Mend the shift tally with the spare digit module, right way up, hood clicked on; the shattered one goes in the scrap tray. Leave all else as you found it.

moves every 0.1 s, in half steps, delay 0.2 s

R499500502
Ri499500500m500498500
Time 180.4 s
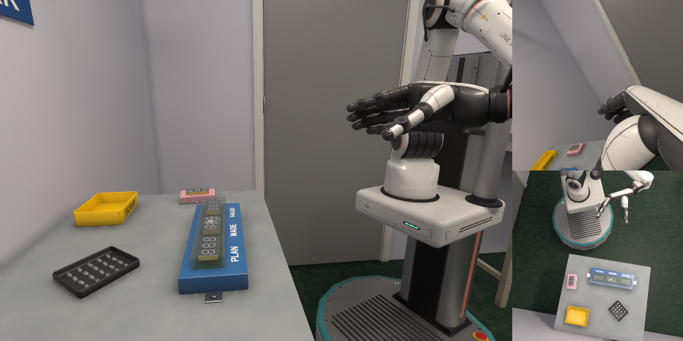C515 R558515398406535499492482598136t521485675i530648677m506649678r482650673l460647646e622450456

Ri497500500m500473498r500485502l500497502
Ri494500500m501437479r501441491l502469509
Ri493500499m502423446r502417458l509424494
Rm503446439r503431425l510414454
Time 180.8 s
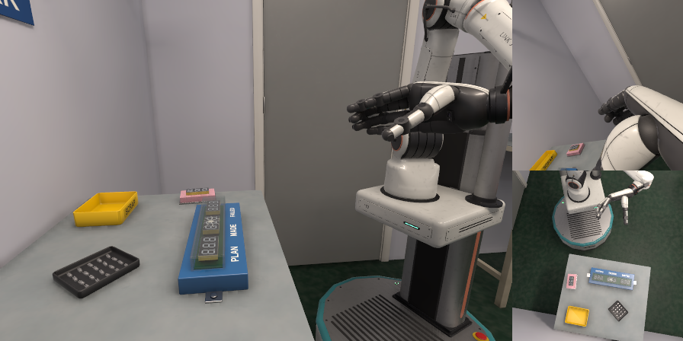C515 R558515398406535499492482598134t521485675i528648677m506631677r482639674l460644647e622450456

Rm502478458r502469435l506447436
R499498504l501487452
Rm500499491r501500492l499502479
Ri500501500m500500493r501500497l501501493
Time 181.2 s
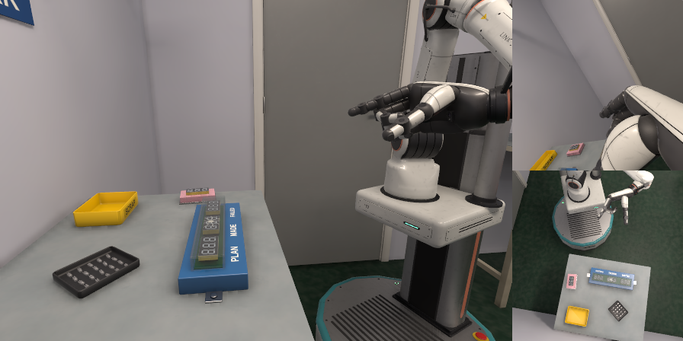C515 R558515398406535499492482598097t521484675i522643678m508563615r485557604l470553607e622450456

R489500501499496498500t500506501i500496500l501500495
R477504500496488493500t500511501i500490500
R463508498494482486500t500513501i500488500
R453510498491476481500t500513500i500489500
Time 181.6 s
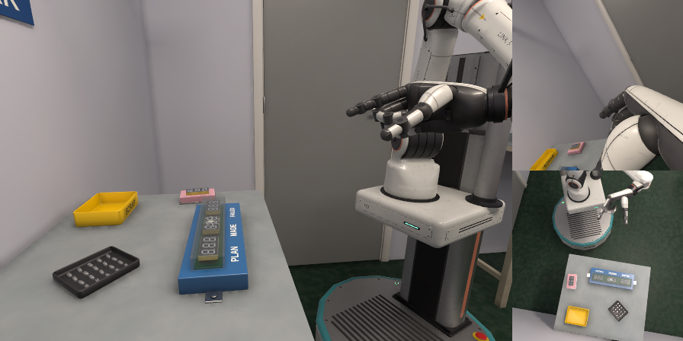C515 R557515398407536497491483598095t521486676i522642678m509562606r486557594l469555586e622450457

R445512495491472479500t500512500i500488500
R445512497494470478500t500512500i500488500
R445512495494468476500t500513500i500489500
R445512495496468478500t499512500i499489500
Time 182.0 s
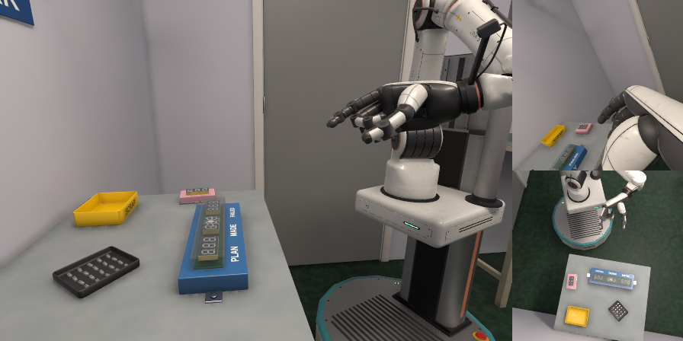C515 R548518396413546480473490596069t522503677i522626678m509562605r486557594l469555584e622449469

R445512495498470479500t500511500i500495500
R445512495499470479500t500508500i500495500
R443510495501468482500t500503500i500497500
R441512494503466482500t500503500
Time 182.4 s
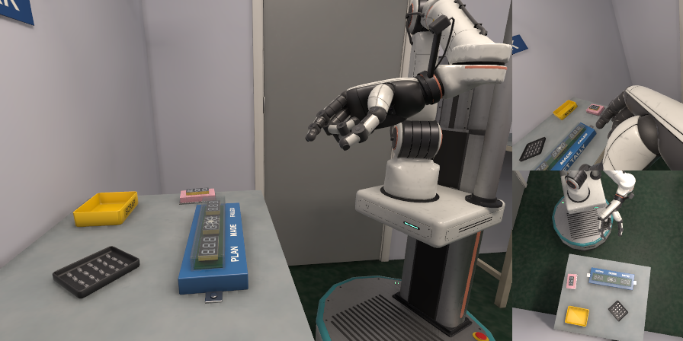C515 R536523393428558460451499587048t521518677i521612678m509562605r486557594l469555584e625449483

R441512494505466483500t501510499i501489499m500500498r500501498l501501499
R440512492506468485500t500501500i500499500m500500501r499500500l501500500
R440512492508468488500m500500501r500500501
R437514489507466489500i499505500r500500501
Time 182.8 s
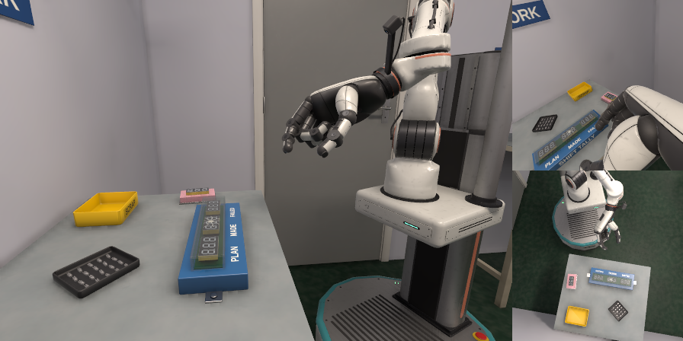C515 R523527390451568445430507571035t522527676i522605678m509562604r486557593l470556584e630450488

R437516489506466491500
R435514488508466494500
R438514491509468498500
R441514490508470500500
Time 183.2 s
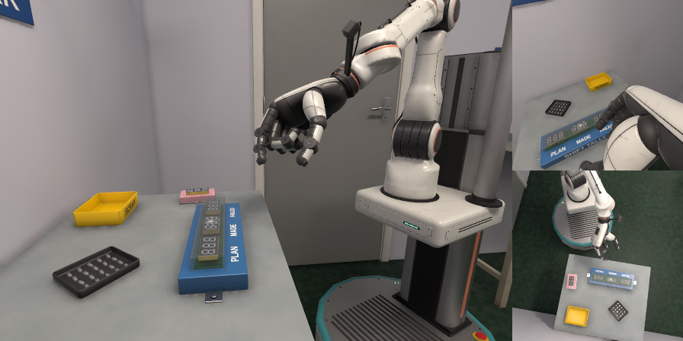C515 R511531386473574439415511551041t521523677i521609678m509562606r486557594l470555584e629449481

R444514491508470502500
R448512492505474504500
R454510494505476505500
R458508495505480505500
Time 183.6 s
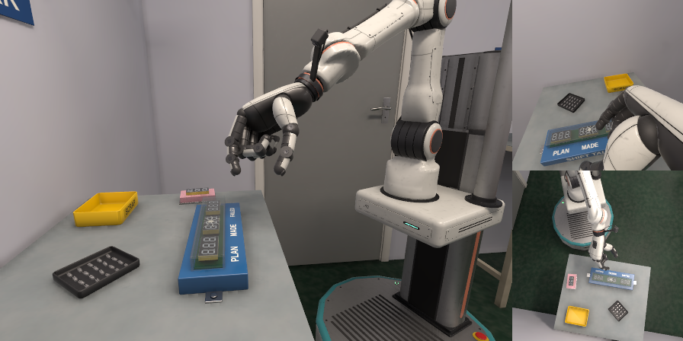C515 R499535383488578439405509530041t521523677i521609678m509562606r486557594l470555584e621448473

R462508496503482505500
R464510494503482505500
R464510494503482505500
R462510494503480505500
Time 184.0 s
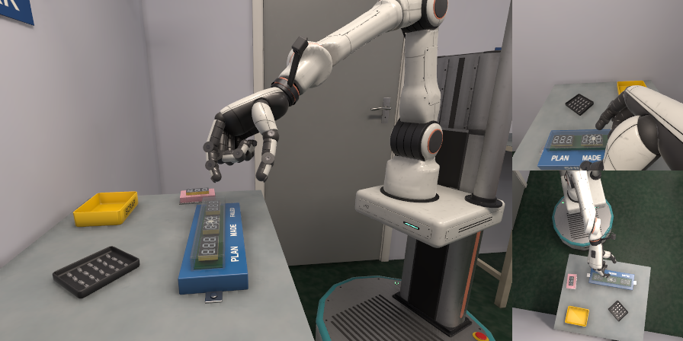C515 R491537381496580440401506515041t521523677i521609678m509562606r486557594l470555584e612449468

R463512492503480505500
R459516491503478505500
R465524492503480505500
R474536495501486504500
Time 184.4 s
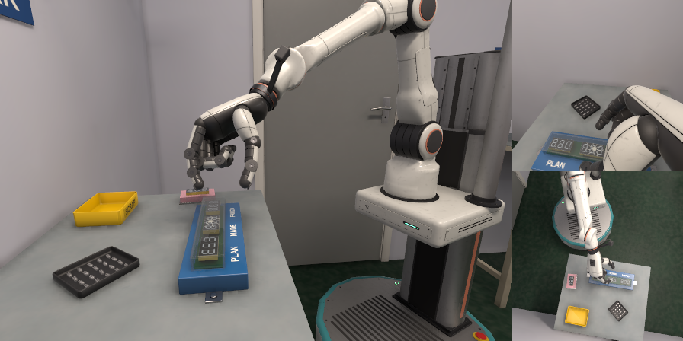C515 R483540379502581442400503500041t521523677i521609678m509562606r486557594l470555584e603451464

R488532497
R498516501
R501502502
hold
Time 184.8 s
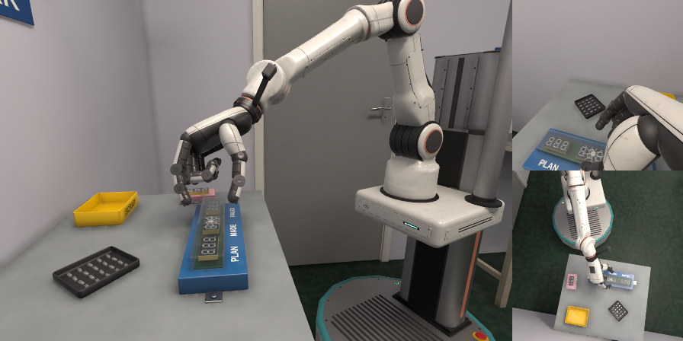C515 R478547378506582443400501491041t521523677i521609678m509562606r486557594l470555584e594454461

hold
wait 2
R503496503
hold
R504496501
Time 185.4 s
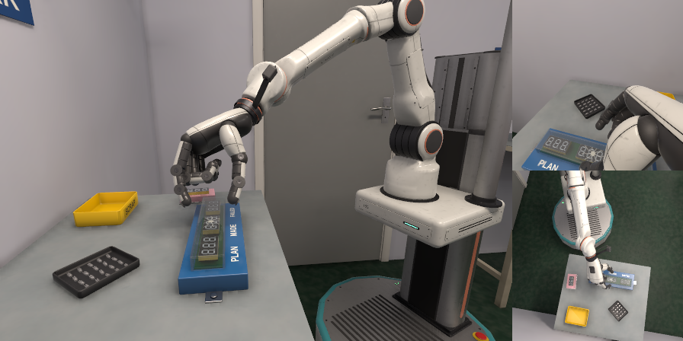C515 R478547378505582443400500491041t521523677i521609678m509562606r486557594l470555584e593454461

hold
hold
R499518496500498500500
R499540489
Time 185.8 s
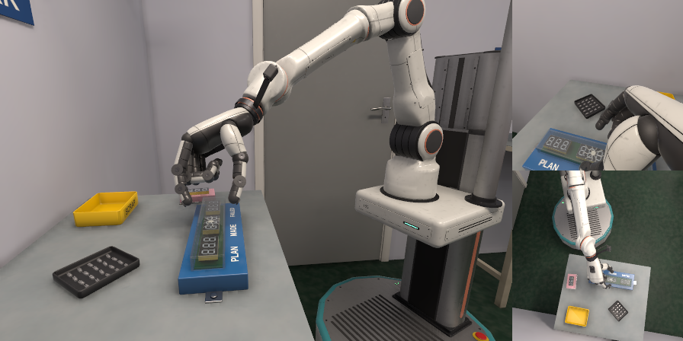C515 R479547378505582443400500491041t521523677i521609678m509562606r486557594l470555584e594454461

R499552489
R501546496
R502532501
R501520502
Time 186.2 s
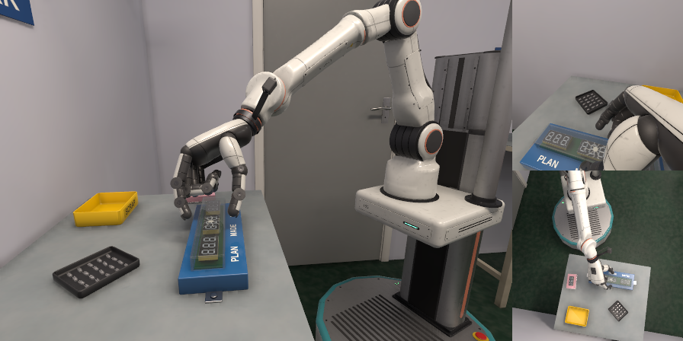C515 R478554376506582443401501490041t521523677i521609678m509562606r486557594l470555584e590456459

R501508502
hold
hold
R502498501t499507500i500495500
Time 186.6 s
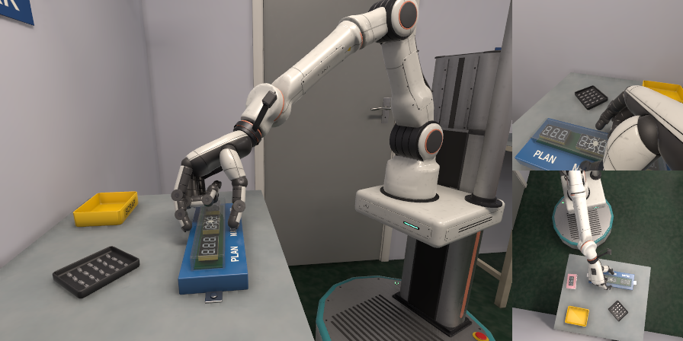C515 R478558376506582443400500490041t522523677i521609678m509562606r486557594l470555584e588457458

R502494501
R502492501
Rt500505500i500495500
Rt500499500
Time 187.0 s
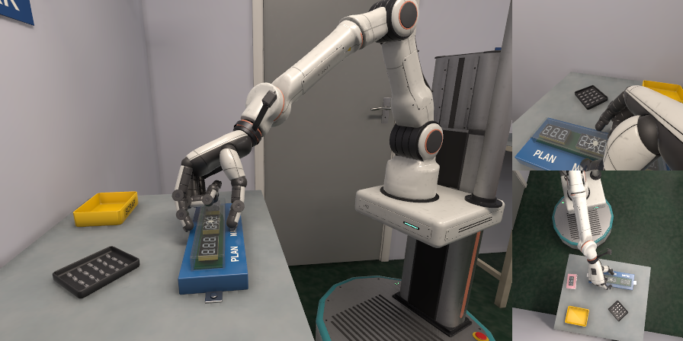C515 R478558376506582443400500490035t522528677i521606678m509562606r486557594l470555584e588457458

Rt500499500i500496500
Ri500495500
hold
Ri499495500
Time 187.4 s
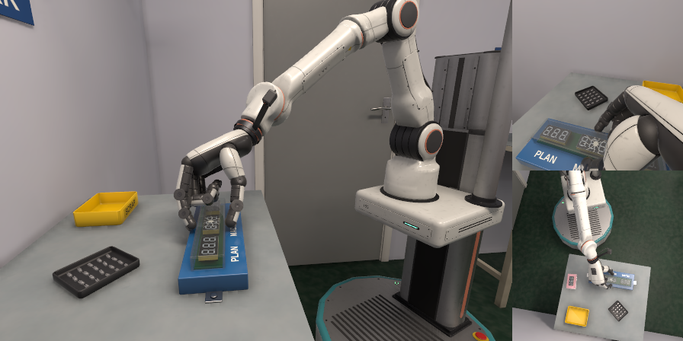C515 R478558376506582443400500490032t521528677i522602678m509562606r486557594l470555584e589457459

Ri499495500
Rt501509498i501492498m500500499
Rt502530493i504473492m500500496r500501497l500501497
R502492501t504547485i507456482m500499495r500500496l501500496
R502482501t505552481i508451478m500500495r500500496l501501496
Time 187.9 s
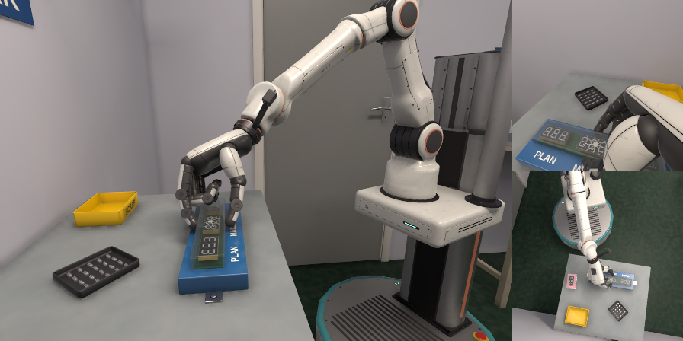C515 R478558376506582443400500490028t521530676i522597678m509562605r486557594l470555584e589457459

R502470501t505552481i507449477m500500495r500500496l501501496
R500456500m500500496r500500496
R501458502m500500496r500501496l500501497
R497456503500498500500m500500496r499501496l500501497
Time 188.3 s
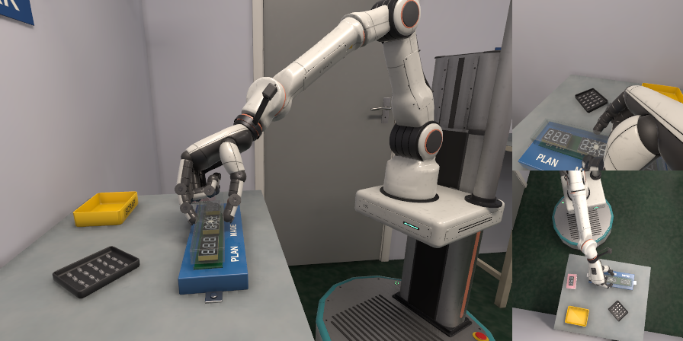C515 R478554376506582443400500491025t521533676i523597678m509562598r486557588l470557579e590456459

R483460516500494500500m500500496r499501496l500501497
R466476534500492500500t507551481m500500496r499501496l500501497
R442486553500488500500
R429488563500484500500m500501497r500502497l500501498
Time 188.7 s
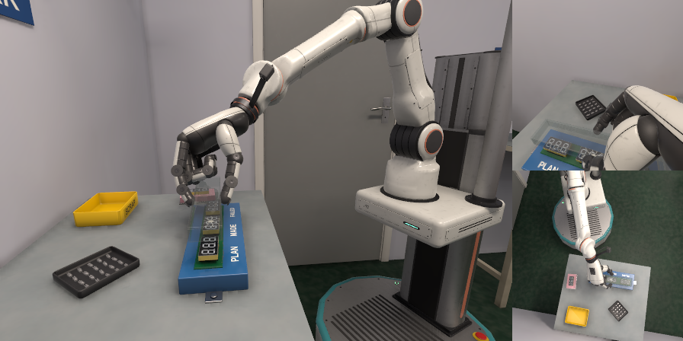C515 R476546378507582444401500488025t521533676i523597678m509561593r486558583l470558575e592455461

R425492569498482499500
R423498570498482499500m500502498r500502498
R425504569499484502500
R428514565499484502500
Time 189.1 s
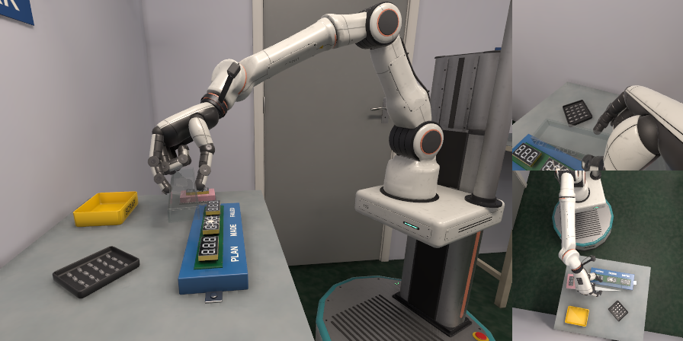C515 R463544390513582445403501477025t521533676i523597678m509562590r486560580l469559573e580460463

R445538551498488499500
R464562534498494499500
R483570516499498502500
R497562503
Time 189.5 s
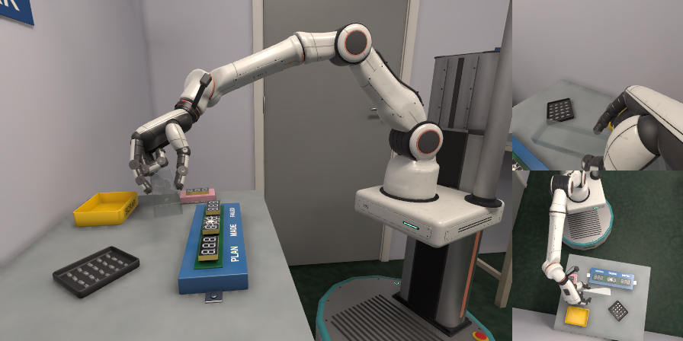C515 R447551404521582447406501465026t521533676i523597678m509564589r486560579l469559573e564471466

R504550499
R504534499
R502516501
R502504501
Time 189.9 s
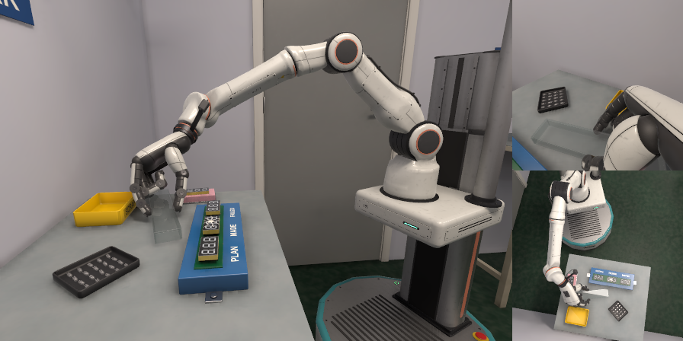C515 R446563405521582447407500464026t521533676i523597678m509564589r486560579l469559573e558476467

R502502501500500500500
hold
hold
Rt505539487i505460485
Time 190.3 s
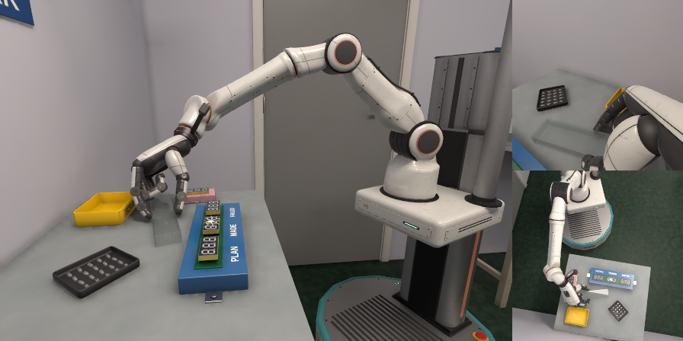C515 R446565405521582446407500464026t522533676i523597678m509564589r486560579l469559573e558477467

Rt501514498i501486497
Rt500499500i500501500
Rt500499500i500501500
Rt500499500i500502500
Rt500499500i500502500
Rt500495500i500505500m500499503r500499502l500499502
Rt499492500i499509500m500499508r500496504l500500504
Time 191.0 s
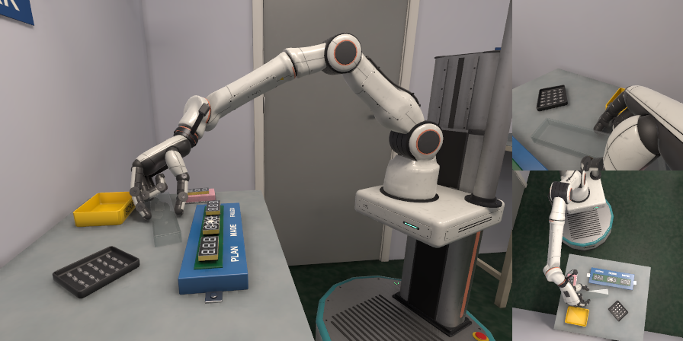C515 R446565405521582446407500464030t522530677i523600678m509564589r486560579l469559573e558477467

Rt499495500i499506500m500497510r500498508l501497507
Rt499499500i499502500m500499510r500499506l501499504
R502494501t500501500m500500508r500500504l501498506
R502476501r500500503l501498504
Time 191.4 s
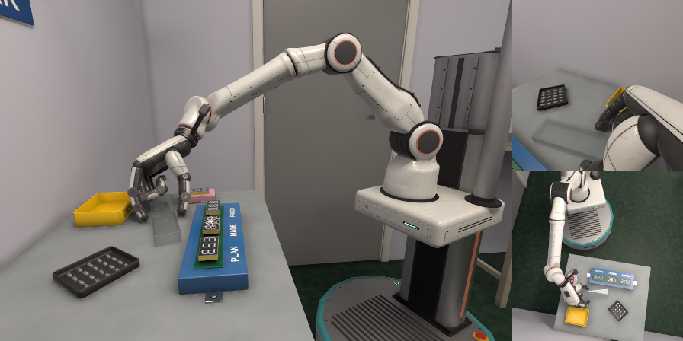C515 R446565405521582446407500464038t522525677i522607678m509562594r486558583l469559575e558477467

R502454499t500501500m500500503r500500503l501498504
R510432494498502499500m500500502r500500503l500500502
R521424485496504499500r500500503l500500502
R544440467494510498500r500500503
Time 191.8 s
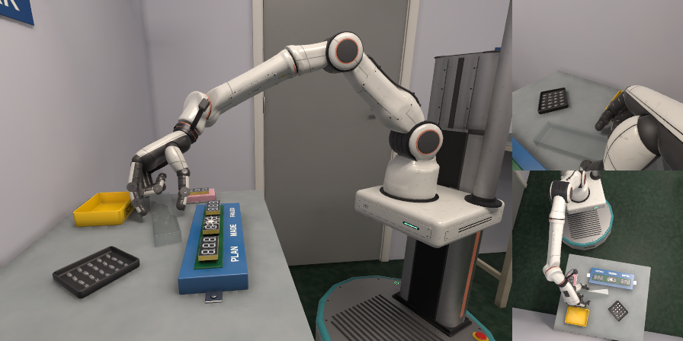C515 R446561405520582446406500465038t521525677i522607678m509562604r486557590l470555583e559475467

R564464447490514497500
R578484436490516497500
R578494436492516498500
R578500434496516499500
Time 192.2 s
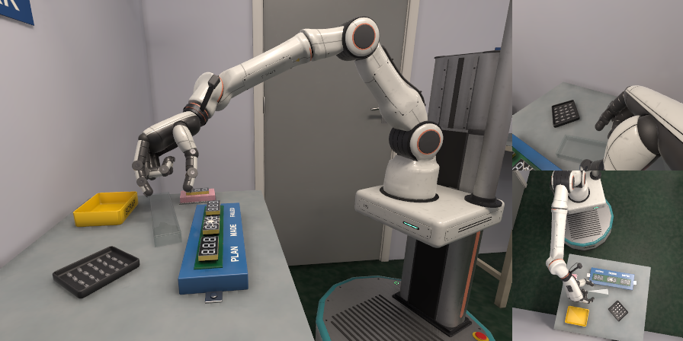C515 R454548398517579441404500472037t521526677i522607678m509562605r486557593l469555585e570466466

R576508436501516498500
R570520440502514499500
R559530452504512501500
R535540472
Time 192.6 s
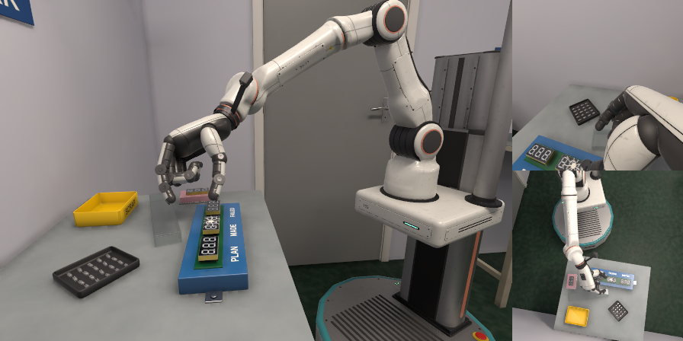C515 R470548383510577437401500485037t521526677i522607678m509562605r486557593l469555585e585458462

R513540491
R501526502
hold
hold
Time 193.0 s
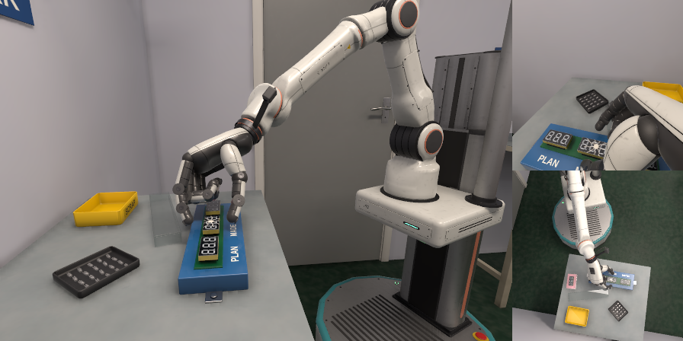C515 R478556376506578438400500490037t521526677i522607678m509562605r486557593l469555585e589457459

hold
Rt500503500i500496500
Rt500505500i500494500
Rt500505500i500494500
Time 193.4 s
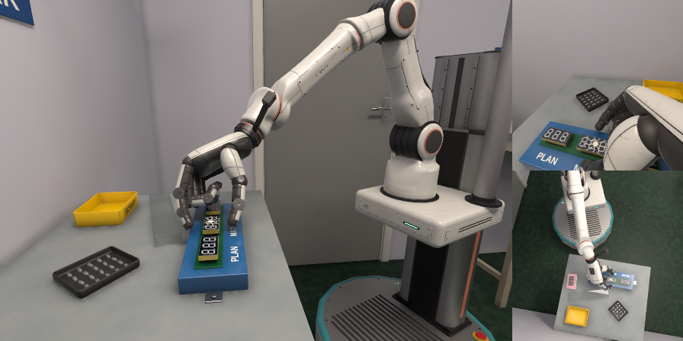C515 R478557376506578438401500490037t521526677i522607678m509562605r486557593l469555585e588457459

Rt500505500i500494500
Rt500504500i500494500
Rt500504500i500494500
Rt500504500i499494500
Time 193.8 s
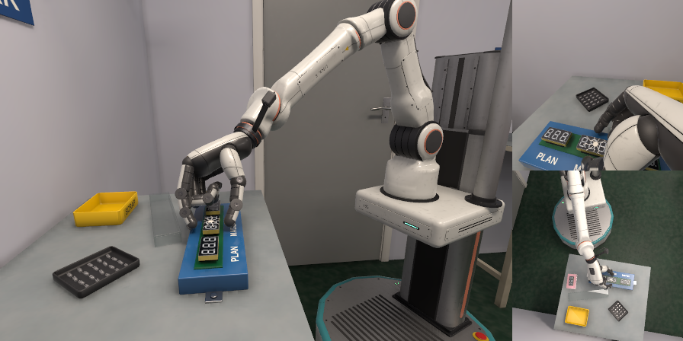C515 R478557376506578438401500490029t521531677i522601678m509562605r486557593l469555585e588457459

Rt500504500i499494500
Rt500504500i500493500
Rt500504500i501493500
Rt500505500i501493500
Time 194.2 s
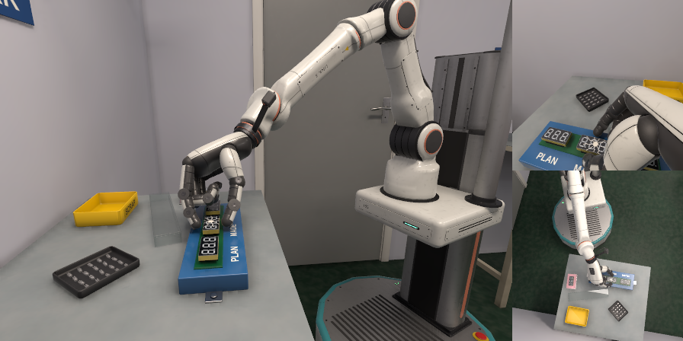C515 R478557376506578438401500490019t521536677i521592679m509562605r486557593l469555585e588457459

Rt500505500i501493500
Rt500501500i500498499
Rt500508498i501490497m500500498r500500499l501500499
R502500501t501516496i502482494m500499495r500500496l501501496
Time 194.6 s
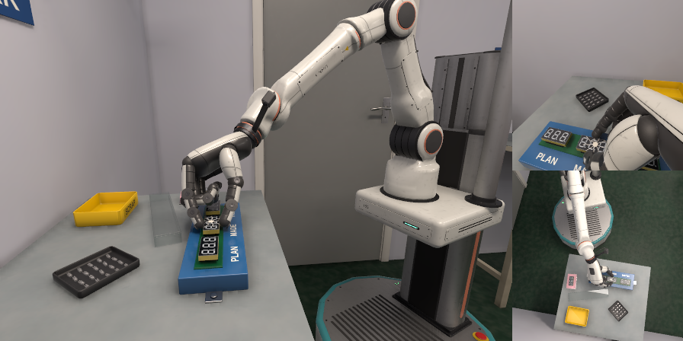C515 R478557376506578438401500490013t521540677i522587679m509562605r486557593l469555585e588457459

Rt502523493i504476491
R501498502m500500495r500500496l501501496
R501490502t502523493i504476491m500500495r500500496l501501496
R502478501i504476492r500500496
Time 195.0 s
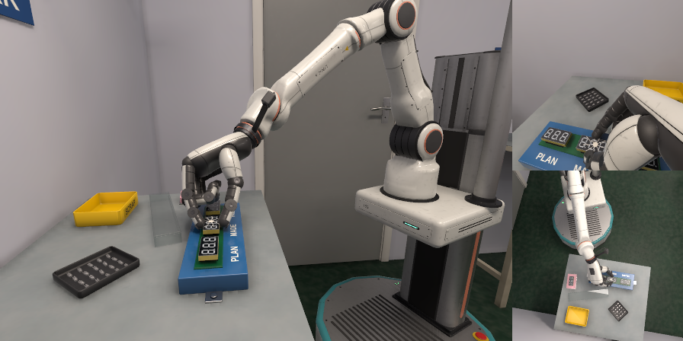C515 R478557376506578438401500490010t522541676i522585678m509561601r486557590l470556581e588457459

R499462502500502500500m500500496r500501496l500501497
R494454507501504498500m500500496r499501496l500501497
R477458515502510499500
R461470522505518497500m500500496r499501496l500501497
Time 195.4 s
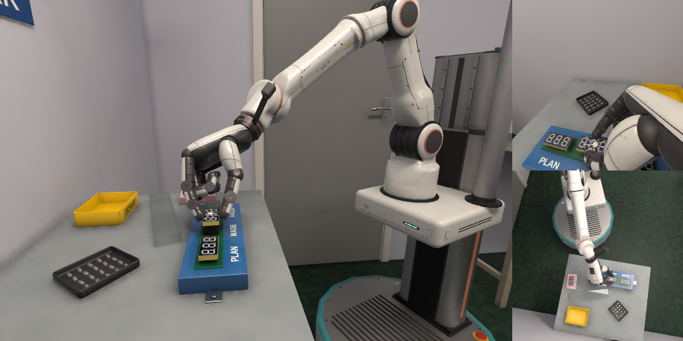C515 R478553376506578437400500491011t521541676i523585679m509562597r486557585l470557577e590456460

R456480523504522495500
R456484523504522495500m500501497r500502498l500501498
R456488525505522495500
R451488528505524495500m500502498r500502499
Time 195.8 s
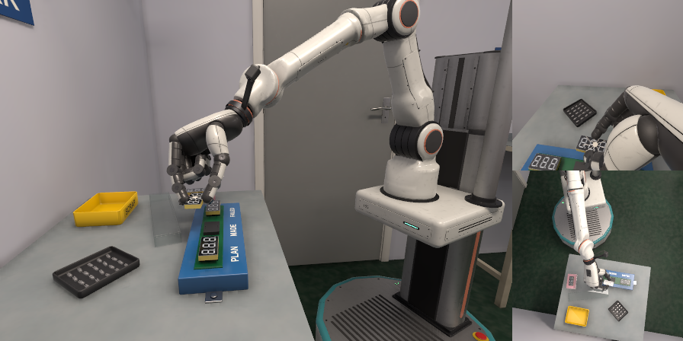C515 R471547380501579439400503502011t521541676i523585679m509562592r486559581l469559574e590456460

R446488529504526495500
R441488534505528495500
R434490538505532495500
R429492539507534496500
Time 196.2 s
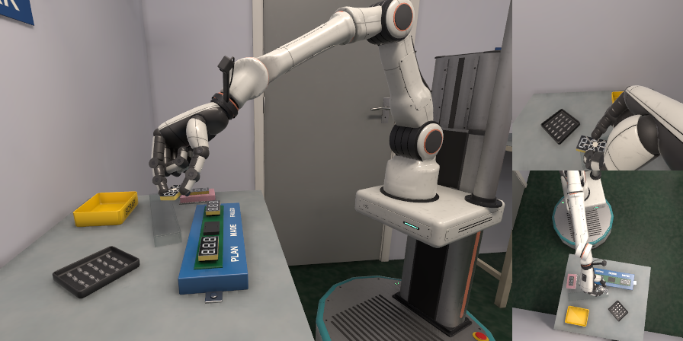C515 R458545387494581442403508522012t521541676i523585679m509564589r486560580l469559573e586458459

R427496540507536496500
R425498540509536498500
R427504538510536501500
R427506538510536503500
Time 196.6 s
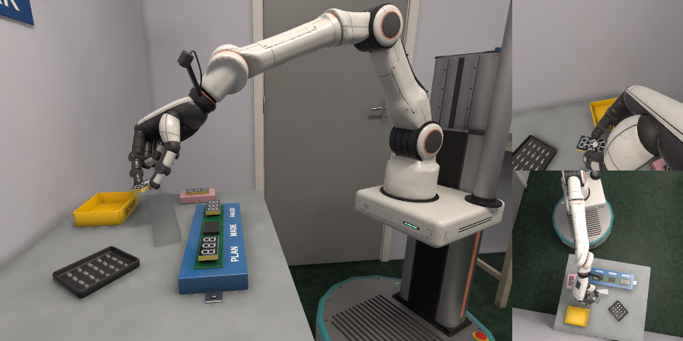C515 R441544395483584449412510546012t521541676i523585679m509564589r486561580l469559573e578463456

R430508537510536503500
R428510534512536501500
R429514532512534501500
R436518530510532501500
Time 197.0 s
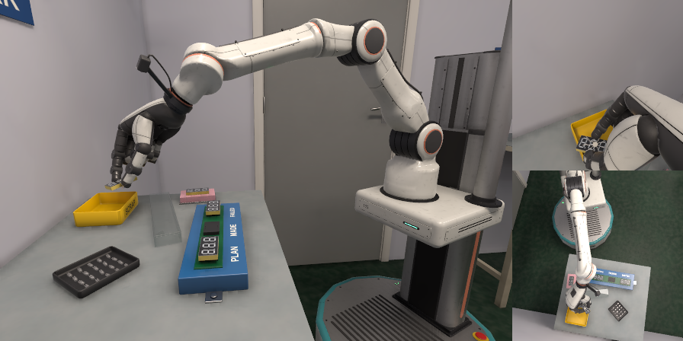C515 R425545404471588461427506568012t521541676i523585679m509564589r486561580l469559573e567472451

R454526523508524502500
R474536513506514502500
R490528506504506501500
hold
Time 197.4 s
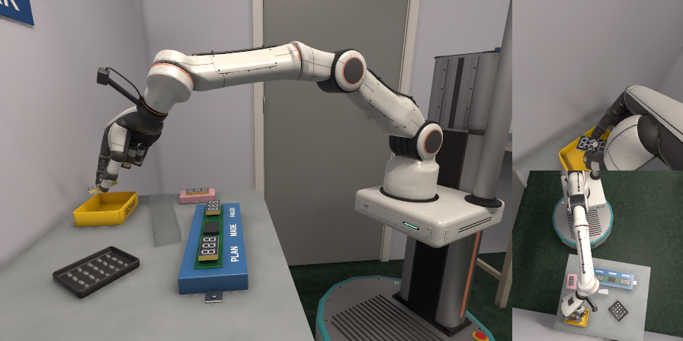C515 R413549410465590473441501580012t521541676i523585679m509564589r486561580l469559573e554489445

hold
R504516501
R504534501
R504544501
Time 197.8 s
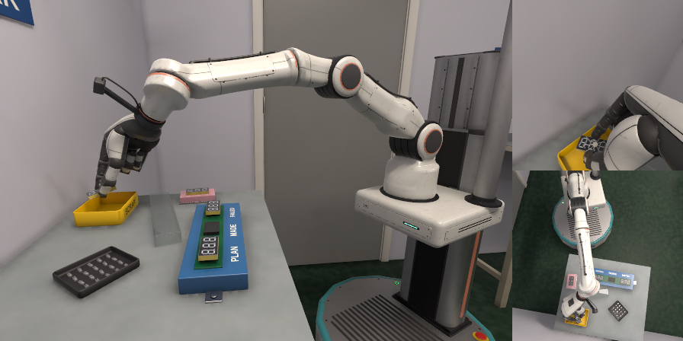C515 R411553411464590475443500582012t521541676i523585679m509564589r486561580l469559573e552492444

R504536501
R502528501t503523493
R502518501
R502508501
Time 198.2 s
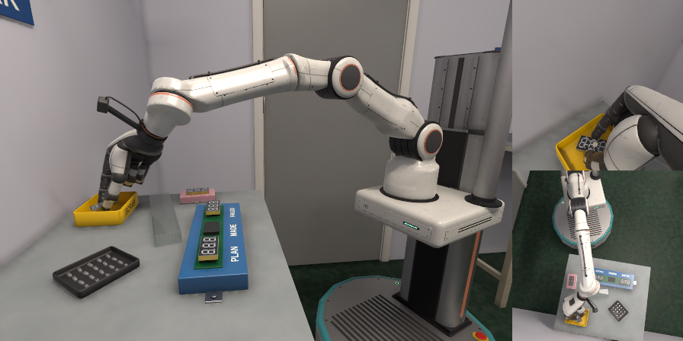C515 R412562411464590475443500582012t521541676i523585679m509564589r486561580l469559573e552493444

hold
hold
hold
Rt502517496i502482494
Rt501506499i501494498
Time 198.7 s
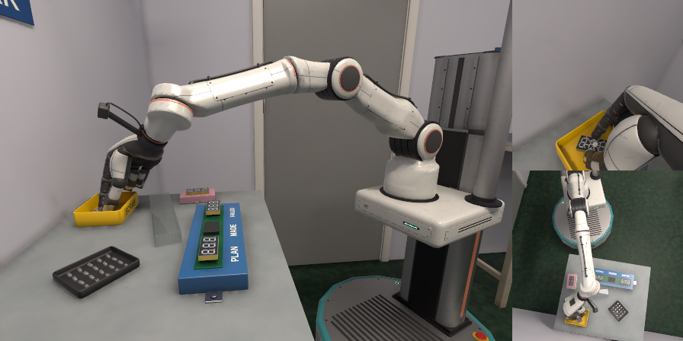C515 R411564411464590475443500582012t522541676i523585679m509564589r486561580l469559573e551494443

Rt500499500i500501500
Rt500499500
Rt500499500i500501500
Rt500498500i500502500
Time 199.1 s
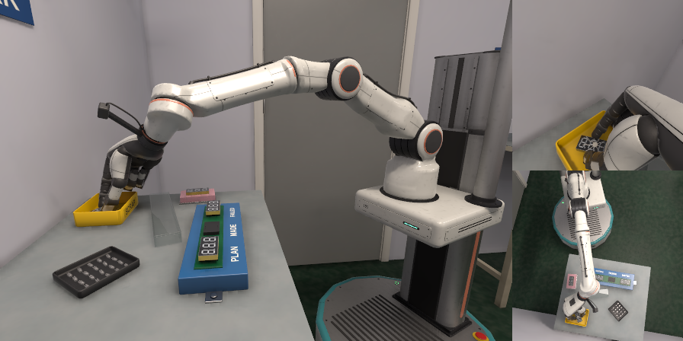C515 R411564411464590475443500582013t522540677i522585679m509564589r486561580l469559573e551494443

Rt500495499i499507499m500499502r500499502l500499502
Rt500493500i499511499m500501505r500498506l500500504
Rt500496500i499508499m500500507r500498505l501497507
Rt500500501m500496508r500498509l501499504
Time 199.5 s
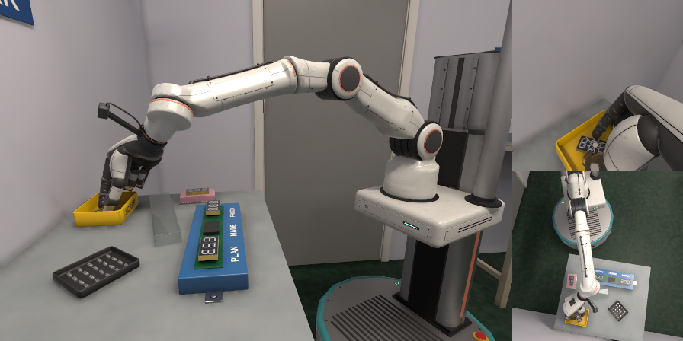C515 R411564411464590475443500582018t521537677i522589679m509564590r486560580l469559573e551494443

R502494501t500503500m499498509r500499507l501497505
R502470501t500503500i500499500r500499506l501498504
R502446501m499502505r500500503l501498504
R503434503m500500503r500500502l501500503
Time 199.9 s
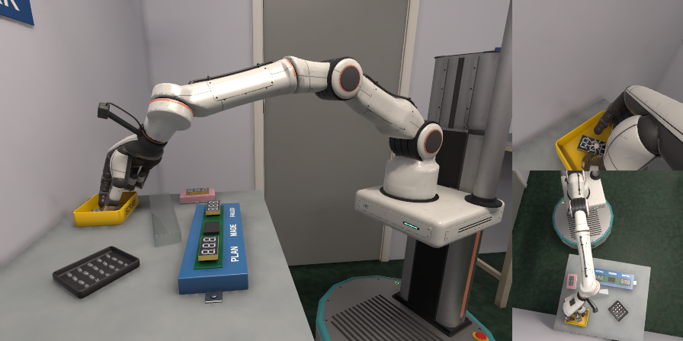C515 R411564411464590475443500582024t521534677i522598678m509561600r486557590l469557580e551494443

R503444503m500500503
R502468501
hold
hold
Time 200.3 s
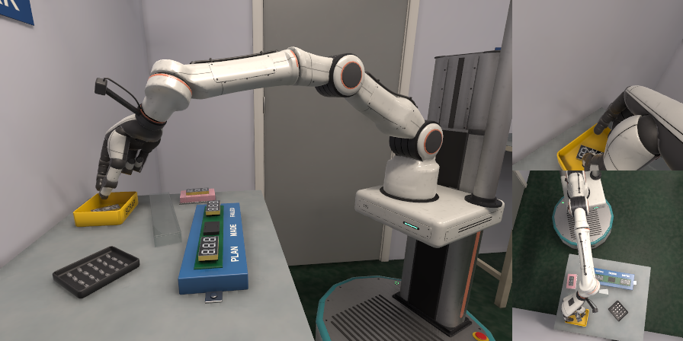C515 R412553411464590475443500582022t521536677i522597678m509562604r486557593l470555584e553492444

hold
R501498502
Rt500495501i499507502
Rt499479503i498524503
Rt500462501i500535501
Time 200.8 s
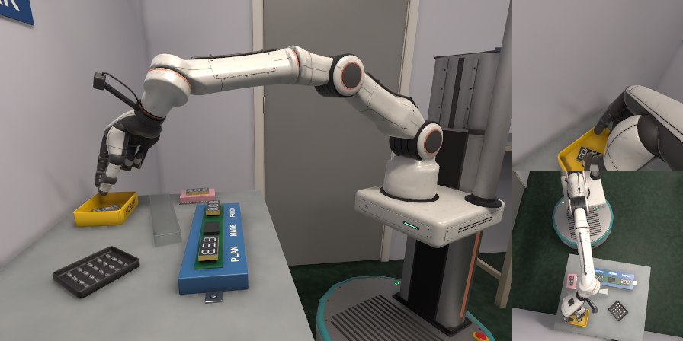C515 R412551411464590475443500582022t521536677i522597678m509562605r486557594l470555585e552492444

Rt501458498i501541496
Rt501469495
hold
Rt500495499
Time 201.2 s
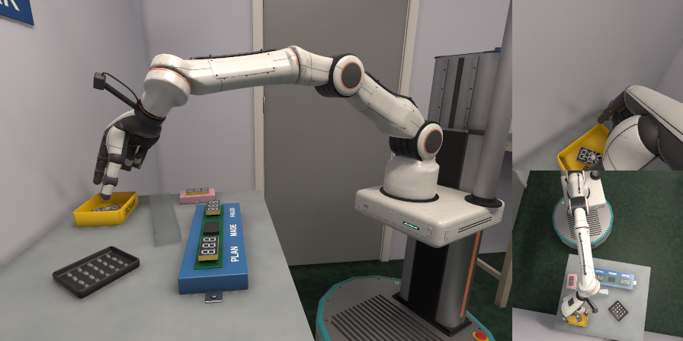C515 R411551411464590475443500582077t521500679i521635679m509562606r486557594l470555585e552492444

hold
hold
hold
hold
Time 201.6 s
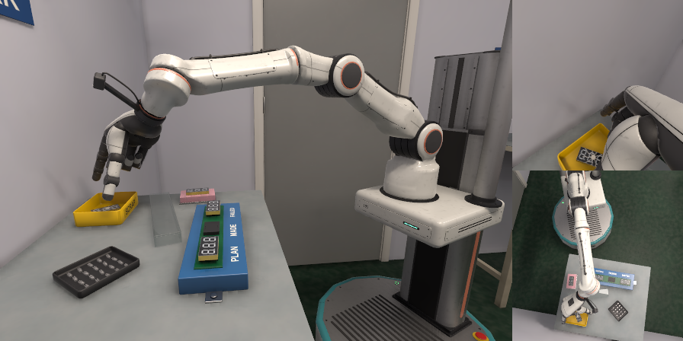C515 R411551411464590475443500582100t522484675i522648676m509562606r486557594l470555585e552492444

R520498510499504502500t500510502i500489502
R538500519499510502500t500516502i500483502
R546498523499512504500t499515501i499485501
R546500523499510502500t499510500i499489500
R546502523500510500500t500509499i500490499
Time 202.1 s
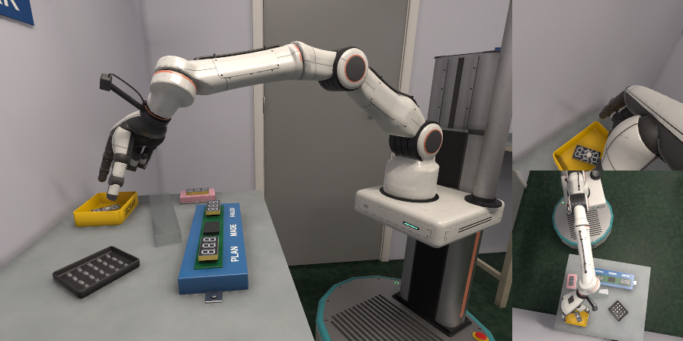C515 R415551413462590476446500584084t522494677i522637678m509562606r486557594l470555585e556486445

R546502523499512502500t500510500i500489500
R546502523501512502500t500511500i500489500
R546502523502512501500t500511500i500487493
R546502523500512500500t500509499i500488488
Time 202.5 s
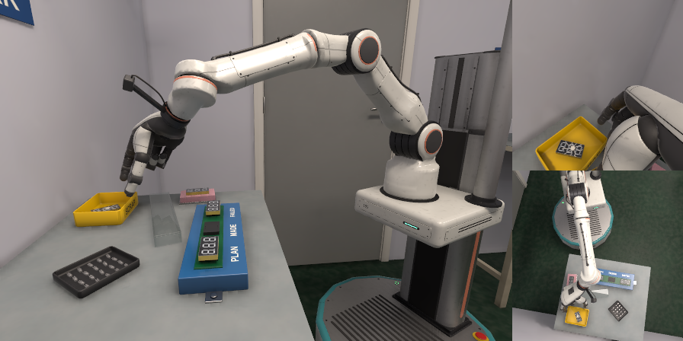C515 R423551417459589478451499587065t521506677i521623678m509562606r486557594l470555585e563477447

R546504523500510500500t500508495i502489480
R546502523502510501500t500509489i502490486
R546502523501512502500t501509483i501497492
R544504522501512502500t500505490i501497498
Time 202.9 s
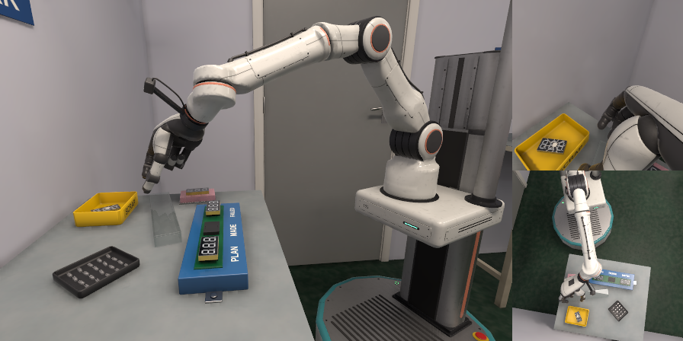C515 R434552423455588482460498592041t521520675i522604665m509562606r486557594l470555585e570470449

R544504522502512501500t501504489
R544504522500510500500t501504494
R544504522499510502500t501504495
R546506523501512502500t501503499
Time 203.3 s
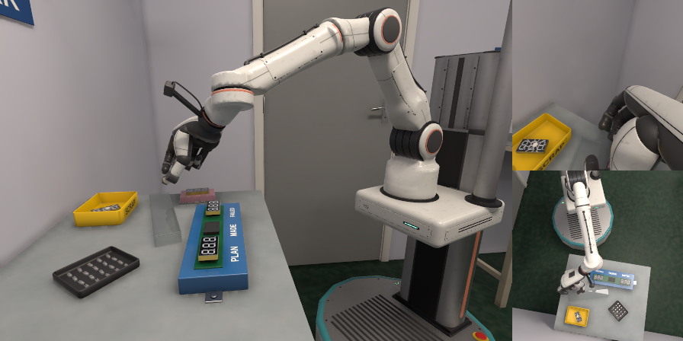C515 R443553428452587487468496595029t522530660i524599656m509562606r486557594l470555585e576466450

R544506520502512501500t500500502i500498500m500500499
R544510522502510501500t500504501i501494498m500500497r500500497l500501498
R540516521502510501500t500502499i499500500m501500500r499500500l500501500
R527526516500508500500t501505497i500498499m500500499r500500499l500500499
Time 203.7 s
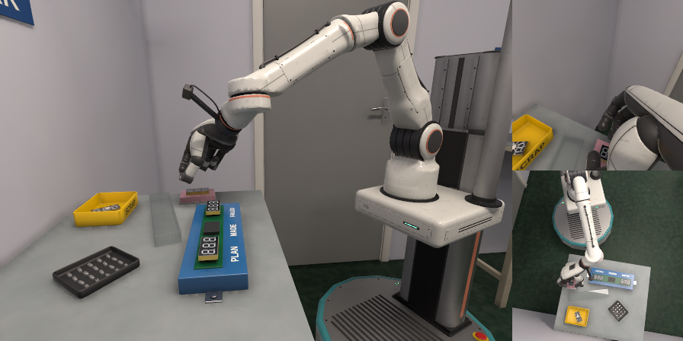C515 R453554433449586491476496597025t523534656i524598656m509562605r486557594l470555585e581462452

R515532506t500499499i499503501m500500502r500500502l500499501
R507522504
Rr500500501
R501498502i500501500
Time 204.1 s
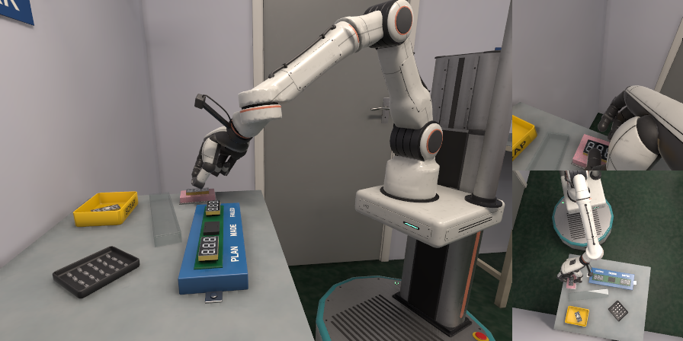C515 R459560436449586494481495598020t524537654i524595656m509562604r486557593l470556584e583461452

hold
hold
R502498501
R504506501
R504522501500502500500
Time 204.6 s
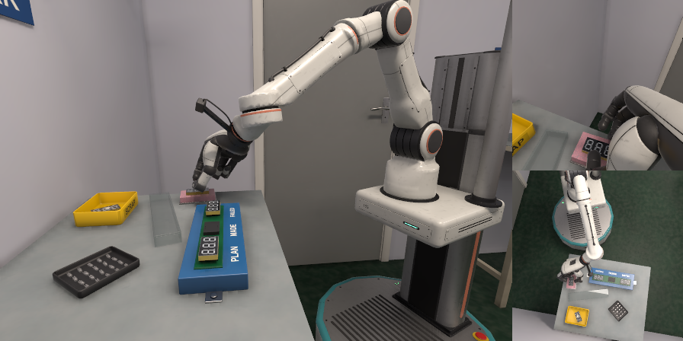C515 R459561436449586494481495598024t523535655i524598656m509562606r486557594l469555584e582461452

R503530503
R501524502
R503512503
hold
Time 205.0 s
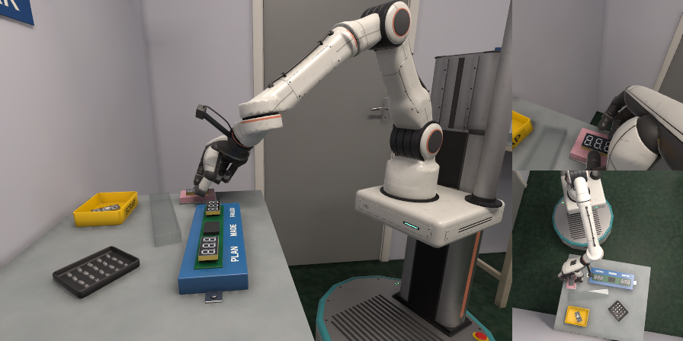C515 R459565436449586495482495598024t523535655i524598656m509562606r486557594l469555584e581462451

R502502501
Rt499501500
hold
Rt500506500i501495500
Rt500505500
Ri500495500
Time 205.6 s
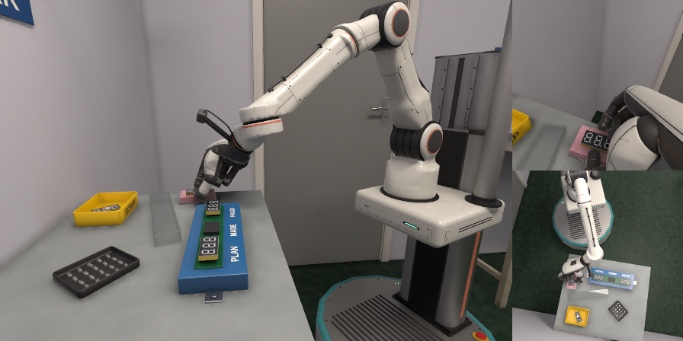C515 R459566436449586495482495598023t524536654i524598656m509562606r486557594l469555584e580463451

Ri500495500
Rt499501500i500495500
Rt499502500i500495500
Rt499503500i500495500
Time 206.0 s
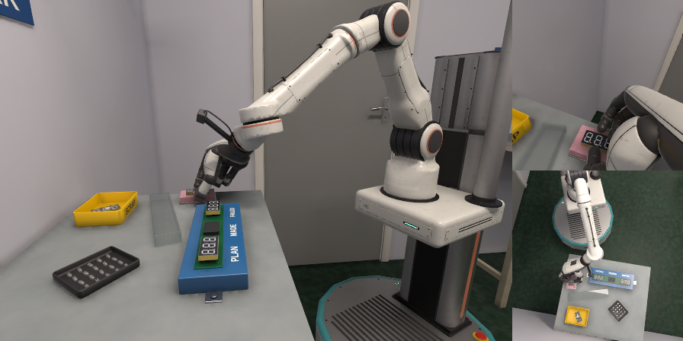C515 R459566436449586495482495598016t525540654i524593656m509562606r486557594l469555584e580463451

Rt499504501i500499500
Ri500501500
Rt500501499i501496498m500500499
Rt500502499i501494498m500500497r500500498l501501498
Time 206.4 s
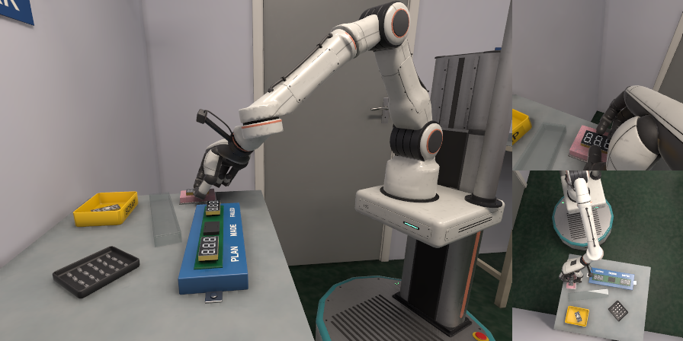C515 R459566436449586495482495598011t525543655i525588657m509562605r486557594l469555584e580463451

Rm500500496r500501496l501501497
R501496502t500503499m500500496
R501488502r500501497l500500498
R502476501
R502464501t500505498i501495498m500500498r500500497l500501498
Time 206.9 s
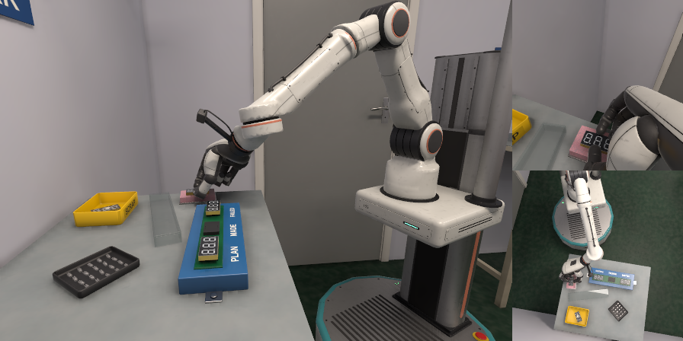C515 R459566436449586495482495598010t525543654i525587656m509562601r486558591l470556582e580462451

R504452493500494500500t500506498i501494498m500500496r500501496l501501497
R507440481498486499500m500500496l501501497
R511446468496476499500t501507498i501493498m500500496r500501496l501501497
R514470458494468498500t501508497i501492497m500500496r499501496l500501497
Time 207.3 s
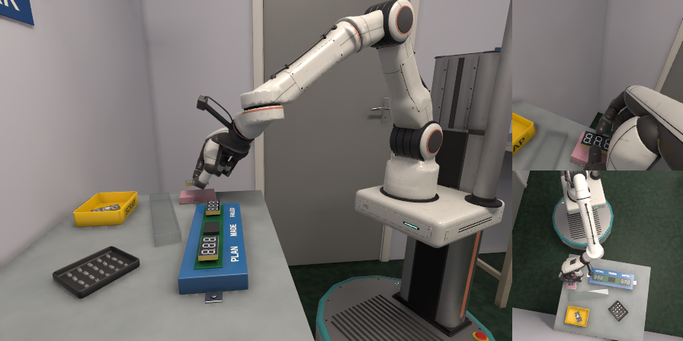C515 R460558435449586493479495598010t525543654i525586657m509562598r486558586l470557578e584460453

R515486452494464498500t501509497m500500496r499501496l500501497
R517490453494462498500m500501496r499501497l500501497
R517488453494462498500t501510496i502491495m500501497r500501497
R515490452495462496500t501511496i502490495m500502498r500502498
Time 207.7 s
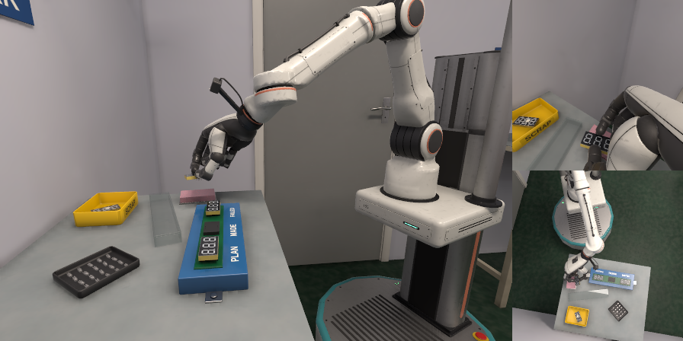C515 R463552424454586478456499590010t525543655i525586657m509562592r486559582l469558575e592456457

R516492450495462496500i502489495r500501499
R516492450495462496500t501512495
R516494450496462499500t501513495m500499501r500500501l500500501
R516496450498462499500i502488494
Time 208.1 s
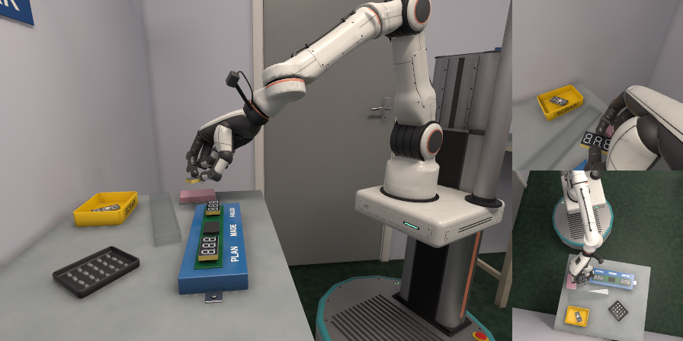C515 R466550412464586464433503574011t525543655i525586657m509564590r486561580l469559573e597453460

R516500450498462499500t501514495i502487494
R516500450498462499500t501514494
R516502450499462502500t501515494i502486493
R516502450501462504500
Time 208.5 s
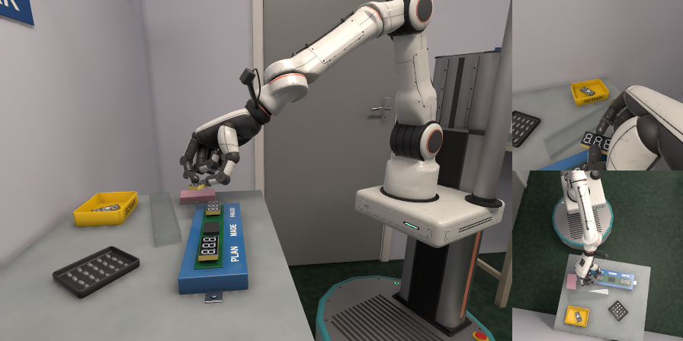C515 R470550401476586455415504552010t525543655i525586657m509563591r486561581l469559574e599453461

R515506452501464504500t502516493i503485492m500501499r499500499l501500499
R513506454499464504500
R512506458499468504500
R509504465499474504500
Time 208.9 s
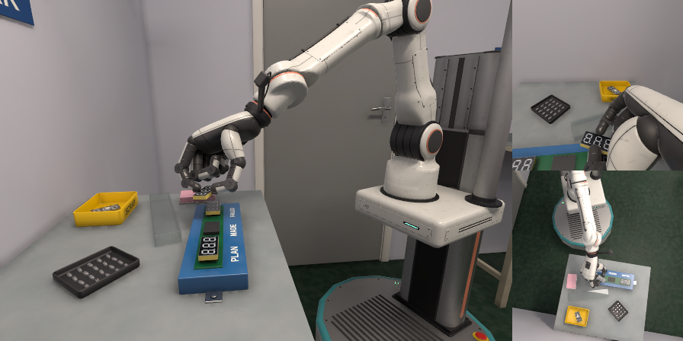C515 R474551391486586452405501530010t525543655i525586657m509563591r486560581l469559574e598453461

R510504470499476504500m500500499r500501499l500500499
R509504474499478504500
R507504475499480504500
R507504473498482501500
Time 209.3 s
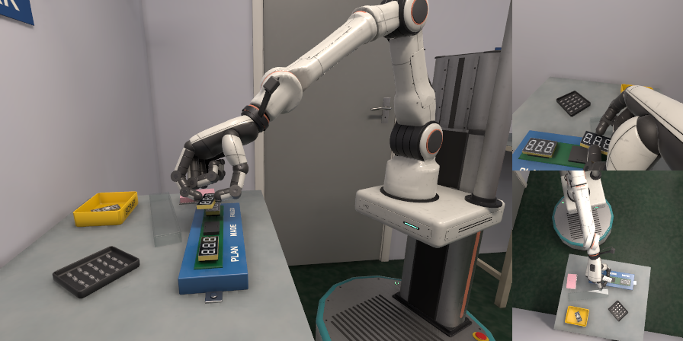C515 R476552381495586450400498507011t525543655i525586657m509564589r485561580l469559573e595454460

R507508475498484501500
R507518481499486502500
R505520489499490502500
R502510494t501515493i503486493
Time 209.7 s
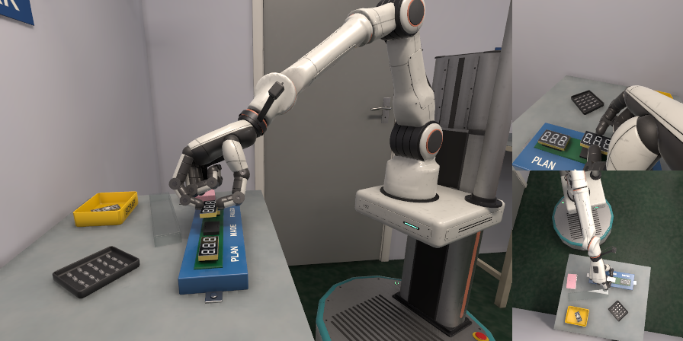C515 R478555376500586449400496493011t525543655i525586657m509564589r485561580l468559572e593455458

Rt500514494i502487494r500501499
R502496501498500499500t500509496i501492496m500500499l501501499
Rt500508497i501493497l501501500
hold
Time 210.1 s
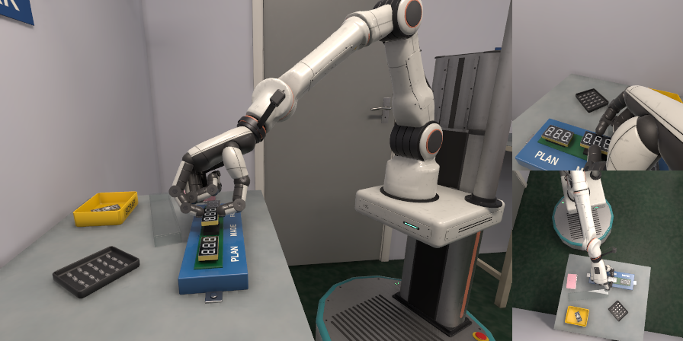C515 R478557374501586449401495490011t525543655i525586657m509564589r486561579l468559572e591456457

R502500501498500501500
R504504501497500503500
R504506501496500505500
R504506501496500505500
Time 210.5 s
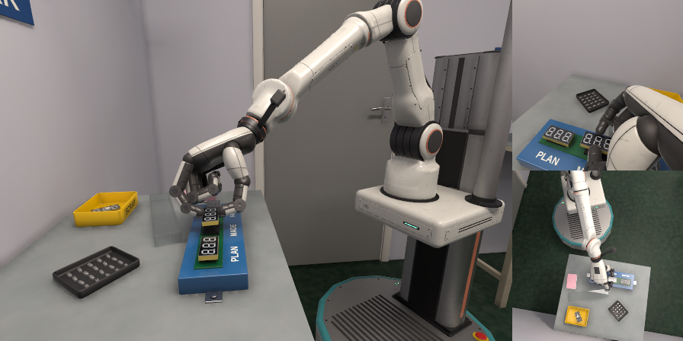C515 R478557374501585448401495490011t525543655i525586658m509564588r486562579l469560572e591456458

R503506503497500503500
R501506502
R499502502
R501502502
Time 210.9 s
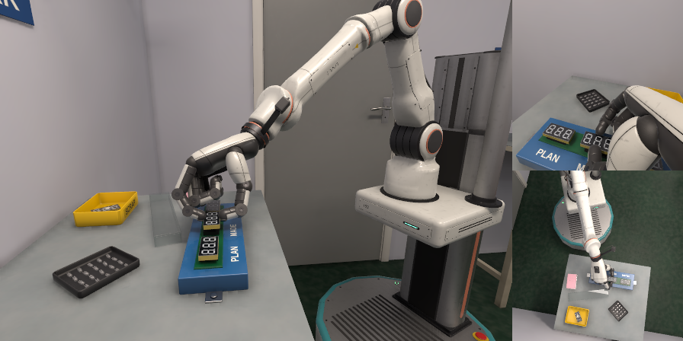C515 R479559374498584446401491490011t525543655i525586658m509564588r486562579l469560572e591456458

R501500502499500502500
R502502501
R502504501
R502508501m500500501
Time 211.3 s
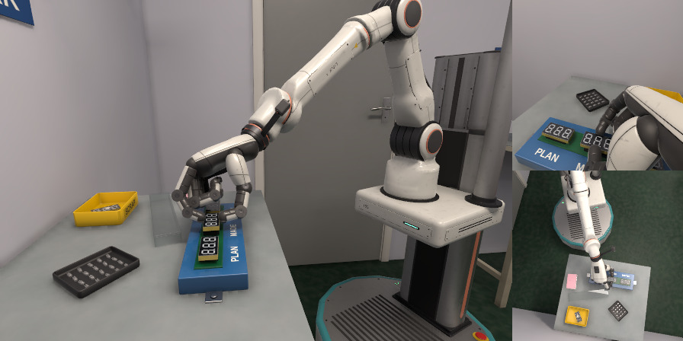C515 R479559374497584446401491490011t525543655i525586658m509564588r486562579l469560572e590456457

R501506502t501508497
R501504502
Rt501509496i501492496
Rt501510496i501491496
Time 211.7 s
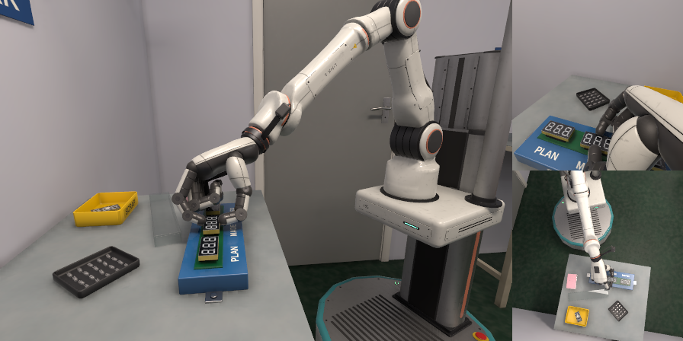C515 R479561374497584446401490490011t525543655i525586658m509564589r486562579l469560572e590457457

Rt502512495i502489495
Rt501507497i501494497
Rt500501500i500499500
Rt500499500i500501500
Rt500498500i500502500
Rt500497500i500503500
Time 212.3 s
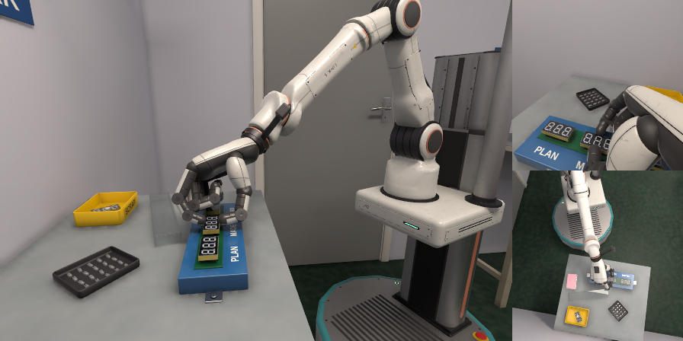C515 R479561374497584446401490490011t525543655i525587657m509564589r486562579l469560572e590457457

Rt499497500i499503500
Rt499493500i499510500m500499505r500499502l500499502
Ri499509499m500498510r500497509l501496505
Rt499497500i499506499m500497511r500498506l501497508
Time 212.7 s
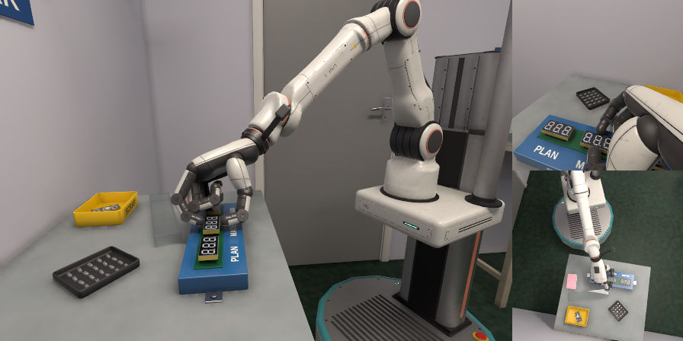C515 R479561374497584446401491490016t525540655i525590657m509564589r486562579l469560572e589457457

Rm500500509r500497509l502496506
R501494502m500500506r500498507l501498504
R501486502m500501504r500498505l501499503
R501476502r500500503
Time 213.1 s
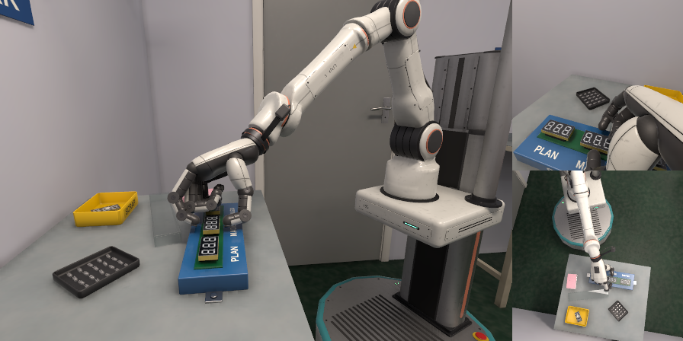C515 R479561374497584446401491490023t524535655i524598656m509562602r486558589l470555580e589457457

R502466501i500499500l501500502
R502460501l500501502
R499460502r500500501
R499468502l500501501
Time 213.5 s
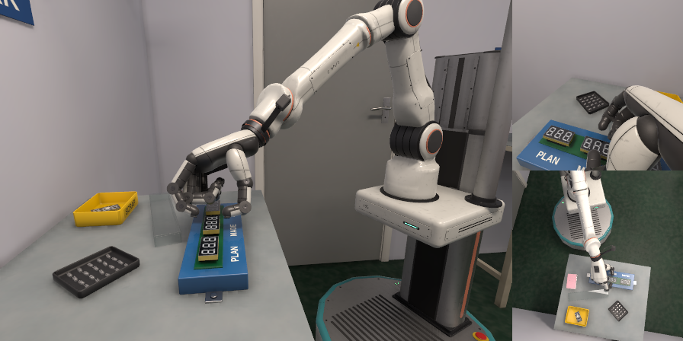C515 R479556374497584446401491490023t524535655i524598656m509562605r486557593l470554583e591456458

hold
hold
hold
hold
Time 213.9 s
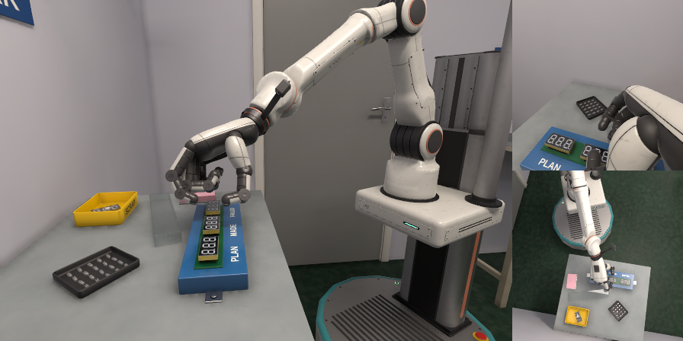C515 R479551374497584446401491490023t524535655i524597656m509562605r486557594l470556584e594455459

Rt500500501i500502502
Rt500493509i498511512
Rt500476520i497529521
Rt502460520i498539517
Rt498459510i500531507
Ri501520498
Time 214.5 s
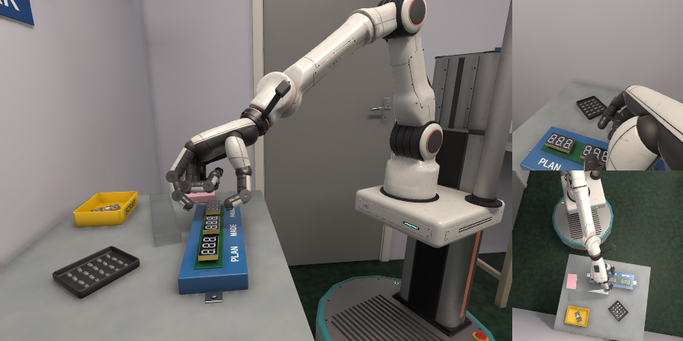C515 R479551374497584446401491490032t524531661i522605666m509562605r486557594l470556584e594455459

Rt497489498i501509498
Rt499496499
hold
hold
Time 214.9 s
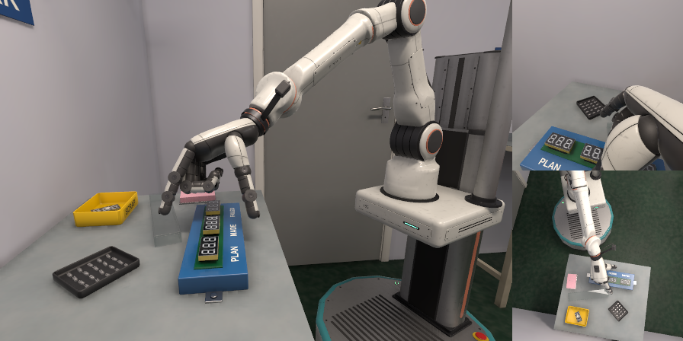C515 R479551374497584446401491490096t522487676i521645677m509562605r486557594l470556584e594455459

hold
R485492517499496498500t500507502i500491502
R468488535495492496500t500513502i500485502
R448486552491488495500t500515501i500484501
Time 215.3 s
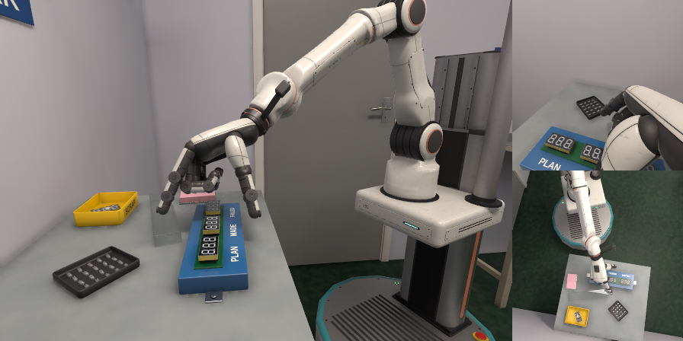C515 R479551374497584446401491490100t521484675i522648676m509562605r486557594l470556584e594455459

R438486560491486494500t500511500i500488500
R432488566493484494500t500509499i500489500
R429494570495484495500t500511500i500488500
R430500566500484494500t500512500i500488500
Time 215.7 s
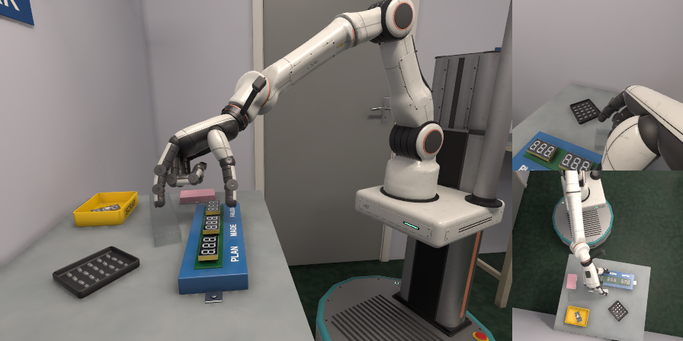C515 R469549383505582442402494482075t522500677i522630678m509562605r486557594l470556584e586457461

R433508563504486495500t500512500i500488500
R436518561505486497500t500510500i500490500
R443528555504488499500t500510500i500495500
R464536534502494499500t500501500i500498500
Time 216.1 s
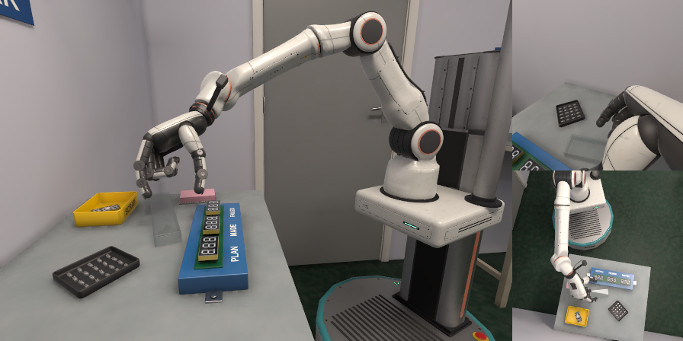C515 R454549397516581444405499470053t522514677i522615678m509562605r486557594l470556584e570466465

R486536513500498500500t500508499i500489499m500500498r500500497l501500498
R499522502t500502500i500499500m500500501r499500500l501500501
R502506501t500504500i500498500r499500500l500500501
Ri500505500r500500501
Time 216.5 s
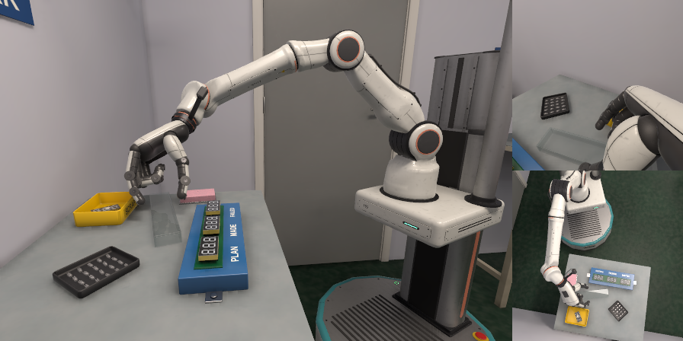C515 R446556405522582447407501464044t522521677i522609678m509562605r486557594l470556584e559475467

Rt500501500
hold
hold
R502512499
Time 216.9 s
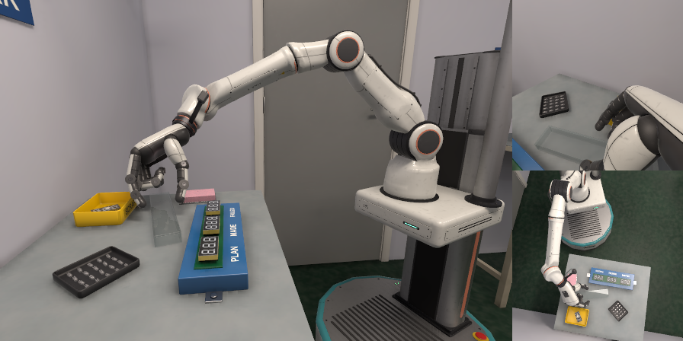C515 R446558405521582446407500464038t522525677i522607678m509562606r486557594l469555585e559475467

R503528497
R502532499
R502524501
R504518501
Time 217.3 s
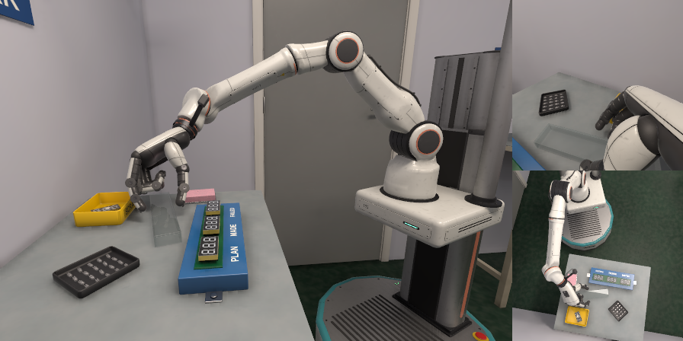C515 R446561405521582446407500464039t522525677i522608678m509562606r486557594l469555585e559476467

R502512501
R502506501
Rl501500500
Rt499500500
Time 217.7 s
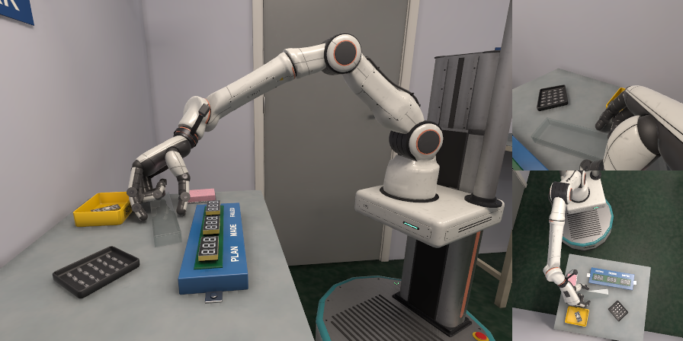C515 R446565405521582446407500464039t522525677i522608678m509562606r486557594l469555585e558477467

hold
R502500501t499503500i500498500
R502498501t499506500i499496500
R502496501
R502496501t500505500i500496500
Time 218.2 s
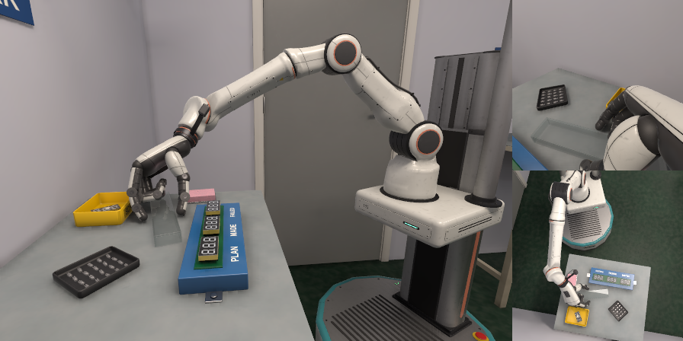C515 R446565405521582447407500464037t522526677i522607678m509562606r486557594l470555584e558477467

R502496501t500499500i500496500
Rt500499500i500496500
Ri500496500
Ri500496500
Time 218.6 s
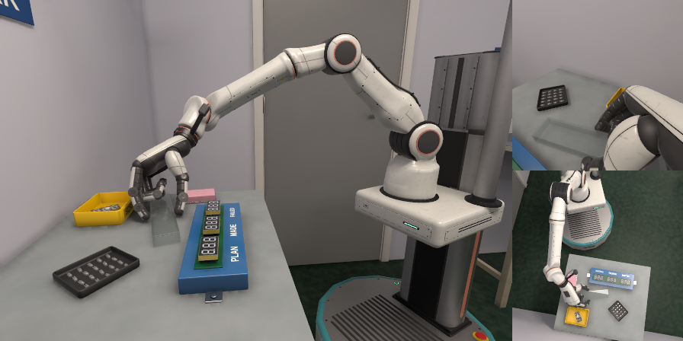C515 R446565405521582446407500464031t521530677i521602678m509562606r486557594l470555584e558477467

Ri500496500
Rt501507499i501495499m500500499
Rt502528493i503476493m500500496r500500497l500501497
Rt504546485i506459484m500499495r500500496l501500496
R502494501t505552480i508452479m500500495r500500496l501501496
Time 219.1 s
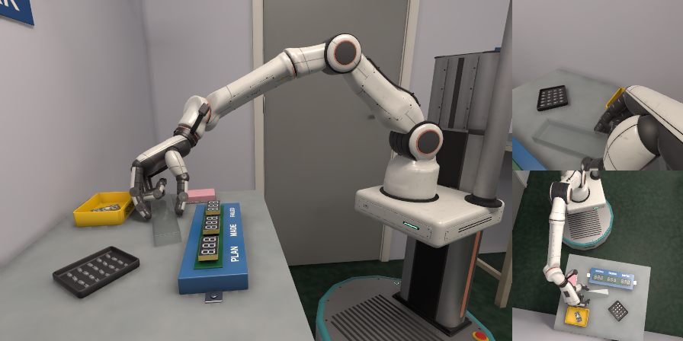C515 R446565405521582446407500464028t521531676i522598678m509562605r486557594l470556584e558477467

R502484501t505552481i509451479m500500495r500500496l501501496
R502468501m500500495r500500496
R502448501i509450479m500500496r500501496l500501497
R505432497t506551480i509450478m500500496r500501496l500501497
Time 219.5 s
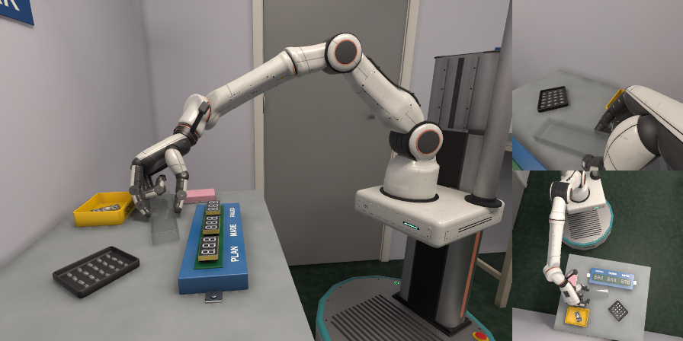C515 R446563405521582446407500464025t521534676i521598677m510562598r486557588l470557579e558476467

R521430483500504500500m500500496r500501496l500501497
R543442464500510500500m500500496r500501496l500501497
R564462447500514500500m500501496r499501497l500501497
R575480438502516501500
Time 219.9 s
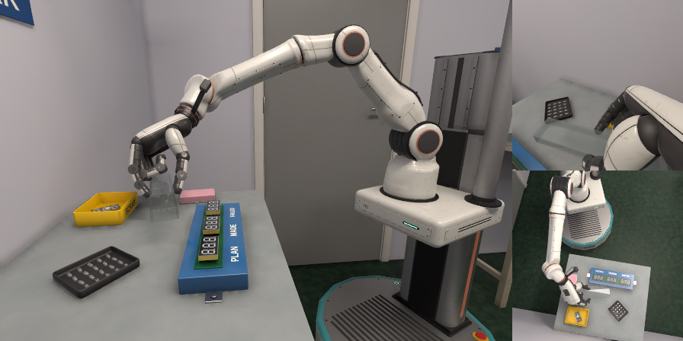C515 R448550402519582446406500467024t521534676i521598677m510562593r486558583l470558575e563472467

R579492432500516500500m500502498r499502498
R579498432500516500500
R578506436501516498500
R573510439500514500500
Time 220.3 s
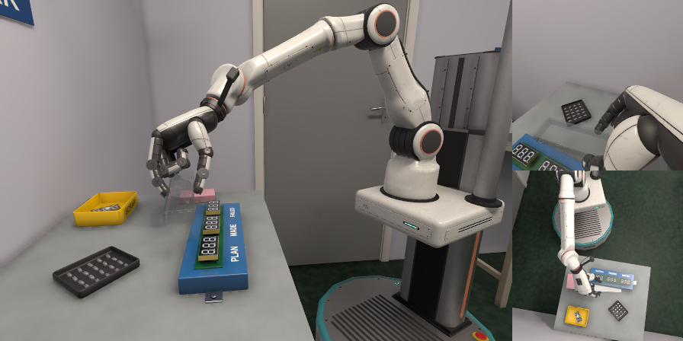C515 R464546389512582444402500479025t521534676i521598677m510564589r486560580l469559573e579461463

R556518453500510500500
R535522472501506498500
R515516490501502498500
hold
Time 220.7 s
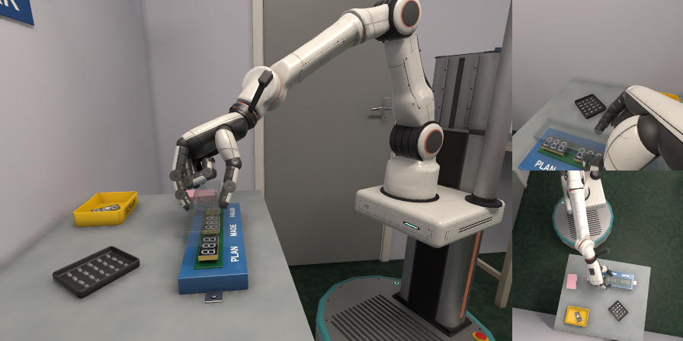C515 R476549378506582443401500488025t521534676i521598677m510564589r485560580l469559573e591456460

R503498503500500500500
R501496502
hold
hold
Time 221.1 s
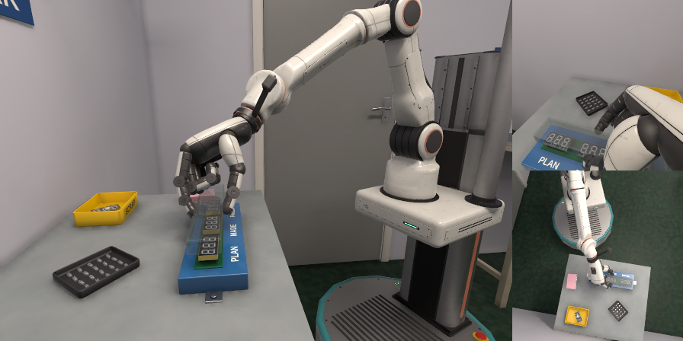C515 R478551376506582443401500490025t521534676i521598677m510564589r485560580l469559573e591455460

R504510501500498500500
R504520499
R504524501498498499500
R504522501
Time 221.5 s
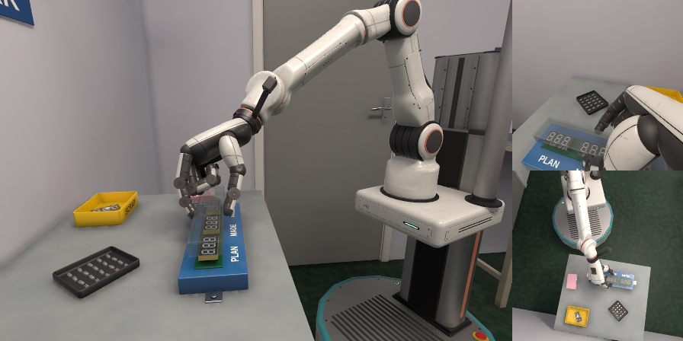C515 R479553376507582443401501489025t521534676i521598677m510564589r485560580l469559573e591456460

R501518502
R501514502
R501514502
R501518502
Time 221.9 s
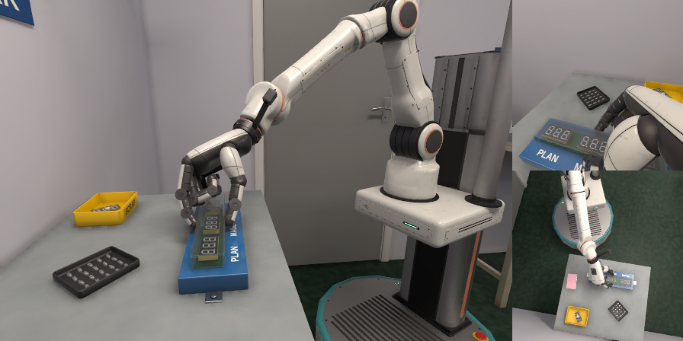C515 R479558376507582443401500488025t521534676i521598677m510564589r485560580l469559573e589457459

R501526502
R502532501
R502532501
hold
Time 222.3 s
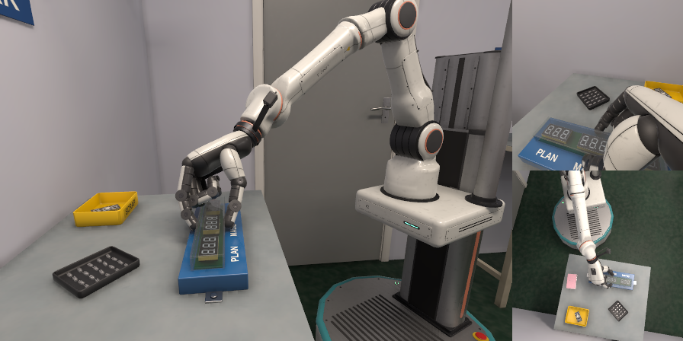C515 R479558376507581442401499488025t522534676i521598677m510564589r485560580l469559573e588457459

hold
R502518499
R502506499
R502498499
R502494501
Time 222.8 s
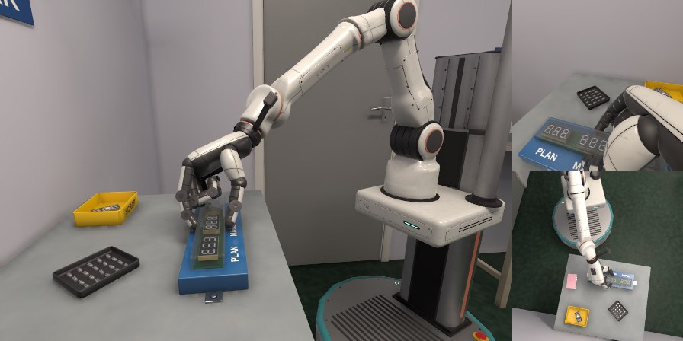C515 R479558376507581442401500487025t522534676i521598677m510564589r485560580l469559572e588457459

R502494501
hold
hold
Rt503527493i504473493
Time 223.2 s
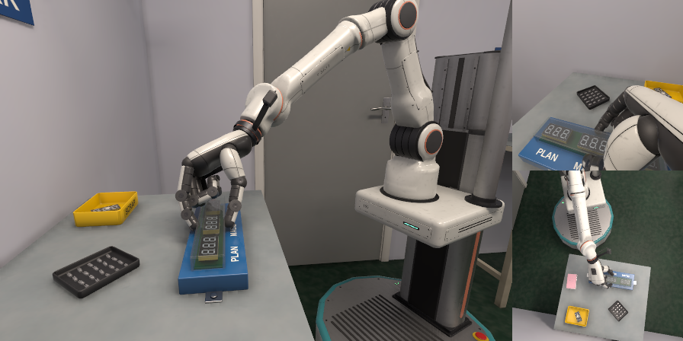C515 R479558376507582443401500488025t521534676i521598677m510564589r485560580l469559572e588457459

Rt501500500i500499500
Rt500499500i500501500
Rt500499500i500501500
Rt500499500i500501500
Rt500498500i500502500
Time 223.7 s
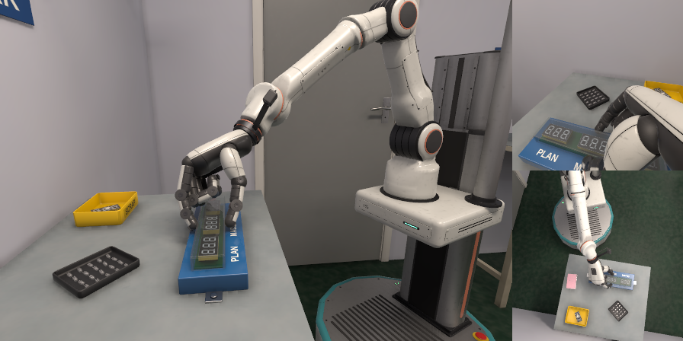C515 R479558376507582443401500488029t520532676i520600678m510564589r485560580l469559572e589457459

Rt501491500i501508500m500498506r500500504l501498503
Rt501493500i501508500m500497510r500498505l501496505
Rt501496500i501505500m499497511r501496506l501498507
Rt500501500i500499500m499500509r500498507l500499504
R501486502m499501506r500499506l501500503
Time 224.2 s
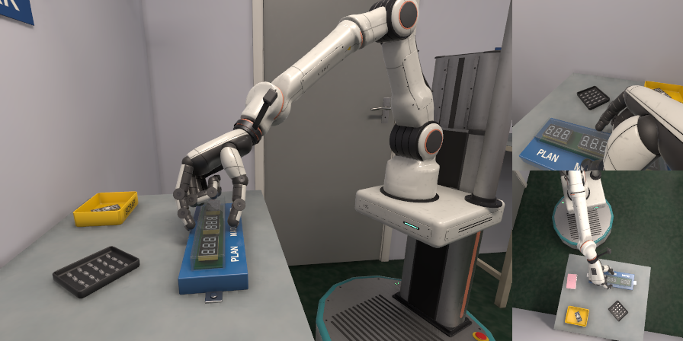C515 R479557376507582443401500488037t521526676i521606678m510563592r486560582l469558574e589457459

R501466502m500501504r500501505l500500502
R507444506r500500503l501500502
R515428512498500501500r500500503l500500502
R527424522494500500500l501500503
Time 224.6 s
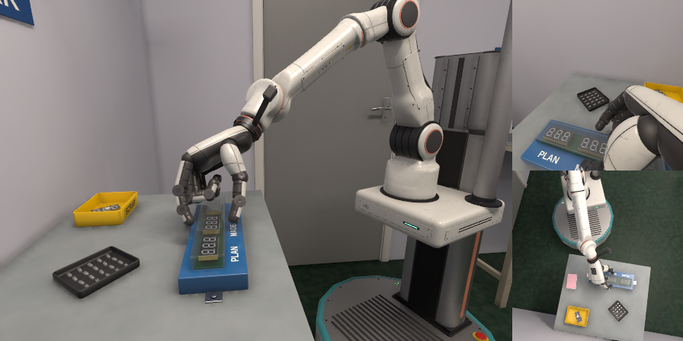C515 R479554376507582442401500488037t521526676i521607678m509562604r486557591l469556581e590456459

R543430532490500497500
R552438537488500497500
R554442538488498499500
R545452533490498499500
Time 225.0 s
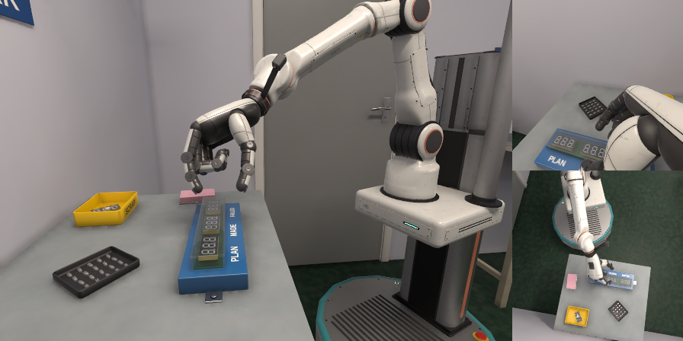C515 R484539380507579439401500489037t521526676i521607678m509562605r486557594l470556584e601452465

R536462527492498498500
R524476517495498496500
hold
hold
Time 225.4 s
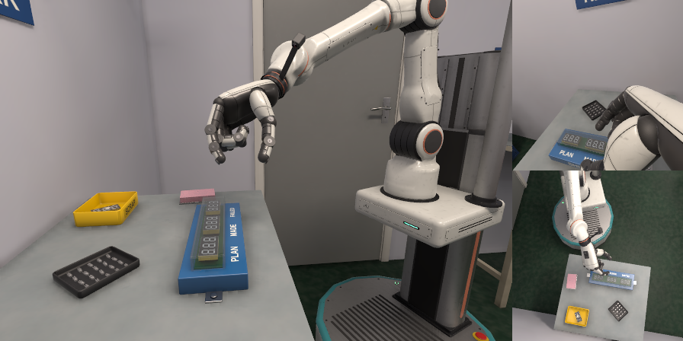C515 R494528386507574433401499489037t521526676i521607678m509562605r486557594l470556584e614449471

hold
hold
hold
hold
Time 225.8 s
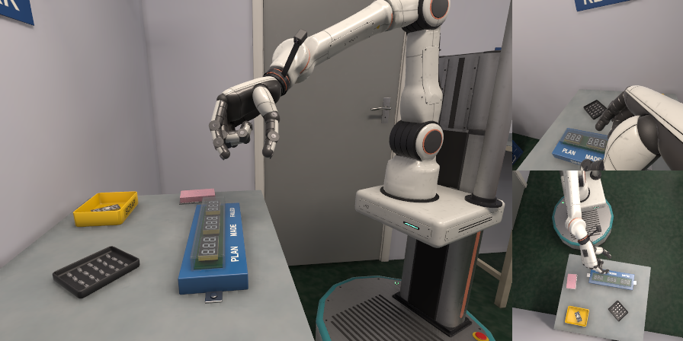C515 R495527387508573432401500489037t521526676i521607678m509562605r486557594l470556584e615449472

R499500502
hold
hold
hold
hold
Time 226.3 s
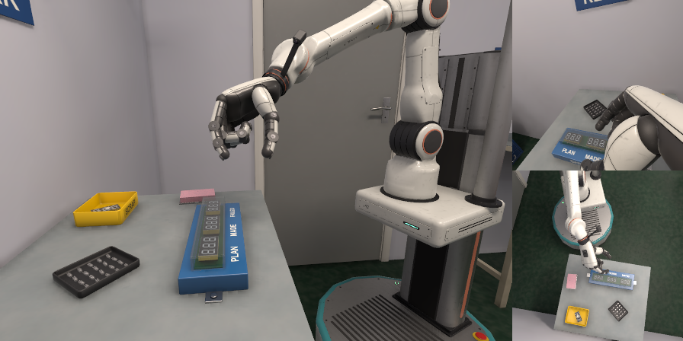C515 R495527387508573432401500488037t521526676i521607678m509562605r486557594l470556584e614449471

hold
hold
hold
hold
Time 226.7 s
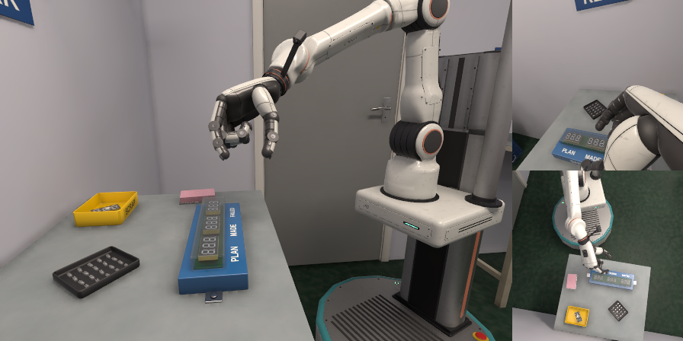C515 R495527387508573432401500488037t521526676i521607678m509562605r486557594l470556584e614449471

hold
hold
hold
hold
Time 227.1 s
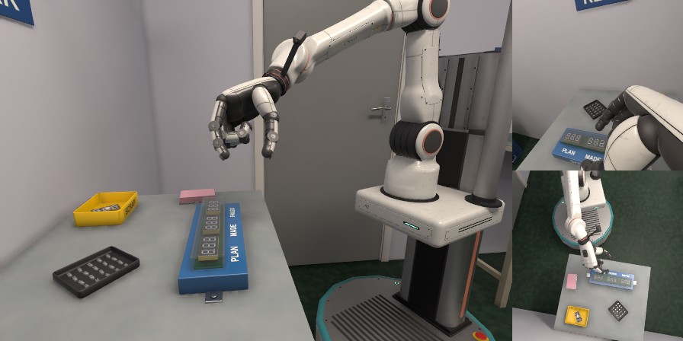C515 R495527387508573432401500488037t521526676i521607678m509562605r486557594l470556584e614449471

done
